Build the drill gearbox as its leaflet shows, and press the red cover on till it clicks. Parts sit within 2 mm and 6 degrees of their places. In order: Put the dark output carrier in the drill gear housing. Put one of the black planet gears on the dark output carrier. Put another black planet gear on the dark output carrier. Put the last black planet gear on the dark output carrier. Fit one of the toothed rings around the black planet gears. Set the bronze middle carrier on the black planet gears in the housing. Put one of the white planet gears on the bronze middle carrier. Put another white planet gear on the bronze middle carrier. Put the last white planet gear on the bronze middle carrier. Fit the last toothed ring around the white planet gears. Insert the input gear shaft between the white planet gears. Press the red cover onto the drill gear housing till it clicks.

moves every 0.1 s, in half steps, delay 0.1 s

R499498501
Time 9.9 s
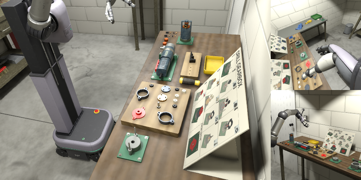C540 R479577463551558436414531460081t513490603i518589604m503590605r489590602e404547495

B502497500
B506488500
B513476500
B519465500
R502504489 B524455500
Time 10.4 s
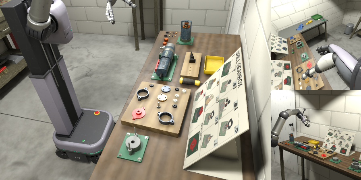C540 R480577457551557436414531460081t513490603i518589604m503590605r489590602e406547490

B528448501
B530443501
R500500500 B531442501
B530443500
B529447500
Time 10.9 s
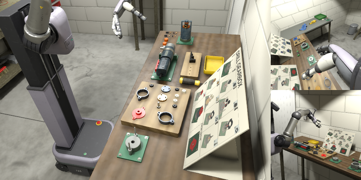C540 R489577426551558436414531460081t513490603i518589604m503590605r489590602e414547461

B525453500
B521462501
B515472501
B508484500
hold
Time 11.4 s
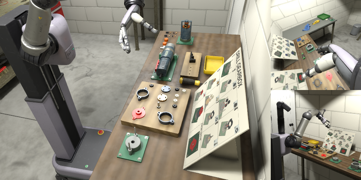C540 R496578403551558437414531460081t513490603i518589604m503590605r489590602e421547437

hold
hold
hold
hold
hold
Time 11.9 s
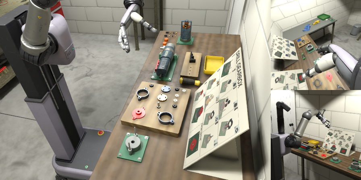C540 R496577403551558436414531460081t513490603i518589604m503590605r489590602e421547435

hold
hold
hold
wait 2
Ri499500500m500496500r500499500
Ri498500500m500476497r500485501
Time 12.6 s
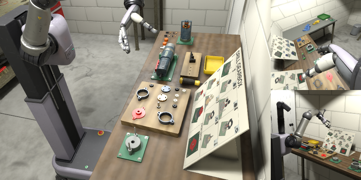C540 R496578403551558436414531460081t513490603i518589604m503590605r489590602e421547435

Ri496500500m501455480r501459492
Ri496500500m502455466r502447467
Rm501472462r502462457
Rr502484466
hold
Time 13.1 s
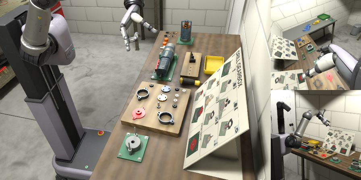C540 R496578403551558436414531460061t513490603i513588604m505537569r491534567e421547435

Rr500499494
Rm500500499r500500496
R501500501
R506502503496496499500r500501498
R514508502494490497500
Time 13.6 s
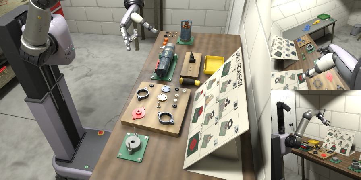C540 R496578403551558436414531460060t513489603i513588604m505537563r492533556e421547435

R527514503488482495500e501504493
R540522506485474492500e505506488
R553530513483464492500e506508484
R565536521480454490500e508508483
R577542537478442488500e508510483
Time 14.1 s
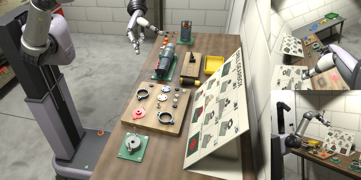C540 R503581404562551440422530445060t513489603i513588604m505537563r492534556e422547434

R584550559479430487500e507512480
R589558586482418487500e507514477
R587568619485406487500e510514474
R577578656489392488500e510516471
R557588697497380492500e510518468
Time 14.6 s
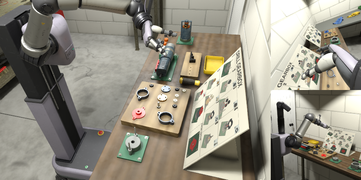C540 R521592419588538473462526411060t513489603i513588604m505537563r492534556e423550430

R524596737501368496500e510522466
R481596766507358501500e508522464
R439586774510354504500e508524461
R415562752510358501500e506526460
R411530706507372495500e506528457
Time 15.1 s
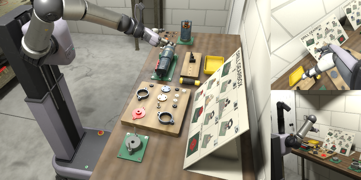C540 R522609467577536553545528415060t513489603i513588604m505537563r492534556e426554424

R433500647501390487500e505530456
R458480589493408481500e502532453
R480476544485420475500e500534455
R488486513476430476500e500534455
R487504494465436479500e499534456
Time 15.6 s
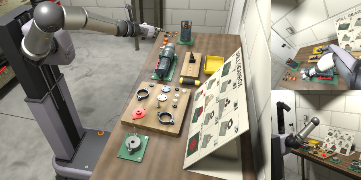C540 R510609492529533590591519464060t513489603i513588604m505537563r492534556e427559417

R481524480457442482500
R474540472448446488500e497532465
R469554466444450493500e497528470
R465566461438456498500e499524475
R465570452433462499500e497522476
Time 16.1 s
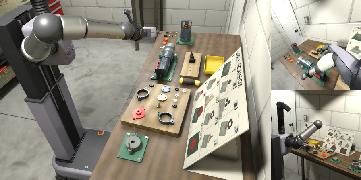C540 R504616488499558582600505498060t513489603i513588604m505537563r492534556e426565409

R470568443432470498500e497518479
R481562432430478497500e498518482
R492554425433484494500e496516483
R501546418434490492500e496516486
R510536417439496490500e498514487
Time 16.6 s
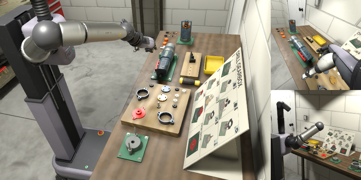C540 R499629475488587548599506514060t513489603i513588604m505537563r492534556e426569405

R514524419444502490500e497512489
R517516424450504490500e498510490
R518508430456506490500e497508492
R518502438461506489500e498508493
R516500450468508490500e498506493
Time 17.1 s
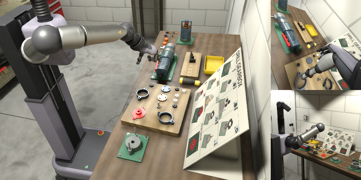C540 R503634458494599515599504511060t513489603i513588604m505537563r492534556e425572403

R512498460475506491500e498504496
R509498473483506492500e498504496
R506498484
R503498494
hold
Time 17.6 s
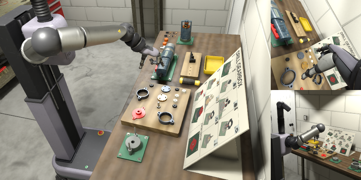C540 R505634450500600501600500507060t513489603i513588604m505537563r492534556e425573402

R499498501
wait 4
R499498504
hold
hold
R510512504t500506501i500493501
R524528503t500512501i500488501
R543550503t500513501i500488500
R557564503497500500500t500508500
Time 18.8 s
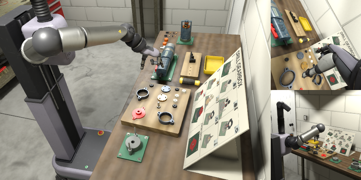C540 R506636450500600500600500506051t513495604i513581606m505537563r492534556e426573402

R560570503t500505500i500499499
R557570500t500505500i500496500m500500499
R543560501t500502500i500499500
R528550501e527534511
R514532502e516526503
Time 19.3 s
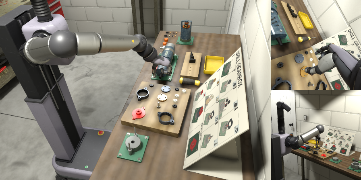C540 R517648450499600499600501506036t513506605i513572605m505537562r492534556e435579408

Re507514501
hold
Rm500500501
hold
hold
hold
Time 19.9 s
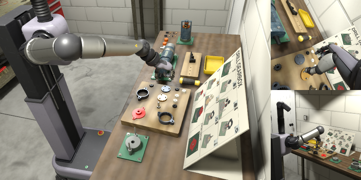C540 R519653450500600499600500506037t513505604i513573605m505537563r492534556e437582409

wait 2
R500508506
R500520508500498500500
R502536513
R504548517
R505556518
R504562520501500499500
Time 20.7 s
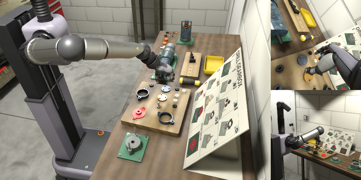C540 R519658452500600499600500507037t513505604i513573605m505537563r492534556e439584410

R504558517
R502552513
R500540508
R500530506
R500516503
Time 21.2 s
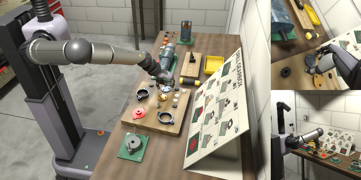C540 R520669454500600500600500507037t513505604i513573605m505537563r492534556e443589413

hold
hold
Rt500504500i500495500
Rt500505500i500494500
hold
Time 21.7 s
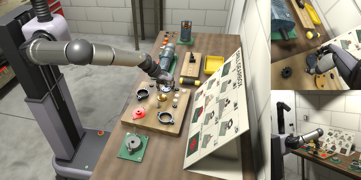C540 R520670454500600500600500507035t513506604i513570605m505537563r492534556e444590413

Rt500504500i500495500
Rt500504500i500495500
Rt500504500i500498500
Rt500504500i500501500
R497500503t499500500i500499500
Rt500504500i500494500m500500499r500500499
Rt500508499i500489499m500500497r500500497
Ri501490499
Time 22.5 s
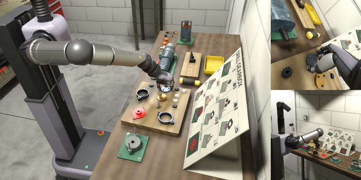C540 R520670454500600500600500507027t513512605i513566605m505537563r492534555e444590413

Rt501509499i501490499m500500497
Rm500500497r500500498
Rr500500498
Rm501500497r500500498
hold
Rm500500497r500500498
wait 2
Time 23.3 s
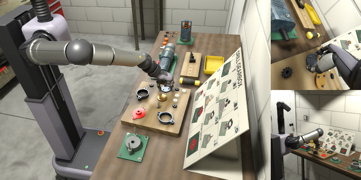C540 R520670454501600500600499507026t513513604i513565605m505537555r492534550e444590413

R499480501t500508499m500501498r500501498e497498494
R497454500
R496420496
R489394482500498500500
R474398455i501490498r500501499
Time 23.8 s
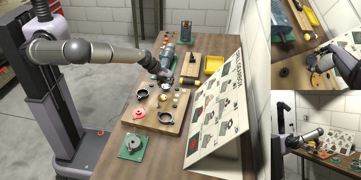C540 R520665454500600500600500507026t513513604i513565606m505538553r492535548e442588412

R456416423500496500500e427466432
R442446394500496500500
R434466379500494500500
R431480373500494500500
R431486373500494500500e394522421
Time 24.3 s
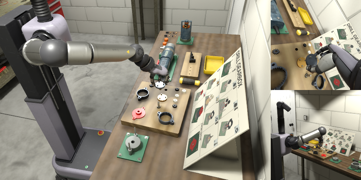C540 R511650437501600500600499510026t512512604i513564605m505538553r492536547e429581400

R431488373500494500500
R430488372500494500500
R430488372500492500500
R430488372500492500500
R430488372
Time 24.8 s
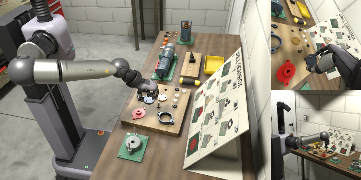C540 R499648414501600501599499514026t512512604i513564605m505538553r492536547e408586386

R431490373500494500500
R431494373499494501500
R434506379497494500500
R445536399
R462564428500496500500
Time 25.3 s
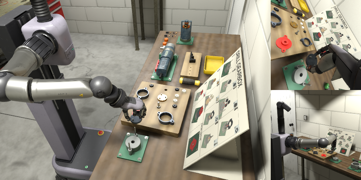C540 R485647386501600500598499518026t512512604i513564605m505538553r492536547e389596380

R478576461500498500500
R489570482
R496546496
R497524500
hold
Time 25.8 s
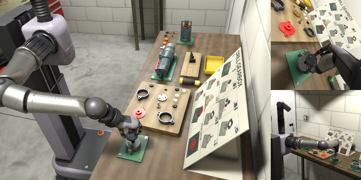C540 R481660379501600501598499519026t512512604i513564605m505538553r492536547e386600380

Rt501510499
hold
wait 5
R501498501499500501500
R503500503496502502500
R503502503494502503500
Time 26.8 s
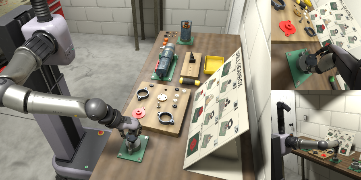C540 R481661379501600500598499519026t513512604i513564605m505538553r492536547e386600380

R503508503
R500510503
R500514503
R499514501
R500514503
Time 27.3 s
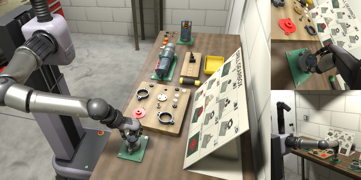C540 R482662379500600498598500518026t513512604i513564605m505538553r492536547e388600380

R500514503
R501514501
R500514503
R500514503
R500512503
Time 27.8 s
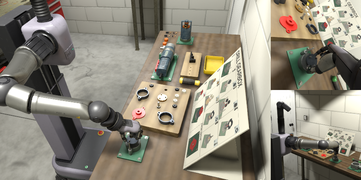C540 R481666379500600498598501518027t513512604i513564605m505538553r492536547e388600380

R501510501
hold
hold
hold
hold
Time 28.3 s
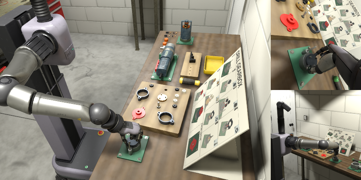C540 R482668379500600498598501518027t513512604i513564605m505538553r492536547e389600380

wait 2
Rt500506500i500495500
Rt500501500i500499500
Rt500499500i500501500
Rt500498500i500503500
R499500501t500497500i500504500
Rt500496500i500506500m500500501r500499501
Rm500499505r500499504
Rt500499500m500500505
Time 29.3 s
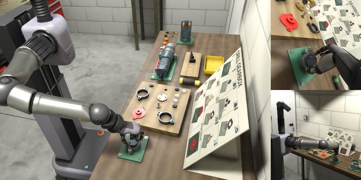C540 R482668379500600498598500518034t513507605i513569605m505538553r492535547e389600380

R500488503m500500505r500499505
R500464503t500501500i500501500m500500505r500499505e486508498
R506436508500502500500t500507500i500493500m500499505r500499505e486498501
R520416523500510500500t500512500i500489500e499486501
R541416545500518500500m500500501e523468504
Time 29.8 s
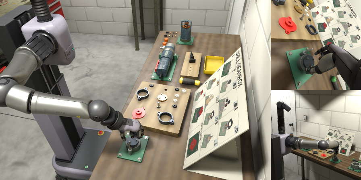C540 R482662379500600498598500518030t513509605i513568605m505536562r492534555e388601380

R567446572500526500500t500503500i500495500e559458510
R587478589500534500500t500503500i500498500e590446519
R599506600501542499500t500502499i500497499r500500499e615444531
R602516605501546499500t500501500i500499500e627446544
R602520605501550499500t500503500i500497500e636456558
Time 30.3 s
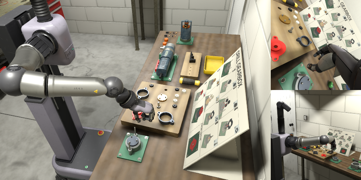C540 R496655393499600498600501498017t513518604i513559605m505537562r492534555e399592382

R600522607501550499500t500501500i500500501e637470569
R602522608503548497500t500504499i500497499
R600522607501546496500t499500500i500501500r500500501
R599522603501540496500
R587524592500534497500
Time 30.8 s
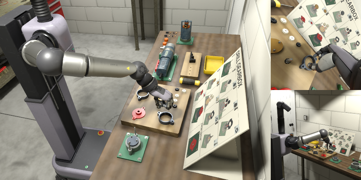C540 R516660413499600499594501466015t513520604i513558605m505537562r492534555e426586395

R566526573501524499500t500499500
R542526549
R521518527
hold
hold
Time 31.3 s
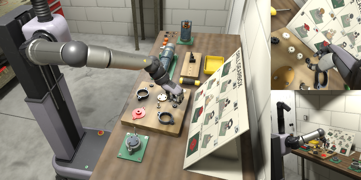C540 R527664424499600500589500454017t512519604i513559605m505537562r492534556e441589410

hold
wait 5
R499510501499502499500
R497522500
R497530500e506520500
R499530501
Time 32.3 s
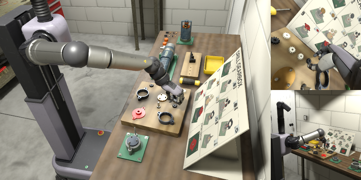C540 R527665424500600500589500454017t512519604i513559605m505537562r492534556e442590410

R499520501
hold
hold
Rt501504500i500496500
Rt500505500
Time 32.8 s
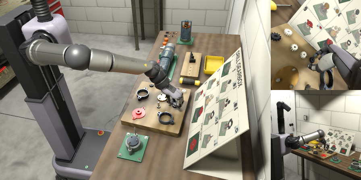C540 R527670424500600500589500454017t512519604i513559605m505537562r492534556e442593410

Ri500495500
Rt500504500i500495500
Rt500504500i500495500
Ri500494500
Rt500501499i500497499
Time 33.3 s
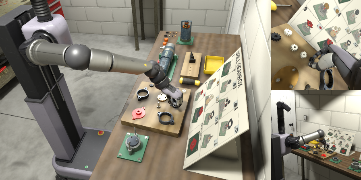C540 R527670424500600499589499454008t513525605i513554606m505537562r492534556e442593410

Rt500505498i501493497m500500499r500500498
Rt501508498i502491497m500500497
Rt501509498i501493498r500500497
Rm500500497
Rm500500497r500500498
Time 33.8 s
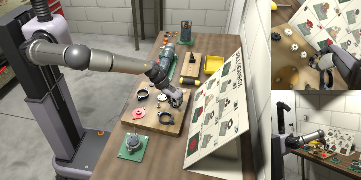C540 R527670424500600500589500454007t513525604i513552605m505537560r492534553e442593410

Ri501493498r500500498
Rm500500497r500500498
hold
Rm500500498r500500498
Rm500500498r500500498
R499494501
R496480499m500501498r500501498
R491462492
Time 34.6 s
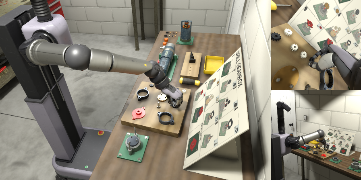C540 R527670424500600500589500454007t513525604i513552605m506537554r492534549e442593410

R469452469
R445452445500498500500
R422458419r499501499e417470422
R410464406500496500500e404480416
R406470399500496500500e392488416
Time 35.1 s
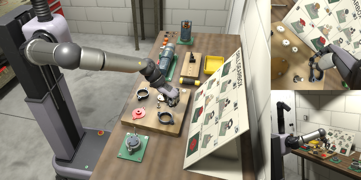C540 R521663417501600499589499454008t513525604i513552605m505538553r492535547e435587403

R403472399500494500500e384494422
R403474399e380504430
R403474399499494501500e376514437
R403474396e373526444
R404478397499496501500
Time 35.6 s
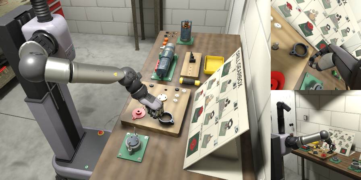C540 R502657397501600499590499457008t513525604i513552605m505538553r491536547e412586388

R413498408
R427520423500498500500
R451542450
R473550473
R490538491
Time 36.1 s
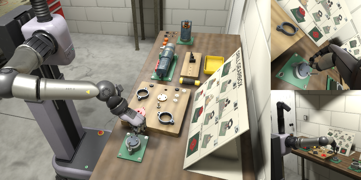C540 R486658379501600499591499459008t513525604i513552605m505538553r491536547e392594381

R497522500499500501500
hold
hold
hold
hold
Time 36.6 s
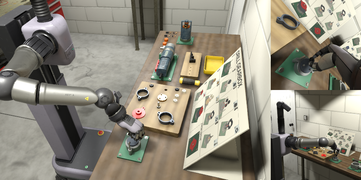C540 R485663378500600499591499459008t513525604i513552605m505538553r491536547e392595381

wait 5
R500500500501498501500
R500500500502498504500
R501504499
R501508501
R501512501
R499514501
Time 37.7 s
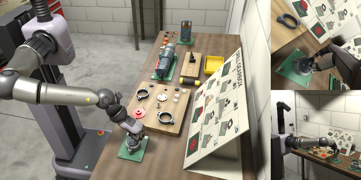C540 R485664377498600499592501460008t513525604i513552605m505538553r491536547e393595381

R499512501
R499508501
hold
hold
hold
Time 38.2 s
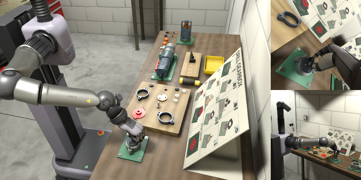C540 R485666377498600499591501460008t513525604i513552605m505538553r491536547e394595381

hold
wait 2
Rt500504499i500497499
Rt501500500i500499500
Rt500498500i500501500
Rt500497500i500502500
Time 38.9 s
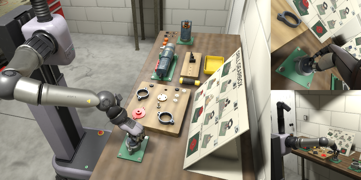C540 R485666377498600499591501460009t513524604i513553605m505538553r491536547e394595381

hold
hold
R500486503i500502500m500500503r500499503
R500462503m500499506r501498505
R504438517500496500500t500497500i500504500m500499504r501498506
R509424543500490500500m500498504r500499505
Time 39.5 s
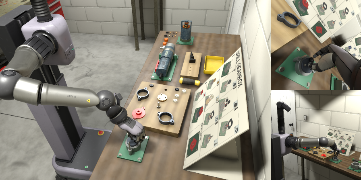C540 R485664377498600500591501460012t513522604i513556605m506537556r491534549e393595381

R515434579500484500500m500499503r500500504
R523460609500478500500m500500504
R526488629500472500500e543474512
R528506639500466500500e555478514
R530512643501464499500e563476519
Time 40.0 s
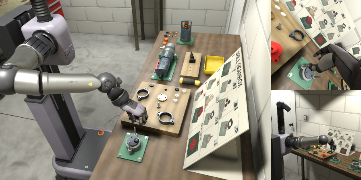C540 R488654391499600499595501469016t513519604i513559605m506536561r492534555e396590382

R529516644501460499500e568474523
R529516644501460499500e575474530
R529516644501458499500e580480534
R529516644501458499500e583482540
R529514644501458499500e583486545
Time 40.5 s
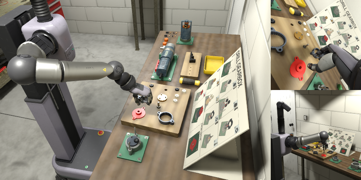C540 R494657419499600499600501495016t513519604i513559605m506536562r492534555e409585387

R529516644501460499500e586492551
R529516644501464499500
R528516639501468499500
R527516635501472499500
R521518614500478500500
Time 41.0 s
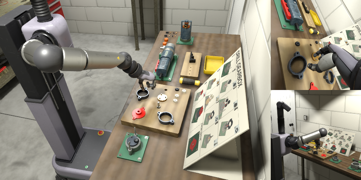C540 R500660446500600499598500521016t513519604i513559605m506536562r492534555e426583397

R516522587500484500500
R510522555
hold
R502506513
hold
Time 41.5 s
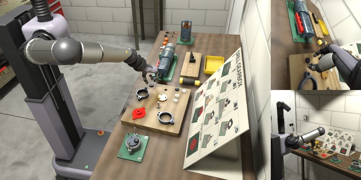C540 R503664462500600499595500531016t513519604i513559605m506536562r492534555e436584406

hold
hold
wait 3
R499512501
R499524501501498501500
R499532501
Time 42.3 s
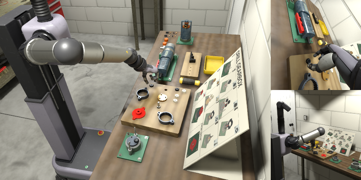C540 R503665463500600500595500531016t513519604i513559605m506536562r492534555e437585406

R499530501
R499520501
hold
hold
Rt500504500i500496500
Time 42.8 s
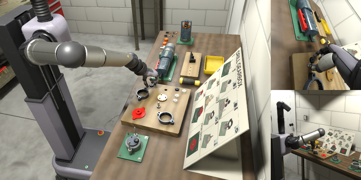C540 R503670463500600500595500532016t513519604i513559605m506536562r492534555e438588407

Rt500505500i500495500
hold
Rt500504500i500495500
Rt500503500i500495500
Rt500503500i500495500
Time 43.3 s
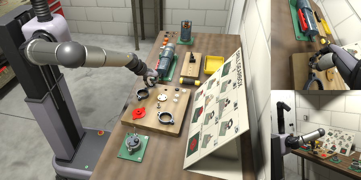C540 R503670463500600500595500532009t513524604i513554606m506536562r492534555e438588407

R499500501t500502499i500497499
Rt500507498i501493497m500500498r500500498
Rt500508498i501492497m500500497
Rt500509498i501492498r500500497
Rt501509498m500500497
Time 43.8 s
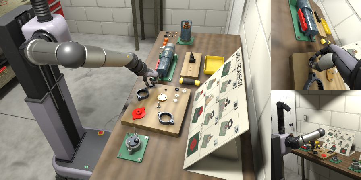C540 R503670463500600500595500532007t513524604i513552605m506537560r492534554e438588407

Rm500500497r500500498
Rr500500498
Rm500500497r500500498
hold
Rm500500498r500500498
Rm500500498r500501498
hold
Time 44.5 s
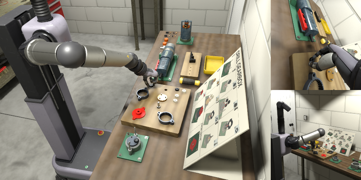C540 R503670463500600500595500532007t513525604i513552605m506537555r492534549e438588407

hold
R499480499m500501499r500501499
R495462488499502499500
R486448455e457476464
R475450421500506500500e433478443
R467456390500508500500e414480431
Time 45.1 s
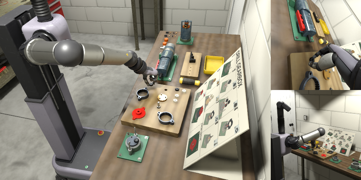C540 R503666461500600500595500531007t513525604i513552605m506538553r492535548e436585405

R461464373500508500500e403486429
R459468366500510500500e396494430
R459470363500510500500e392504435
R459470363501512501500e389512441
R457472362501512501500e391524448
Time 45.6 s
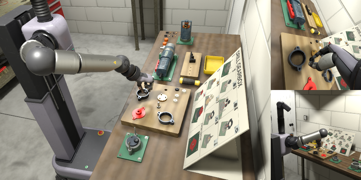C540 R496659437500600500597500526007t513525604i513552605m506538553r492535548e418583391

R457472362500514500500e393534455
R457472362500512500500e393542460
R459470363499512501500e402548468
R459472363499512501500
R459476363499510501500
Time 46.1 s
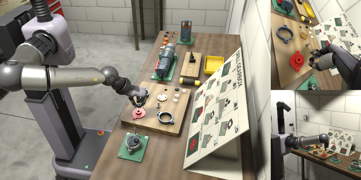C540 R489654412501600501598499518007t513525604i513552605m506538553r492535548e397589382

R459488366500510500500
R466522391500508500500
R475556421
R486572455
R493570478
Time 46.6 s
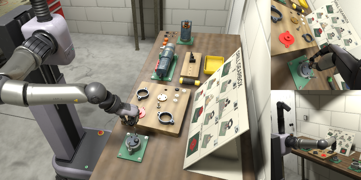C540 R481653385500600501599499511007t513525604i513552605m506538553r492535548e385598380

R498546493
hold
hold
hold
hold
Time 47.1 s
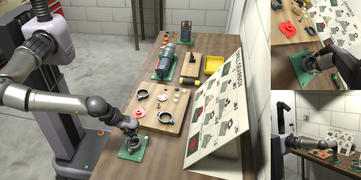C540 R480663382500600501599500511007t513525604i513552605m506538553r492535548e386599380

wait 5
R500500503
R500502503
R500506503500500503500
R500510503
R500512503
R500512503
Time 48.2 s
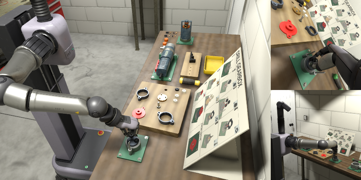C540 R480664382499600501599501511007t513525604i513552605m506538553r492535548e386599380

R500510503
hold
hold
hold
hold
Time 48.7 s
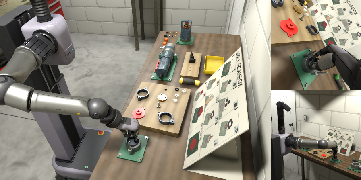C540 R480666382499600501599501511007t513525604i513552605m506538553r492535548e387599380

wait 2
Rt501505499i501495499
Rt500501500i500499500
Rt500499500i500501500
Rt500498500i500502500
Rt500497500i500503500
R499500501
Rt500499500i500502500m500499502r500499502
Rm500499505r500499504
R500492503r500499504
R500470503m500500504r500500503
R508448512t500497500i500503500r500500502
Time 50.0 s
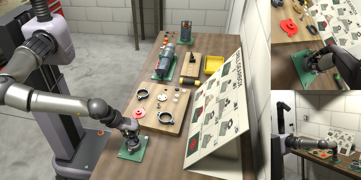C540 R480666382499600501599501511012t512522604i513557606m506537557r492534551e387599380

R526438537497498497500m499500502r500500503
R547444564494494497500
R567466590491492498500m500500502
R579486606490490499500m500500502r500500501e597444523
R585502615489488498500e608446533
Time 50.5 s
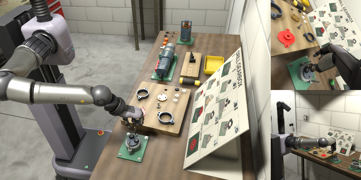C540 R484657388500600499599500512017t512519604i513560606m505537559r492534554e391594381

R584510619490488496500m500500502
R585512620488486495500
R585512620488486495500
R586510620486486495500
R584512619487486496500e612486576
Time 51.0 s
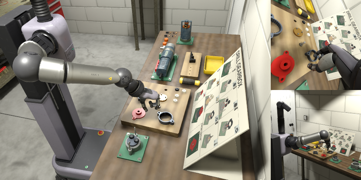C540 R502658411502600491598500521017t512519604i513560606m505536562r492534555e414584389

R584512619487486496500e605496581
R584512619487486496500e599508584
R584510619488486495500
R583510618488488495500
R579512612490490496500
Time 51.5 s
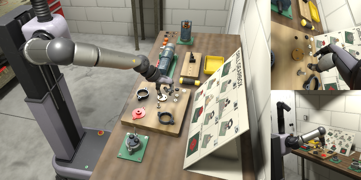C540 R518660431505598483596500529017t512519604i513560606m505536562r492534555e435583405

R570514601493492496500
R554520578494494497500
R535520553
R519514530
hold
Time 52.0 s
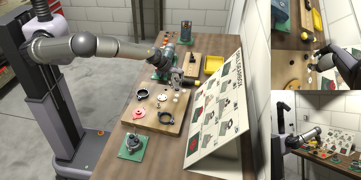C540 R532664451508597478594501535017t512519604i513560606m505536562r492534555e447588422

hold
R499500501
hold
hold
hold
R499498501
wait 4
R499510501
R497522503e503518497
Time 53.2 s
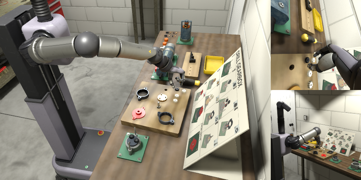C540 R534665453508597477594500535017t512519604i513560606m505536562r492534555e449589423

R497530503499498499500e506522500
R497528503e504518501
R499520501
R499510501500500500500
R499502501
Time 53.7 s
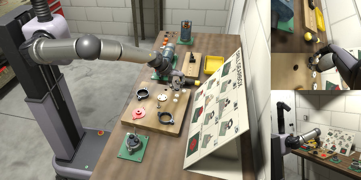C540 R533670453509597477593500536017t512519604i513560606m505536562r492534555e449592423

Rt500504500i500494500
Rt500505500
Rt500505500i500493499
Rt500504500i500492499
Rt500504500
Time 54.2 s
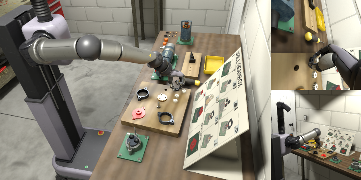C540 R534670453509597477593500536011t512522604i513556606m505536562r492534555e449592424

Rt500501500i500499500
Rt501505498i501495498m500500499
Rt501508497i501492497m500500497r500500498
hold
Rt501508498i501492498m500500497r500500498
Rm500500497r500500498
Rt501505499i501495499r500500498
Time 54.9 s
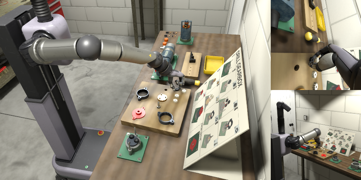C540 R534670453509597477593500536007t513525604i513552605m506537559r492534553e449592424

Rt500504499i500496499m500500497r500500498
Rr500501498
Rm500500499
Rm500500501
hold
R499496501
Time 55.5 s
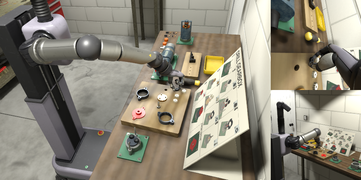C540 R533670453509597477593500536008t513524604i513552605m506537557r492535550e449592424

R496480499500502500500
R489462488500504500500
R471452460500514500500
R447454431500524500500e458444448
R430464407500536500500e447446436
R422474395500544500500e441452434
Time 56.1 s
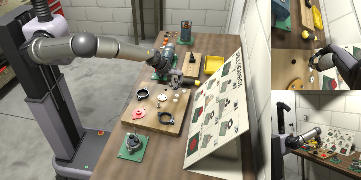C540 R530664448507597477595500530008t513524604i513552605m506537557r492535550e446586420

R424480396500548500500e443464438
R428482400500550500500
R431484406499552499500t501506499i501494498
R433484410499552499500t501505499i501495498m500500499
R436486413497552500500t501504499i501496499
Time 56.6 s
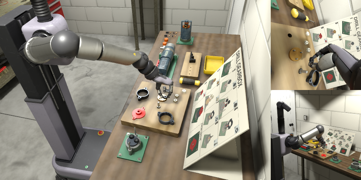C540 R516660428500597476600500500008t513524604i513552605m506537557r492535550e435579408

R438486414499550501500
R439486415499550501500m500500501e454490464
R439484415500550500500t500504499i500496499r500499501
R438484414500552500500
R436486413500552500500
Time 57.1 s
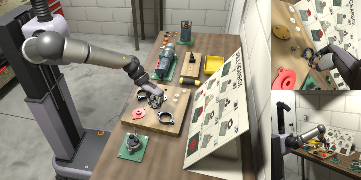C540 R504658410492597477594499466008t513524604i513553605m506537557r492535550e426576401

R433484410500552500500
R431484406499550501500e444500466
R425484398499550501500e439506464
R422486392499548501500e434510462
R425504398497544500500e440516465
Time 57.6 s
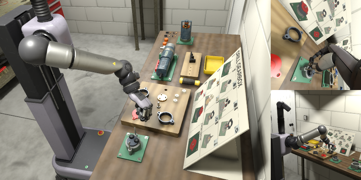C540 R491655392485597481577499436008t513524604i513553605m506537557r492534551e416575394

R433524410499536499500
R456544439t500505499i501494498
R474550466500512500500t500504500i501496499
R489540488
R497522497499502501500
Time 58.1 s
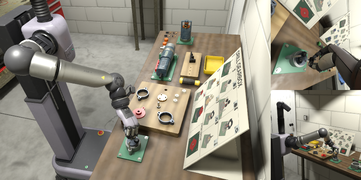C540 R479659376482597484561499421008t513524604i513552605m506537557r492534551e408579389

R500508503t500505499
hold
hold
hold
hold
hold
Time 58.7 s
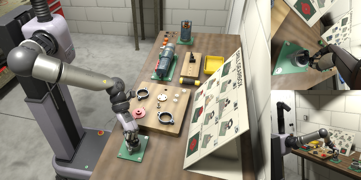C540 R479663376481597484560499420008t513524605i513552605m506537557r492534551e409580389

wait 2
R499500501501502501500
R499502501503506503500
R499504501504508504500
R499508501
R499510501
R500512503
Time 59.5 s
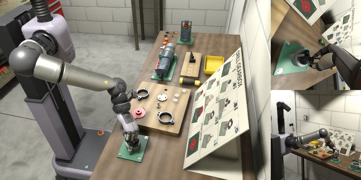C540 R478664375479597487558502418008t513524605i513552605m506537557r492534551e410580389

R500512503
hold
R499506501
hold
R499500501
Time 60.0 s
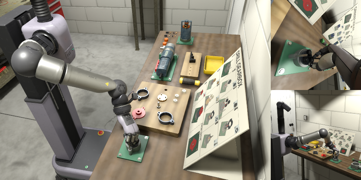C540 R479666376478597487558502418008t513524605i513552605m506537557r492534551e411581389

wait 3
Rt501502500i500498500
Rt500501500i500499500
Rt500498500i500501500
Rt500497500i500503500
hold
hold
Ri500501500m500500502r500500502
Rr500500503
R500484503t500501500i499501500r500500504
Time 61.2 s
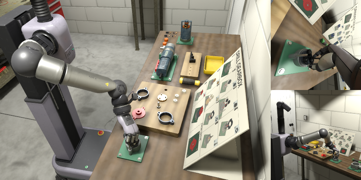C540 R479666376478597487558502418013t513521605i513556606m506537558r492534552e411581389

R500460503m500500502
R502438515499494501500t500494500i499508500
R506426544496484502500t500485500i500516500e479470505
R511436574492474503500t500478500i500521500m499500502e494468513
R516460598489464503500e512470519
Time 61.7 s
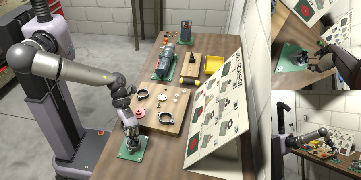C540 R479657378479597485561501421027t512513605i512567606m506537560r492534555e409578390

R518484608488458505500t500490499e528474525
R520500609488456505500m500500501e537478528
R518508605488454505500
R517510601488454505500
R515512597488454505500
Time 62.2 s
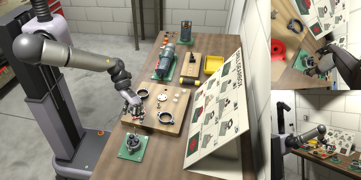C540 R483655398482594471580498441046t513499604i512579606m505537562r492534555e414573394

R513510596488454505500
R513512593488454505500
R513510593488454505500e541494535
R515510594488454505500e543496536
R515510597488454505500
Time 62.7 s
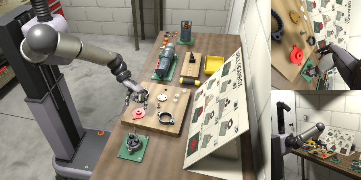C540 R486657414489591460594496466046t513499604i512579606m505537562r492534555e422570402

R515512600488454505500
R515512605488454505500
R515514608488454505500
R519514614489458503500
R517518604490464502500
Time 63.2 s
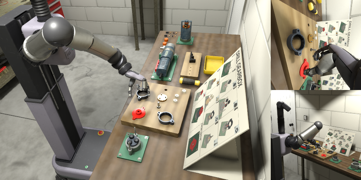C540 R490659435501586449600499499046t513499604i512579606m505537562r492534555e432569411

R513524581493474502500
R507524555
hold
hold
hold
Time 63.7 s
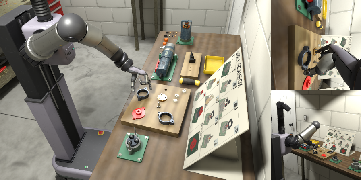C540 R492663447507584446599500513046t513499604i512579606m505537562r492534555e440571421

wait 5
R499506501
R499516501500498500500e507516495
R499524501
R500528500
R500526500
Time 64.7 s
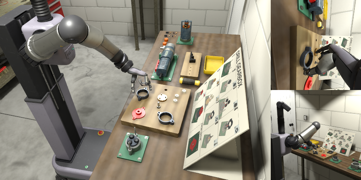C540 R492665448508584447599500514046t513499604i512579606m505537562r492534555e441573421

R500522500
hold
R499506501
hold
Rt500505500i500497500
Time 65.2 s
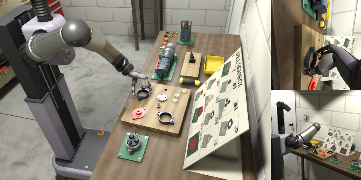C540 R492669447508584447599500514046t513499604i512579606m505537562r492534555e443576421

hold
Rt500505500i500497500
Rt500505500i500497500
Rt500505500i500497500
Ri500497500
Rt500501500i500501500
Rt500505500i500495500m500500499
Rt501511500i501489500m500500497r500500497
Rt501514499i501485499
Rm500500497
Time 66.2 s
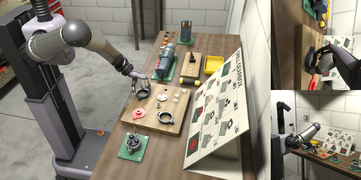C540 R492669447508584447599500514036t513507604i512574606m505537561r492534555e443576421

Rt501515499i501485499m500500497r500500498
Rr500500498
Rm500500497r500500498
hold
Rm500500498r500500498
Rm500500498
hold
Rm500501498r500501498
R499496501
R498478496
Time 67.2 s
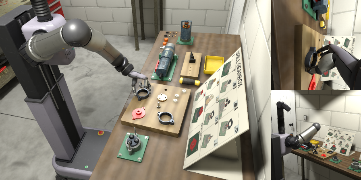C540 R492669447508584447599500514035t513507605i513573605m505537554r492534549e443576421

R496460486
R492450455500498500500
R484450419499494499500
R479456386500492500500
R476462368500490500500
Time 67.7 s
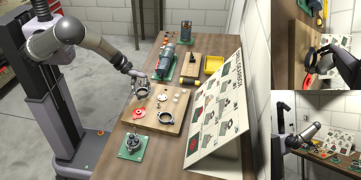C540 R492664444508584447599500515036t513507605i513573605m505538553r492535547e437571416

R474468361500488500500
R474470358500488500500
R473472360500486500500
R473472360500486500500
R473472360499488499500
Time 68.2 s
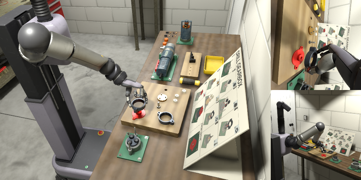C540 R487657415513584448597500523036t513507605i513573605m505538553r492535547e415568398

R473472360499488499500
R476476362499490499500
R478484372500492500500
R482502403500494500500
R488518438
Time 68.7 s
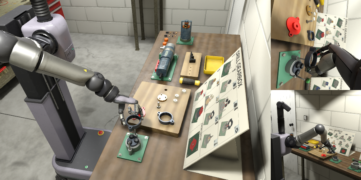C540 R482652387517584449595499531036t513507605i513573605m505538553r492535547e396568391

R493522469
hold
hold
hold
hold
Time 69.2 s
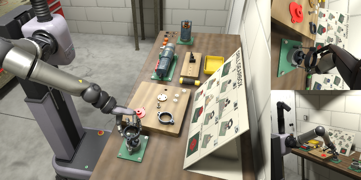C540 R481655379518584449595499532036t513507605i513573605m505538553r492535547e393571389

hold
R500498503
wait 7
R500500503499502501500
R499504504499504504500
R499508504
R500510503
R500512503
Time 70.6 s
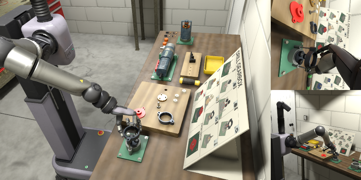C540 R481656379516584449595501531036t513507605i513573605m505538553r492535547e395571389

R499514501
R499514501
R499514501
R500514503
R500514503
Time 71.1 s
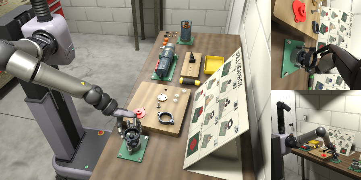C540 R481659379515584449595501530036t513507605i513573605m505538553r492535547e395573388

R500514503
R499514501
R499514501
R499514501
R500514503
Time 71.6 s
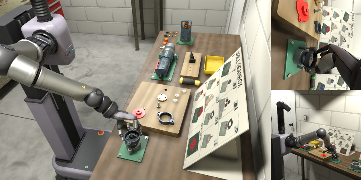C540 R481662379516584449595501530036t513507605i513573605m505538553r492535547e395577386

R500514503
R500514503t499515498r500501500
R500514503e494526489
R500512503
hold
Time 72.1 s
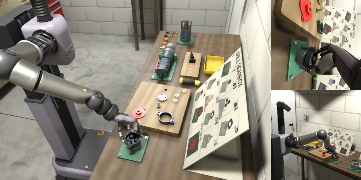C540 R481665379515584449595501530036t513507604i513573605m505538553r492536547e395580385

R500504500e493518493
Re491514495
R500500503
hold
Rt501515499
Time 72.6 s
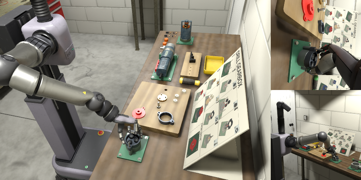C540 R481667379516584449595501530036t512507604i513573605m505538553r492536547e394583384

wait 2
Rt500508500i500493500
Rt499500500i500500501
Rt500499500i500502500
Rt500498500i500503500
Rt500497500i500503500
Rt500494500i500504500m500499502r500499502
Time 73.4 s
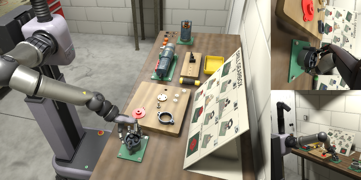C540 R481667379516584449595501530040t512505604i513576606m505538553r492536547e394584384

Ri500502500m500500505r500499504
Rt501497500m500500505r500499504
R500486503m500500505r500499505
R502462507m500500504r500499504
R516446528506504500500t500506500i500497499m500499504r500499504
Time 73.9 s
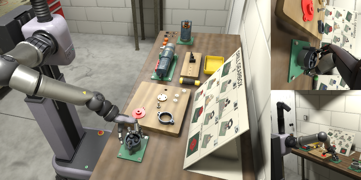C540 R481666379515584449595501530046t513499604i513578606m505537559r492535553e394583384

R536448562513512501500e541450526
R553466594521520500500i500496500e570462530
R565486616528526501500t500504500i500496500
R570500622534528501500t500509500i500491500m500500498r500500498
R570504622537530501500t500500501i500499500m500501500r499500500
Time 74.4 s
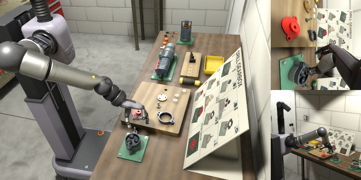C540 R489659393510590457598499520036t512506604i513573605m505536562r492534556e402575388

R567506620540532501500t500498500r500500501
R567506617540532501500m500500501r500500501
R567506617540532501500i500502500
R569506621538532502500
R567508623537530501500
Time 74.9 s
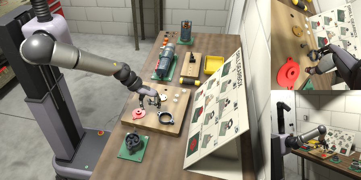C540 R502661416502598480600497498036t512506604i513573605m505537562r492534556e420575397

R566508621531528501500
R556512605525522499500
R544518580517514499500
R528520552511508499500
hold
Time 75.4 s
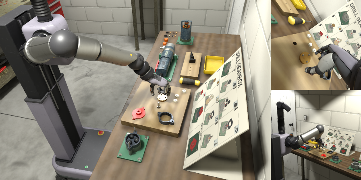C540 R513664437500600498598500482037t512506604i513573605m505537562r492534556e435578408

R505506512
hold
hold
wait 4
R499510501
R499522501
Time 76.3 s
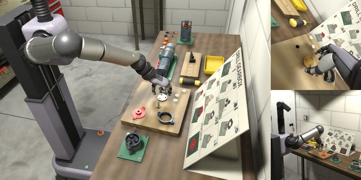C540 R514665439500600500598500481037t512506604i513573605m505537562r492534556e437580410

R499530501
R500530503
R500520503
hold
hold
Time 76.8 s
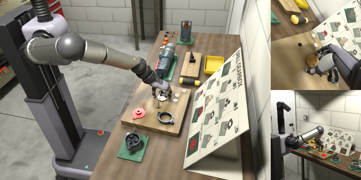C540 R515670439500600500598500481037t512506604i513573605m505537562r492534556e439583410

Rt500505500i500495500
hold
R499500501t500505500i500495500
Rt500504500i500495500
Rt500504500i500495500
Ri500495500
Rt500504500i500495500
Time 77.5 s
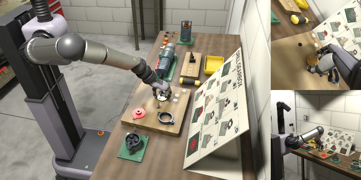C540 R515670439500600500598500481028t513512604i512567605m505537562r492534556e439583410

Rt500502500i500497500
Rt501507499i501493499m500500498r500500498
Rt500508499i501491499m500500497
Rt500509499i501490499r500500497
Rt500509499m500500497
Rr500500498
Rm500500497r500500498
hold
Rm500500497r500500498
hold
Rm500500498r500500498
hold
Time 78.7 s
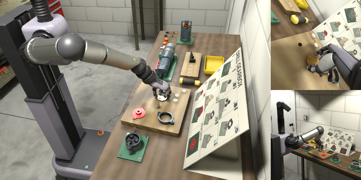C540 R515670439500600500598500481026t512513604i512566605m505537555r492534550e439583410

R499498501m500501498r500501498
R499480501
R496460499
R488436481
R474424457r500501499e446460462
R457432426e426468441
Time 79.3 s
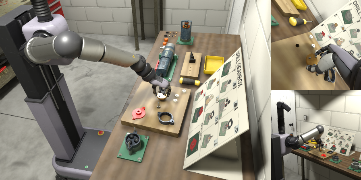C540 R514665438500600500598500481026t512513604i512565605m505538553r492535548e437580409

R441450401500498500500
R433466386
R429474382
R429478382500498500500
R430480380
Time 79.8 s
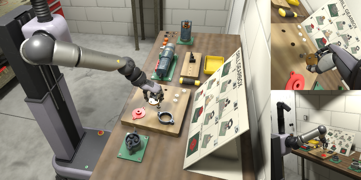C540 R503656417500600500598500482026t512513604i512565605m505538553r492536547e421576397

R430480380e386528441
R430480378500498500500
R429482379
R430486380
R436506394
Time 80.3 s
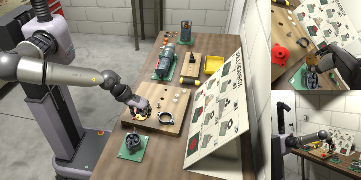C540 R489652393501600500599499483026t512513604i512565605m505538553r492536547e399581385

R447528412499498501500
R465546444
R481550470
R494538489
R499520499
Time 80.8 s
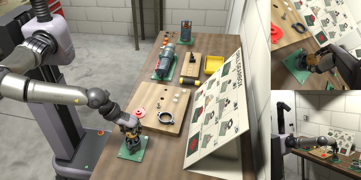C540 R481658379500600500599500484026t512513604i512565605m505538553r492536547e387591381

R501506501499500499500
R500500503
hold
hold
hold
hold
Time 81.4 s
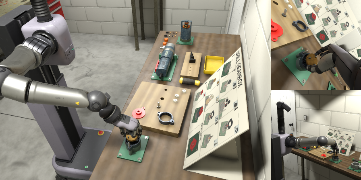C540 R481660379501600500599499484026t512513604i512565605m505538553r492536547e387591381

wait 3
R499500501
R500504500
R500506500e501508499
R501508501
R500504503
hold
hold
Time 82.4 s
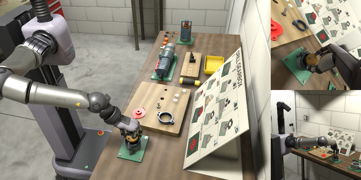C540 R481662378501600500599499484026t512513604i512565605m505538553r492536547e388592381

hold
hold
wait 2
R500500503
R500504503
R500506503
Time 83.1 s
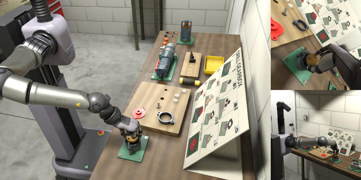C540 R481662379501600500599499484026t512513604i512565605m505538553r492536547e388592381

R500506503
R500504503
hold
R499502501t501505500i501495500
R499500501t499500500i500499500
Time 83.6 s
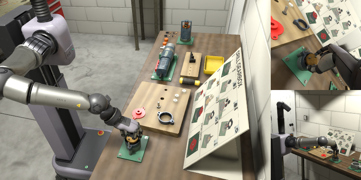C540 R481663379501600500599499484026t512513604i512565605m505538553r492536547e388592381

Rt500498500i500501500
Rt500497500i500503500
Rt500496500i500504500
Rt500496500i500505500m500499502r500499502
Ri500503500m500499506r500499504
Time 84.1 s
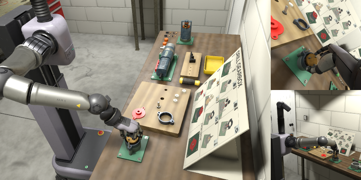C540 R481663379501600500599499484031t512510605i513569606m505538553r492536547e388592381

Rm500498506r500498506
Rm500499506r500499505
Rm500500504r500499504
Rm500501503r500500503
Rm500501502
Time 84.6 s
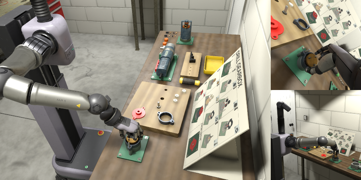C540 R481663379501600500599499484034t512507605i513571606m505536561r492534554e388592381

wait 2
R503472506
R511450515
R535444542
R562458572
R584480598e605432536
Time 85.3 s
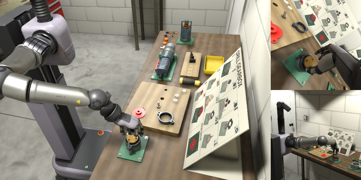C540 R482658380501600500599499484035t512507605i513571606m505537562r492534555e389590381

R596496611t500504500i500497500e624444545
R601506618500500500500t500512500i500489500e629458554
R600508619i500489500e628472561
R600510619t500503500i500497500e624484569
R598510621t501508499i501492499m500500498r500500498e619494575
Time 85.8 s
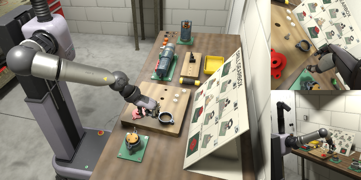C540 R500656400500600499599500484022t512515605i513563606m505537562r492534555e411579390

R600510622t500499500i500498500m500500501r500500501e613506578
R598510621t501505499i501492499m500500499r500500499
R595512615t500500501i499501500m500500501r500500501
R588518606501502499500t500501500
R565528580t500499500
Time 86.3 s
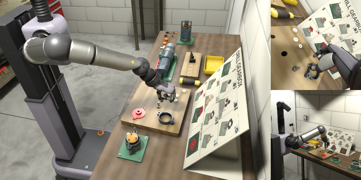C540 R520659422500600499599500484014t513520604i513557605m505536562r492534555e433579405

R541536553i500501500
R520530526500500500500
hold
R502504504
hold
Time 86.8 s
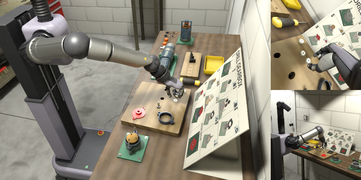C540 R528664433500600500599500483017t513519604i513559605m505537562r492534555e443584415

hold
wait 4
R499512501
R499524501
R499532501
R499530501
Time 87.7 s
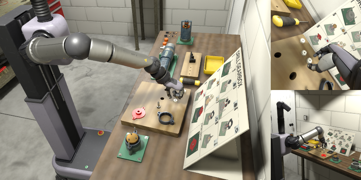C540 R529667433500600500599500483017t513519604i513559605m505537562r492534555e443585415

R499520501
hold
hold
Rt500504500i500496500
Rt500505500
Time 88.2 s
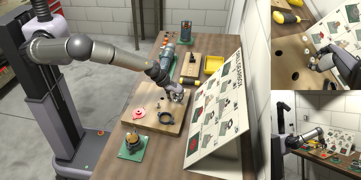C540 R529670433500600500599500483017t513519604i513559605m505537562r492534555e444587416

Ri500495500
Rt500504500i500495500
Rt500503500i500495500
Rt500503500i501495500
Rt500501500i500497499
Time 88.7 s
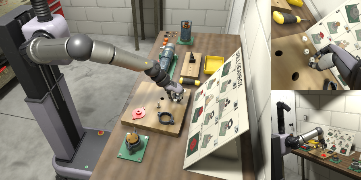C540 R529670433500600500599500483009t513524604i513554606m505537562r492534555e444587416

R499500501t500505499i501494498m500500499r500500499
Rt500508498i501491497m500500497r500500497
Ri501492498
Rt501509498i501492498m500500497
Rm500500497r500500498
Rr500500498
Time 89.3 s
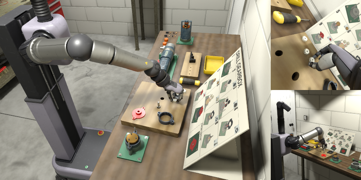C540 R529670433500600500599500483007t513525605i513552605m505537559r492534553e444587416

hold
Rm500500497r500500498
hold
hold
R496480499m500500498r500501498
R490462491e481482480
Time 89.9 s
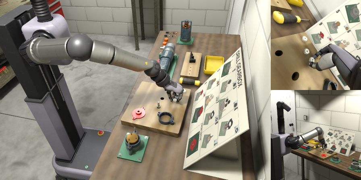C540 R529670433500600500599500483007t513525605i513552605m505537555r492534550e444587416

R470452465
R446456435
R426464409m500501499r500501499
R412474394500502500500
R408480390e404480416
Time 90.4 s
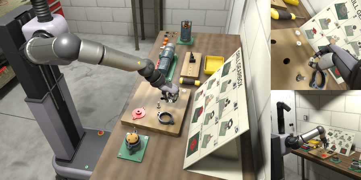C540 R521663423500600499599500483007t513525605i513552605m505537553r492535547e437582408

R406482389e398490419
R408482387500502500500e394500423
R408482387500504500500e389504432
R408482387e386514438
R406484389e384524444
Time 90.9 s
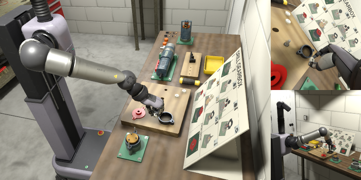C540 R503659400501600500598499481007t513525605i513552605m505538553r492536547e417579393

R411486393499502501500e386534451
R417490401
R435500423
R453510444
R473510470
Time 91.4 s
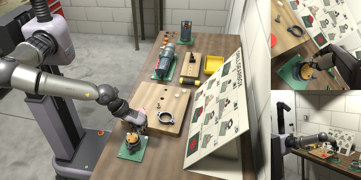C540 R487657380501600499598499480007t513525605i513552605m505538553r492536547e396585383

hold
hold
R499500501
hold
hold
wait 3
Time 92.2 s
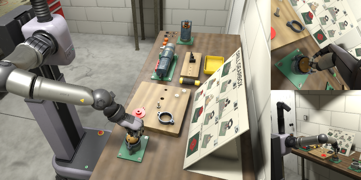C540 R485659377500600499598500480007t513525605i513552605m505538553r492536547e392588382

hold
R500500500501500501500
R500502500502498504500
R503504500503498506500
R501508501
R501510501
R500512503
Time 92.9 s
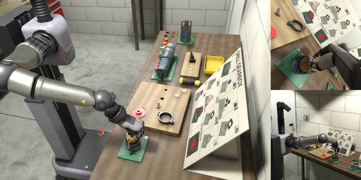C540 R485660377498600501598502481007t513525605i513552605m505538553r492536547e394587382

R499510501
R500508503
hold
hold
hold
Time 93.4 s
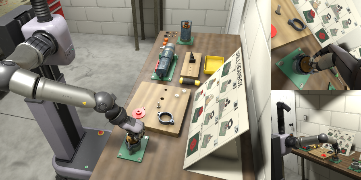C540 R485662377498600501598503481007t513525605i513552605m505538553r492536547e394587383

R499500501
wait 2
Rt501506498i501495499
Rt500502500i500499500
Rt500499500i500501500
Rt500497500i500502500
Rt500497500i500503500
hold
Rt500498500
Rt500498500
R502494504
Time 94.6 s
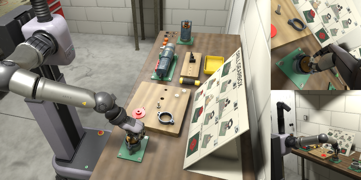C540 R485662377498600501598503481013t513522605i513556606m505538553r492536547e394588382

R506476511500498500500
R517462523500494500500t500501500m500500501r500500501
R537462552499486499500t500501500m500499505r500499504
R555476579499478499500t500498500i500503500
R572494603499468499500m500500504r500499505
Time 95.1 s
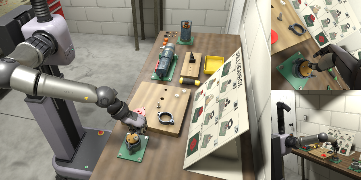C540 R488657381498600501599502485013t513521605i513557606m505537555r492535549e396586383

R579504612500462500500m500500503r500499504e586492527
R582510615501458499500m500501503r500499504
R581510613501454499500m500500502
R579510612501452499500m500500502
R579510612501452499500
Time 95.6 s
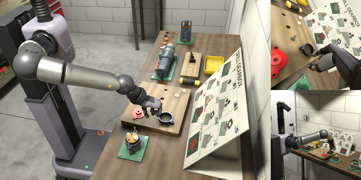C540 R503658402498600500599502511017t513519605i513560606m505537560r492534555e412583389

R578510614503452497500m500500502
R578510614503452497500
R580510615501454496500
R580510615500456497500
R578512611500462497500
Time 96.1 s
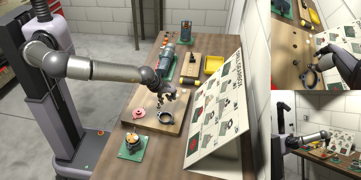C540 R517660421499600500592501539017t513519605i513560606m505537562r492534555e429590397

R572512603501468499500
R554518581501478499500
R537520558501486499500
R519516533
R508508515
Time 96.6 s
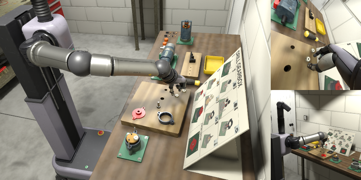C540 R531663439499600500582500557017t513519605i513560606m505537562r492534555e443599410

hold
hold
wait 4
R499512501499500499500e501512499
R497524503e503518500
R497532503e500520500
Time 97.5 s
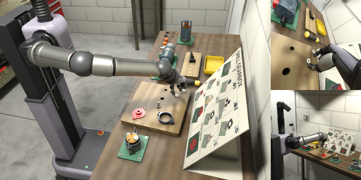C540 R532665441500600500582500558017t513519605i513560606m505537562r492534555e444600411

R499530501e503518503
R499518501e501514501
hold
hold
Rt500505500i500494500
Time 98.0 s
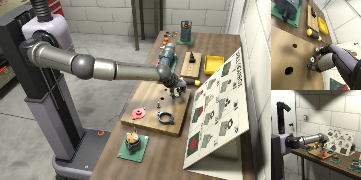C540 R532670441500600500582500558017t513519605i513559606m505537562r492534555e445604412

hold
Rt500505500i500493500
Rt500505500i501493500
Ri501493500
Rt500502499i500495498
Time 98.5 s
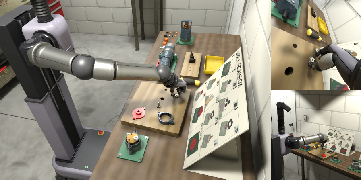C540 R532670441500600500582500558009t513524605i513554606m505537562r492534555e445604411

Rt501506498i501491497m500500499r500500499
Rt501509497i501491496m500500497r500500497
Rt501510497
Rm500500497
Ri501491498m500500497r500500498
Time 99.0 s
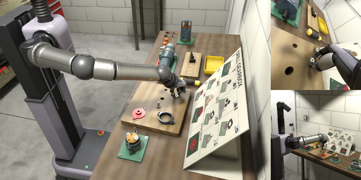C540 R532670441500600500582500558008t513524604i513551605m506537559r492534553e445604411

Rr500500498
hold
Rm500500498r500500498
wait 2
R497480503m500500498r500501498
R494458497
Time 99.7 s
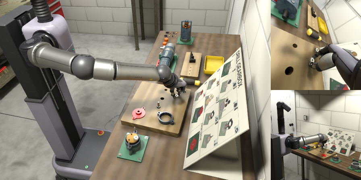C540 R532670441500600500582500558008t513524604i513551606m506537555r492534549e445604411

R476442476500504500500
R452442449500506500500
R428454422500510500500m500500499r500501499
R412466404500512500500
R404476397499514501500
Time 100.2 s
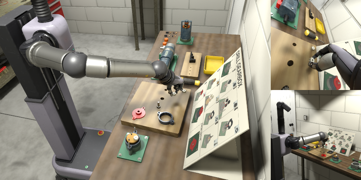C540 R526661434501600500583500556008t513524604i513551606m506537554r492535548e438596404

R401480395499516501500e394478421
R401482395499518501500
R401484395500518500500
R401484395500518500500
R401484395501518501500
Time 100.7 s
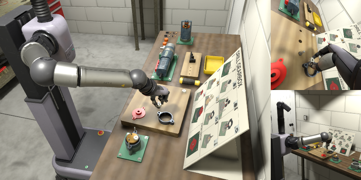C540 R508657413501600499589500546008t513524604i513551606m506537553r492536547e418591389

R402484393500516503500
R404484394499516501500
R407490400499512501500
R413496408500510500500
R436512431500508500500
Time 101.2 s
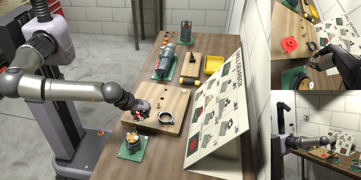C540 R489655392500600499593500536008t513524604i513551606m506537553r492536547e396595381

R459526455
R481526480
hold
R497506500499500501500
hold
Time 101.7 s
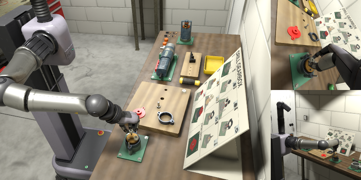C540 R481658383500600499594500533008t513524604i513551606m506537553r492536547e387600380

hold
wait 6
R501498501
R501500501500500497500
R501504501
R501508501501500496500
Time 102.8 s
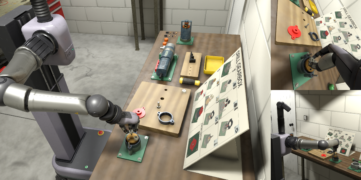C540 R481658382500600499594500533008t513524604i513551606m506537553r492536547e387600380

R500512503500500497500
R500514503
R500512503
R500508503
hold
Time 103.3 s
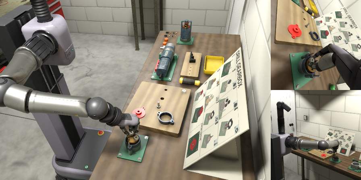C540 R481661383502600499594498533008t513524604i513551606m506537553r492536547e387600380

R499502501
hold
hold
hold
hold
Rt500504499i501495498
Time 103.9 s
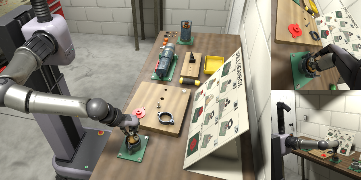C540 R481661382502600499594498533008t513524604i513551606m506537553r492536547e387601380

Rt500499500i500499500
Rt500498500i500501500
Rt500498500i500503500
Rt500497500i499504500
hold
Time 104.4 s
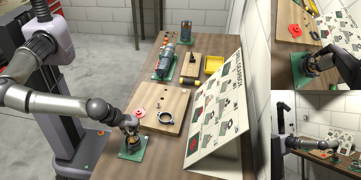C540 R481661382502600499594498533011t513522604i513553606m506537553r492536547e387601380

Rt500499500i500504500m500499502r500499503
Rt500502500i500502499m500499506r500499504
R502486504t500502500m500500505r500499504
R503462506m500500505r500499505
R518450522500504500500t500497500i500502500m499500504r500499505
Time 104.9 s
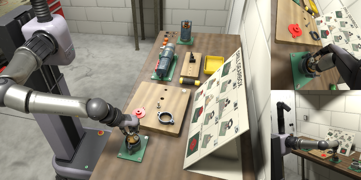C540 R481661382502600499594499533013t513522604i512557605m506536558r492535550e387600380

R544454550500512500500t500497500e530480503
R568470577500520500500e564460509
R586490596500528500500m500500501e587452517
R595504604500534500500e605444527
R596510606500538500500
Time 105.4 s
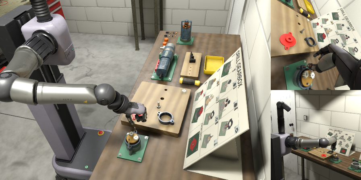C540 R489654392501600499597499525016t513519604i513559605m505536561r492533555e394595381

R596512608501540499500
R595512610503544500500
R595512610503546500500e629468576
R595512607501546499500
R595512607501546499500
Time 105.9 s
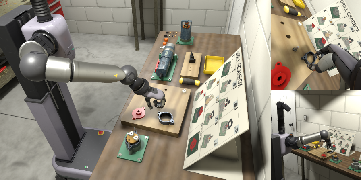C540 R508657412500600499600500498016t513519604i513560605m505536562r492534555e418585391

R595512607501544499500
R596512608501544499500
R596514608501540499500
R592514607501536499500e590540621
R586514602501530499500e578554619
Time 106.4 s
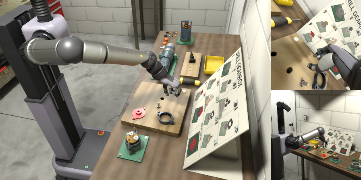C540 R527660432500600500595500469016t513519604i513560605m505536562r492534555e441585411

R571516588501524499500
R553520567501516499500
R532520542
R515514522499504499500
hold
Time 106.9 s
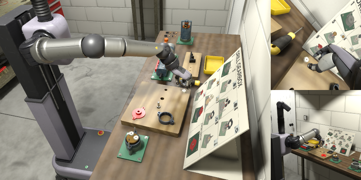C540 R540663448500600500589500454016t513519604i513560605m505536562r492534555e452595431

hold
hold
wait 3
R499496499
hold
hold
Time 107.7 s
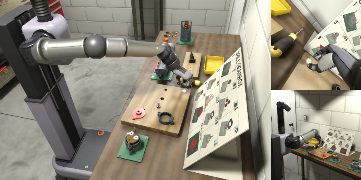C540 R541664448500600500589500454016t513519604i513560605m505536562r492534555e453596433

hold
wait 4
R497506503
R497514503
R497522503
R497526503
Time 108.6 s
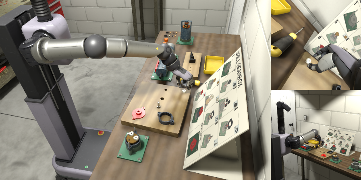C540 R541666448500600500589500454016t513519604i513560605m505536562r492534555e453596433

R497524503
R497518503
R499510501
R499506501
hold
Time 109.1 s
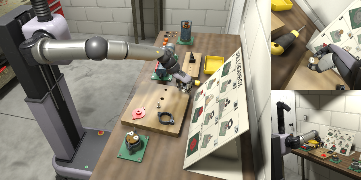C540 R541670448500600500589500454016t513519604i513560605m505536562r492534555e454599433

Rt500504500i500496500
Ri500495500
Rt500504500i500495500
Rt500504500i500495500
Ri501495500
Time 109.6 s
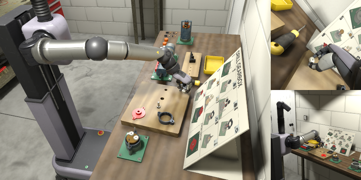C540 R541670448500600500589500454010t513523604i513555605m505536562r492534555e454599433

Rt500503500i501494500
Rt500501500i500497499
Rt500506498i500493497m500500499r500500499
Rt501508498i501492497m500500497r500500497
hold
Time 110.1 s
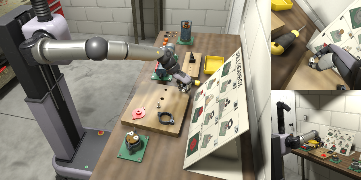C540 R541670448500600500589500454008t513524605i513552605m505536562r492534555e454599433

Rt501509498m500500497
Rm500500497r500500498
Ri501492498r500500498
hold
Rm500500497r500500498
hold
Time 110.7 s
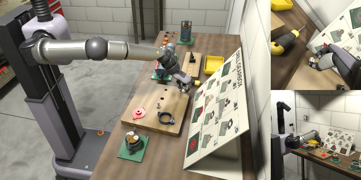C540 R541670448500600500589500454007t513525604i513552605m505536557r492534551e454599433

hold
R491484495m500501498r500501498
R482470484500502500500
R463462461500504500500e476456443
R441464436500506500500
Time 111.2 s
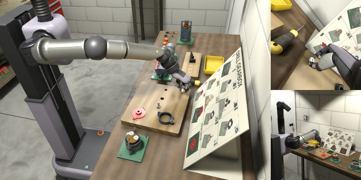C540 R540668447500600500589500454007t513525604i513552605m505537553r492534548e453597432

R425470416500506500500r500501499
R414474404500508500500
R408476399501510501500
R406476399501510501500e423454406
R406476399501512501500e417464409
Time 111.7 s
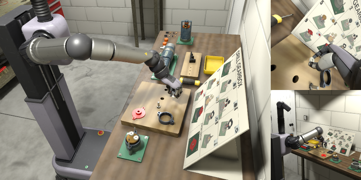C540 R526662430501600500586499449007t513525604i513552605m505537553r492535547e444586416

R406476399499512501500e413474414
R407476400499512501500
R407476400499512501500
R407478400499512501500
R407478400500512500500
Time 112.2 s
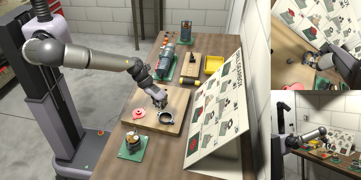C540 R508658410500600500582500442007t513525604i513552605m505537553r492535547e427580399

R408478399500512500500
R408476399500512500500e384520441
R407476397499510501500
R408480399500510503500
R414492407
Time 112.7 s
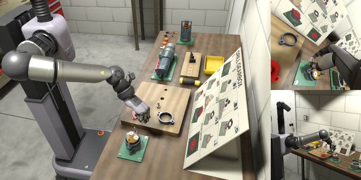C540 R490654389500600500577499436007t513525604i513552605m505537553r492535547e405582387

R425508419500506503500
R446528446
R470538470
R490532491
R499520499
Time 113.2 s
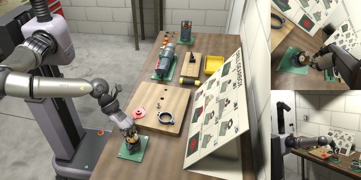C540 R478657376499600500575500434007t513525604i513552605m505537553r492535547e388591381

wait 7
R500498503
hold
hold
hold
R500500503
hold
hold
hold
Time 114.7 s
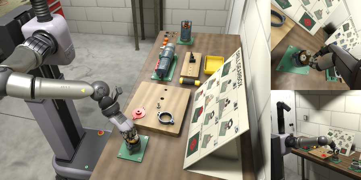C540 R478659376499600500575500434007t513525604i513552605m505537553r492536547e389591381

hold
R501500501
R501502501501498501500
R503506500
R501510501
R500512500
R499512501
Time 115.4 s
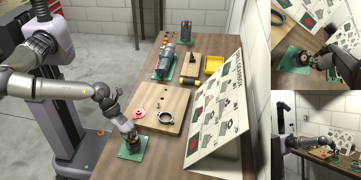C540 R478660376498600500576501435007t513525604i513552605m505537553r492535547e390591381

R499510501
hold
R500504503
hold
hold
hold
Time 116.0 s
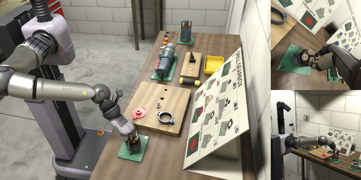C540 R478661376499600500576501435007t513525604i513552605m505537553r492535547e390591381

hold
Rt501504499i501496499
Rt500501500i500499500
Rt500498500i500502500
Rt500497500i500503500
Ri500503500
hold
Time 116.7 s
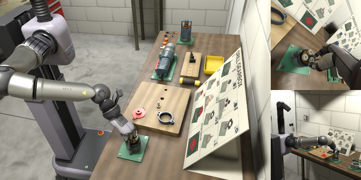C540 R478662376499600500576501435010t513523604i513553605m505537553r492535547e390591381

Rt500501500
Rt500501500i499503500
R503486503
R506462505497496500500
R518448516493488499500t500492500i500510500m500499503r500499503
R533452532486476501500t500484500i500517500m500500505r500499504e520476507
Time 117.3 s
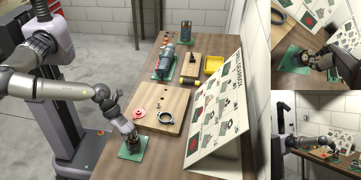C540 R478660376499600500576501435012t513522604i512556605m505537553r492535547e390591381

R545468546479466503500t500478500i501521500m500500506r500499506
R554486551476460503500i500515500m500500505r500499505
R554496551475458504500i500508500m500500504r500499504
R551502548476458503500m500500503
R545506546475458504500m500500502
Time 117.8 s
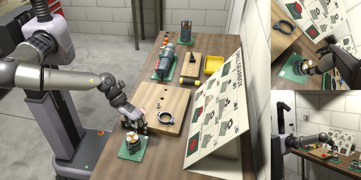C540 R485654382498599489586496449044t513501605i513578605m505537560r492534554e397585384

R542506543476456503500
R542506543473456503500
R540506542475456501500
R540506542475458504500
R539506540476458503500
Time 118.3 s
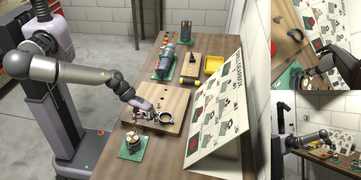C540 R495655390502596471598491480047t513499604i512580605m505537562r492533555e407581388

R539506540475458504500
R540506542475456501500
R542506543473456503500
R545506546475456504500
R548508549475456504500
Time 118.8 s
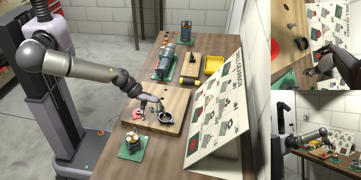C540 R503657397511589457599493510047t513499604i512580605m505537562r492533555e415579392

R552512553476458503500
R551522548477462501500
R539534538483472501500
R524536524
hold
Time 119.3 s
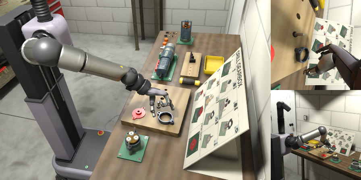C540 R513660406522582447593499537047t513499604i512580605m505537562r492533555e426579398

hold
hold
hold
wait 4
R499508501500498500500
R499516501
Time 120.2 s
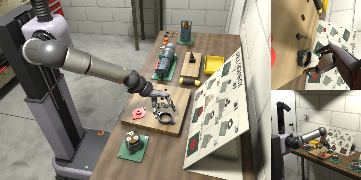C540 R515663407524581447592500540047t513499604i512580605m505537562r492533555e428582399

R499526501
R500528500
R500526500
R499520501
hold
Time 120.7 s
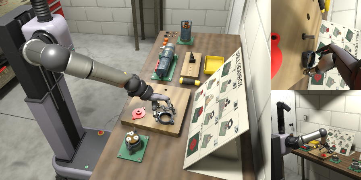C540 R515668407524581447591500541047t513499604i512580605m505537562r492533555e429585398

hold
R499500501
Rt499504500i500496500
Rt499505500i500495500
Rt500505500i500495500
Rt500504500i500495500
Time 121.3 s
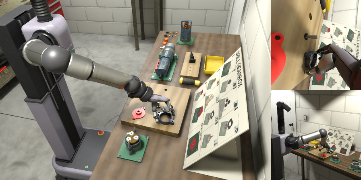C540 R515669407524581447591499541042t512502604i512576605m505537562r492533555e429586398

Rt500504500i500495500
Rt500504500i500499500
Rt500502500i500497500
Rt501507500i501491500m500500499r500501499
Rt501512500i501485500m500500497r500500497
Rt501514499i501485499
Rt501516499i501485499m500500497r500500498
Rm500500497r500500498
Rr500500498
Rm500500497r500500498
hold
Rm500500498r500500498
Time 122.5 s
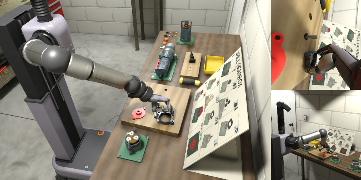C540 R515669407524581447591500541036t513506605i513572605m505537557r492534550e429586398

Rm500500498r500501498
hold
hold
Rm500501499r500501499
hold
hold
R497498503
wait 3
R493482496499504501500
R485468489499510501500
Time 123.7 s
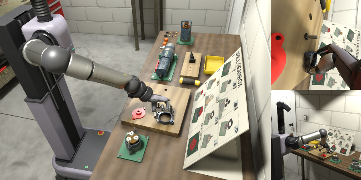C540 R515669407524581447591500541036t513506605i513572605m505538553r492535547e429586398

R470456476500522500500
R457456467500534500500
R450460463500542500500
R450464460500546500500
R453468463499548499500
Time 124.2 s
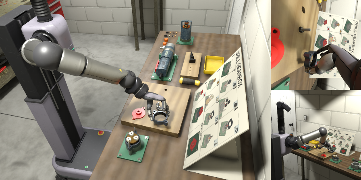C540 R508662401514581444597500524036t513506605i513572605m505538553r492535547e424581397

R456472463499548499500
R457474467500548500500
R459474465499548501500
R460474467499548501500
R460474467499548501500
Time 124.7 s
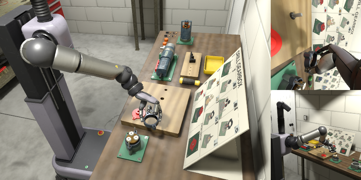C540 R500658394497581442600500495036t513506605i513572605m505538553r492535547e421578396

R459476465500548500500e491494498
R457474464500548500500t499515499r499501499e490496496
R454474461499548499500
R453474460497548500500
R447480455499548501500
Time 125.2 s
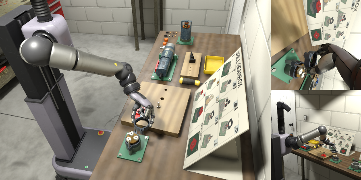C540 R490653386477581446592500460036t512506605i513572606m505538553r491536546e419576395

R444488452500544500500
R456510463500532500500
R472528477500520500500
R488528492
R497518500
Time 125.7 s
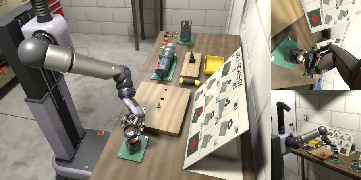C540 R481654379465581453580500440036t512506605i513572606m505538553r491536546e417576394

hold
hold
hold
hold
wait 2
Rt501515499
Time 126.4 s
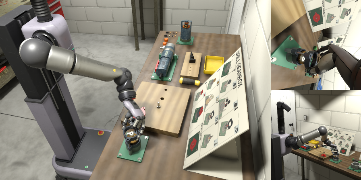C540 R481656379464581453579500439036t512506605i513572606m505538553r491536546e418577394

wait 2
R499498501500500497500
R499500504501502496500
R499504504
R499506504
R500510503e500512494
R499512501e503514494
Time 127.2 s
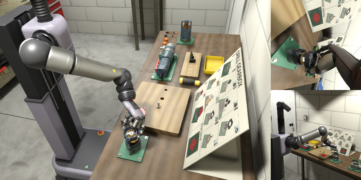C540 R481656379466582454579499439036t513506605i513572606m505538553r491536546e418578394

R499514501e503514494
R499514501e504508498
R499514501
R499514501
R499514501
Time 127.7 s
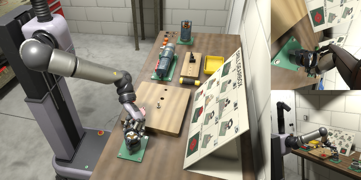C540 R481659379466582454579499438036t513506605i513572606m505538553r491536546e418580393

R499514501
R499512501
R499510501
hold
hold
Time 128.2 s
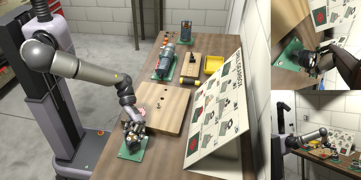C540 R481662379466582454579499438036t513506605i513572606m505538553r491536546e420581394

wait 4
R499498501t501509500i501491500
Rt500502500i500498500
Rt500499500i500501500
Rt500498500i500502500
Rt500497500i500503500
Rt500496500i500504500
Rm500500501r500500501
Ri500503500m500499504r500499504
R500490506501500499500m500500505r501498506
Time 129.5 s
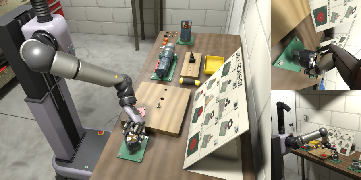C540 R481663379466582454579499438044t513501605i513577606m505538553r491536546e420581394

R505472512503498497500m500500505r501498506
R514458529507492495500m500500505r500499505
R530462557515484492500m500499504
R544474580522476488500m500499503r500500502
R550488591529472486500
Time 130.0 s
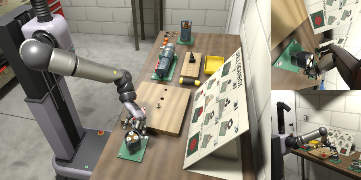C540 R483658382469584456581499441045t513500604i513578606m505537561r491534554e418579394

R549494590530468484500t500506500i500494500e497506494
R545498584533468484500t500512500i500489500
R544500580532466483500i500489500
R544502577532466483500t500510500i500489500
R542502579532466483500t500509500i500489500
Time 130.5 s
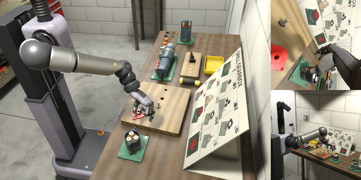C540 R493657399485594469591501459031t513509605i513569606m505536562r492534555e418579393

R545500581533466484500t500509500i500488500
R545502584533468484500t500509500i500494500
R550504588533468484500t500501500i500497499
R550508585529472486500t500504499i500492498m500500499
R541514572521478489500t500504500i500498500m500500501e529524510
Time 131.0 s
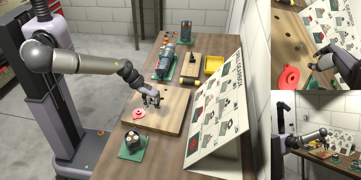C540 R503658415501599489598497480013t513520605i513556606m505536562r492534555e420581393

R530518551512486492500t500505499i500497499m500501500
R514514529t500500501i500502500m500500501
Rt500502500i500498500
R500502506t501507499i501493499m500500498r500500499
Rt500502499i500501500m500500499r500499500
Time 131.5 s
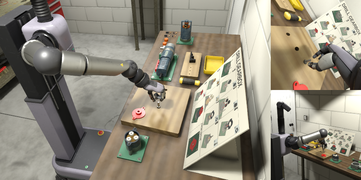C540 R509661425506600499599494489009t513523605i513553605m505537563r492534555e424585395

Rt499499500i499503501m499500500
Rt499497501m500500501r500500501
hold
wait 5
R501510501
R501522501501500501500
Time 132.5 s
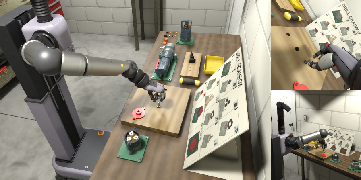C540 R509661425506600499599494489008t512524605i513554606m505537562r492534556e424585395

R501530501
R500530503
R499520501500498500500
R499510501
hold
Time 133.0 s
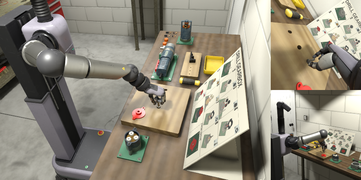C540 R509666425506600499599494489008t512524605i513554606m505537562r492534556e426587395

Rt500506500i501495500
Ri501494500
Rt500506500i501493500
Rt500506500i501493500
Rt500506500i500496500
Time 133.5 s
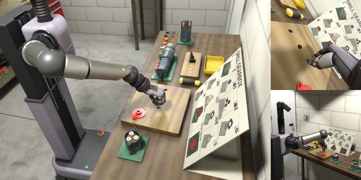C540 R509667425506600499599494490001t513530605i513549606m505537562r492534556e426588395

Rt501505498i501494498r500500499
Rt501506497i501493497m500500498r500500497
Rt501505497m500500497
R500500503
Ri501495498m500500497r500500498
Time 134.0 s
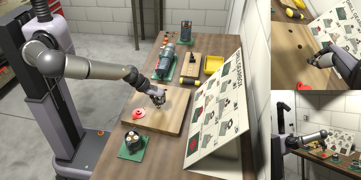C540 R509667425506600499599494490000t513531605i514547606m505537561r492534553e426588395

hold
hold
Rm500500498r500501498
hold
hold
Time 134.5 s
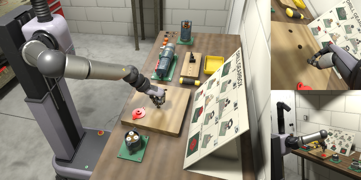C540 R509667425506600499599494490000t513531604i514547606m506537557r492534551e426588395

hold
R496480499
R491460489
R475446462
R457444431
R440450405501498501500
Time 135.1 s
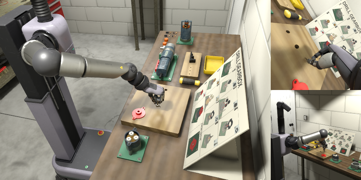C540 R508663423506600499599494490000t513531604i514547606m506537556r492535550e423585394

R431456389e385508445
R427460383501496501500
R426464382501496501500
R424464381501496501500
R426466382501496501500
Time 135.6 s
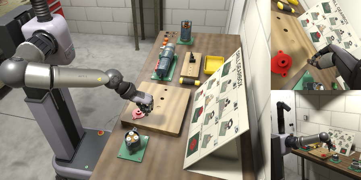C540 R494653400506600500599494491000t513531604i514547606m506537556r492535550e402586384

R428476386501496501500
R434492397
R452516427500496500500
R472534459
R489532485
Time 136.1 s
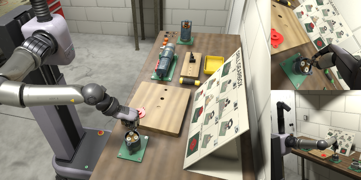C540 R482651380506600502600495494000t513531604i514547606m506537556r492535550e383598380

R497520497499500501500
hold
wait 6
R501498501
hold
hold
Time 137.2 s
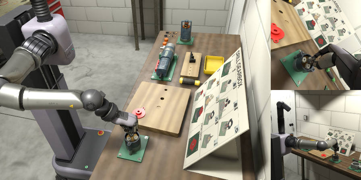C540 R481655378505600501600495494000t513531604i514547606m506537556r492535550e382600380

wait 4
R500502503497498497500
R500504503496496496500t502505499
R500506503
R500508503496498499500
hold
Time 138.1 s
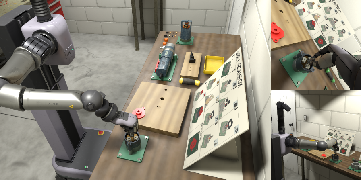C540 R481655378506600500600494495000t513530605i514547605m506537556r492535550e382600380

hold
R500502503500500500500
hold
hold
hold
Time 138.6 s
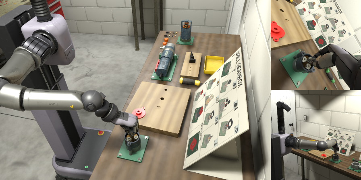C540 R481656378507600499600493496000t513531605i514547605m506537556r492535550e382600380

hold
R499496501
R499492501
hold
hold
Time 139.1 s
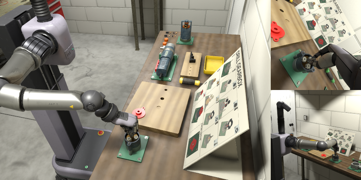C540 R481656378506600499600494496000t514530605i514547605m506537556r492535550e382601380

hold
R500496503
hold
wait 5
R500498503497492500500
R500500503496486502500
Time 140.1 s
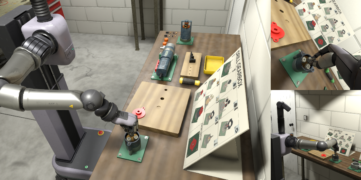C540 R481655378507600499600493496000t514530605i514547605m506537556r492535550e381601380

R501500501493480502500
R501502501493478502500t500506498
R500502503493484502500
R500506503496490502500
hold
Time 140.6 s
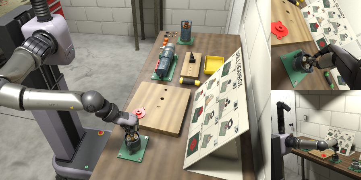C540 R481655378506600496600494507000t513531604i514547605m506537556r492535550e383600380

hold
hold
hold
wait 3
R500500503500502500500
R500504503500506500500
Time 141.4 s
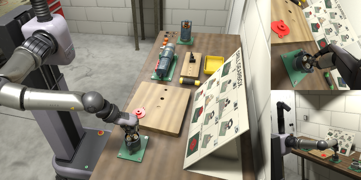C540 R481656378506600495599495509000t513531604i514547605m506537556r492535550e383599380

R500508503500508500500
R500508503
R499506501
hold
Rt500503499i500497499
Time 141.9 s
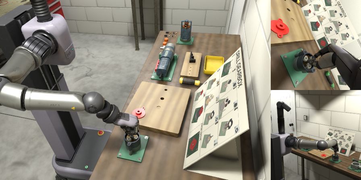C540 R481658378505600495600495505000t513531604i514547605m506537556r492535550e383599380

Rt499500500i500499500
R500498503t500499500i500502500
Rt500497500i500503500
Rt501496500i500504500
hold
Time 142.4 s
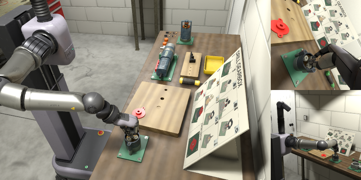C540 R481658378505600495600495505002t513528605i514549606m506537556r492535550e383599380

Rt500498500i499503500m500500502r500499502
Rr500499504
Rr500499504
Rm500500502r500500503
Rr500500502
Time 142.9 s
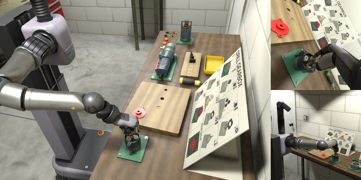C540 R481658378505600495600495505006t513526605i513553606m506537558r492534554e383599380

Rm500500502
Rm500500502
hold
Rm500500502
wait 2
R500476503
R501458511500502500500t500496500i500504500
R506456541501508501500t500490500i500510500
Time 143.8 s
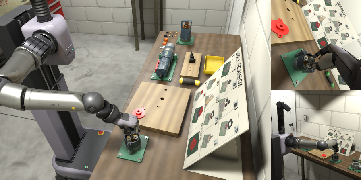C540 R481656378505600495600495505007t513526605i513553606m506537562r492534555e383599380

R511472574503516503500i500509500
R515498603503524503500e534468504
R517518618504532504500e553458507
R519530625504534504500e570452512
R519534625506536503500
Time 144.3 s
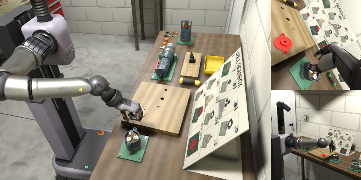C540 R483653391503600496600497494021t513516605i513562606m506537562r492534555e386595380

R519534619506532503500
R517536610506528503500
R512534586504520501500
R507534561504514501500
R505524534
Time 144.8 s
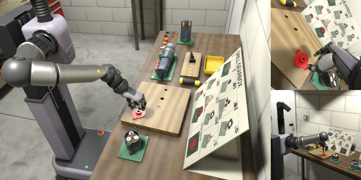C540 R487661414500600499596500473021t513516604i513563606m506537562r492534555e403586385

hold
hold
hold
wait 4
R499512501
R499524501
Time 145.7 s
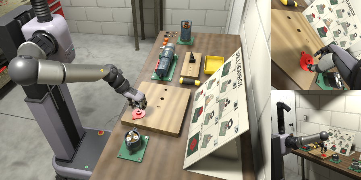C540 R487663417500600500596500471021t513516604i513563606m506537562r492534555e408586386

R499532501
R500530500
R500520500
hold
hold
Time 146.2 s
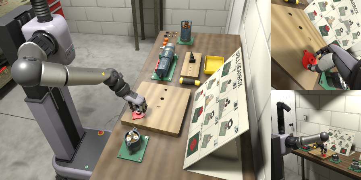C540 R487668417500600500596500471021t513516605i513563606m506537562r492534555e410588386

Rt500505500i500495500
Rt500506500i500494500
Ri500494500
Rt500505500i500494500
Rt500499500i500494500
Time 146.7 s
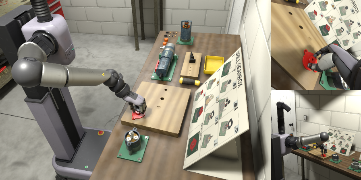C540 R487669417500600500596500471015t513520605i513558606m506537562r492534555e410588386

Rt500501500i500497500
Rt500507498i501493498
Rt501514497i502490497m500500497r500500498
Rt501517495i502486495
Rr500500497
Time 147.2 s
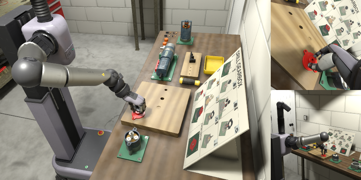C540 R487669417500600500596500471012t513521605i513555606m506537562r492534555e410588386

Rt502516496i502485495m500500497
Rr500500498
Rm500500497r500500498
hold
Rt501515496m500500497r500500498
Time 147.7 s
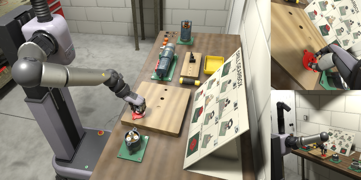C540 R487669417500600500596500471011t513522604i513554605m506537557r492534551e410588386

hold
Rm500500498r500501498
R499496501
R498482496499498499500m500501499r500501498
R496464483499496499500
R494448456499490499500
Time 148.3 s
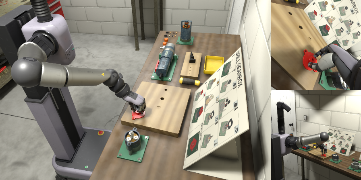C540 R487668417500600500596500471011t513522604i513554605m506537553r492535548e409588386

R488438427500484500500
R484432402500476500500r500501499e402518474
R482428389500470500500e398532476
R481428383500468500500e408544479
R481432383500466500500
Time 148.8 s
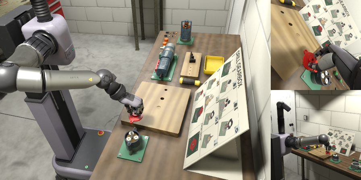C540 R484656400500600500599500484012t513522604i513554605m506538553r492536546e395589382

R483442385500470500500
R483460393499474499500
R486490423499482499500
R492518455
R496526483
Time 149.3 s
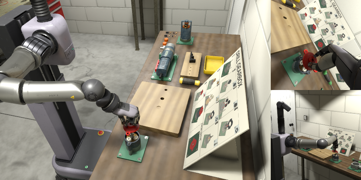C540 R481647380501600500600499501012t513522604i513554605m506538553r492536546e384596380

R500518497499498501500
hold
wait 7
R499500501
R499502501501500499500
R499506501
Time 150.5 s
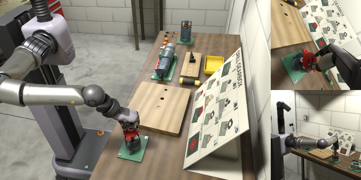C540 R481651379500600500600500502012t513522604i513554605m506538553r492536546e384597380

R499508501
R500512500
R501512501
R500514503
R500514503
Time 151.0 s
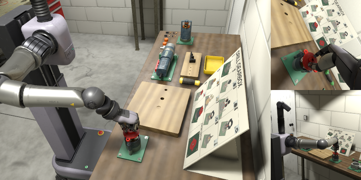C540 R481652378501600500600499502012t513522604i513554605m506538553r492536546e384597380

R500516503
R500516503
R500514503
R499514501
R499512501
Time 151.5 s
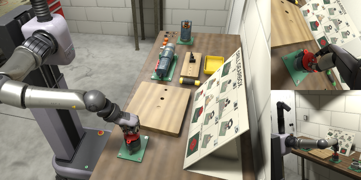C540 R481655379501600500600499502012t513522604i513554605m506538553r492536546e385597380

hold
hold
R500502503
hold
hold
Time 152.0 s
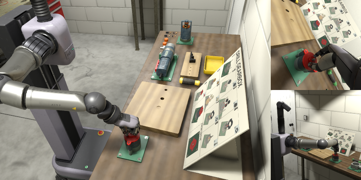C540 R481657378501600500600499502011t513522604i513554605m506538553r492536546e385597380

hold
R499504501
R499508501
R499512501
R499516501
R499520501
R499524501
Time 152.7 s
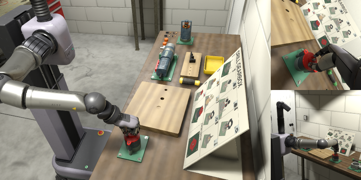C540 R481658379502600500600498502011t513522604i513554605m506538553r492536546e385597380

R499524501
hold
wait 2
R500516500
R500508500
R500502500
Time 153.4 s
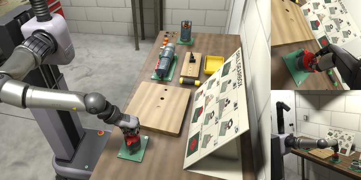C540 R481658379502600500600498502011t512522604i512555605m506538553r492536546e386597380

R499496501
R499494501
hold
hold
hold
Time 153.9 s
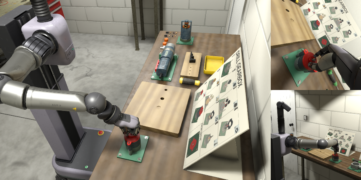C540 R481658379501600500600499502011t513522604i513555605m506538553r492536546e385597380

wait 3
Rt500508498i501492498
Rt500501500i500499500
Rt500498500i500501500
Rt500497500i500502500
Rt500496500i500503500
Rt500495500i500507500m500499502r500499502
Rt500497500i500505500m500499505r500498505
Rr500498505
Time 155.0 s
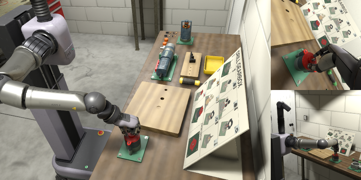C540 R481657378501600500600499502018t513518605i512560606m506538554r492536547e385597380

Rm499500505r500499505
Rm499500505r500500504
R500486503r500500503
R500462503r500500502
R497430500496500499500
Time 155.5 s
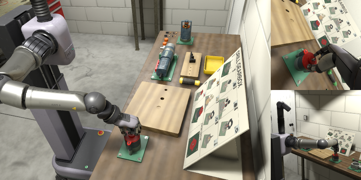C540 R481657378501600500600499502021t512516605i512563606m505536561r492534554e385597380

R493402496490498499500r500500501
R482396487480496498500
R472408480467494497500
R463430472459492498500
R459448465453492498500
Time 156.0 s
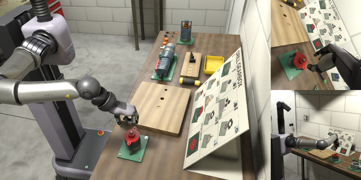C540 R479641377502600492600498504021t512516605i512563606m505537562r492534555e381599380

R456460463453490498500e463562502
R453464460452490497500e461558505
R451466459455492500500e465560509
R451468459460494499500e467554510
R461472465470496500500
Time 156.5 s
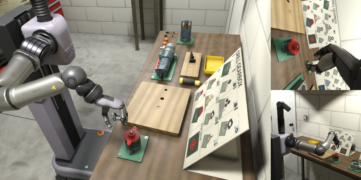C540 R471633368506592462599499511021t512516605i512563606m505537562r492534555e374610381

R476482479482496500500
hold
hold
hold
hold
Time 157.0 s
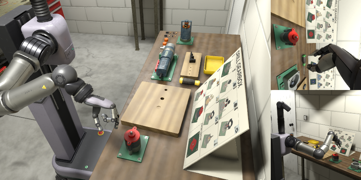C540 R466629363507586450599500514021t512516605i512563606m505537562r492534555e370615382

hold
hold
hold
hold
hold
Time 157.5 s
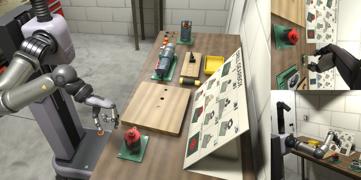C540 R466629363507586450599500514021t512516605i512563606m505537562r492534555e370615382

hold
hold
hold
hold
hold
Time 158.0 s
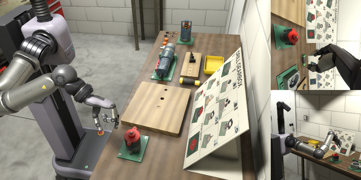C540 R466629363507586450599500514021t512516605i512563606m505537562r492534555e370615382

done
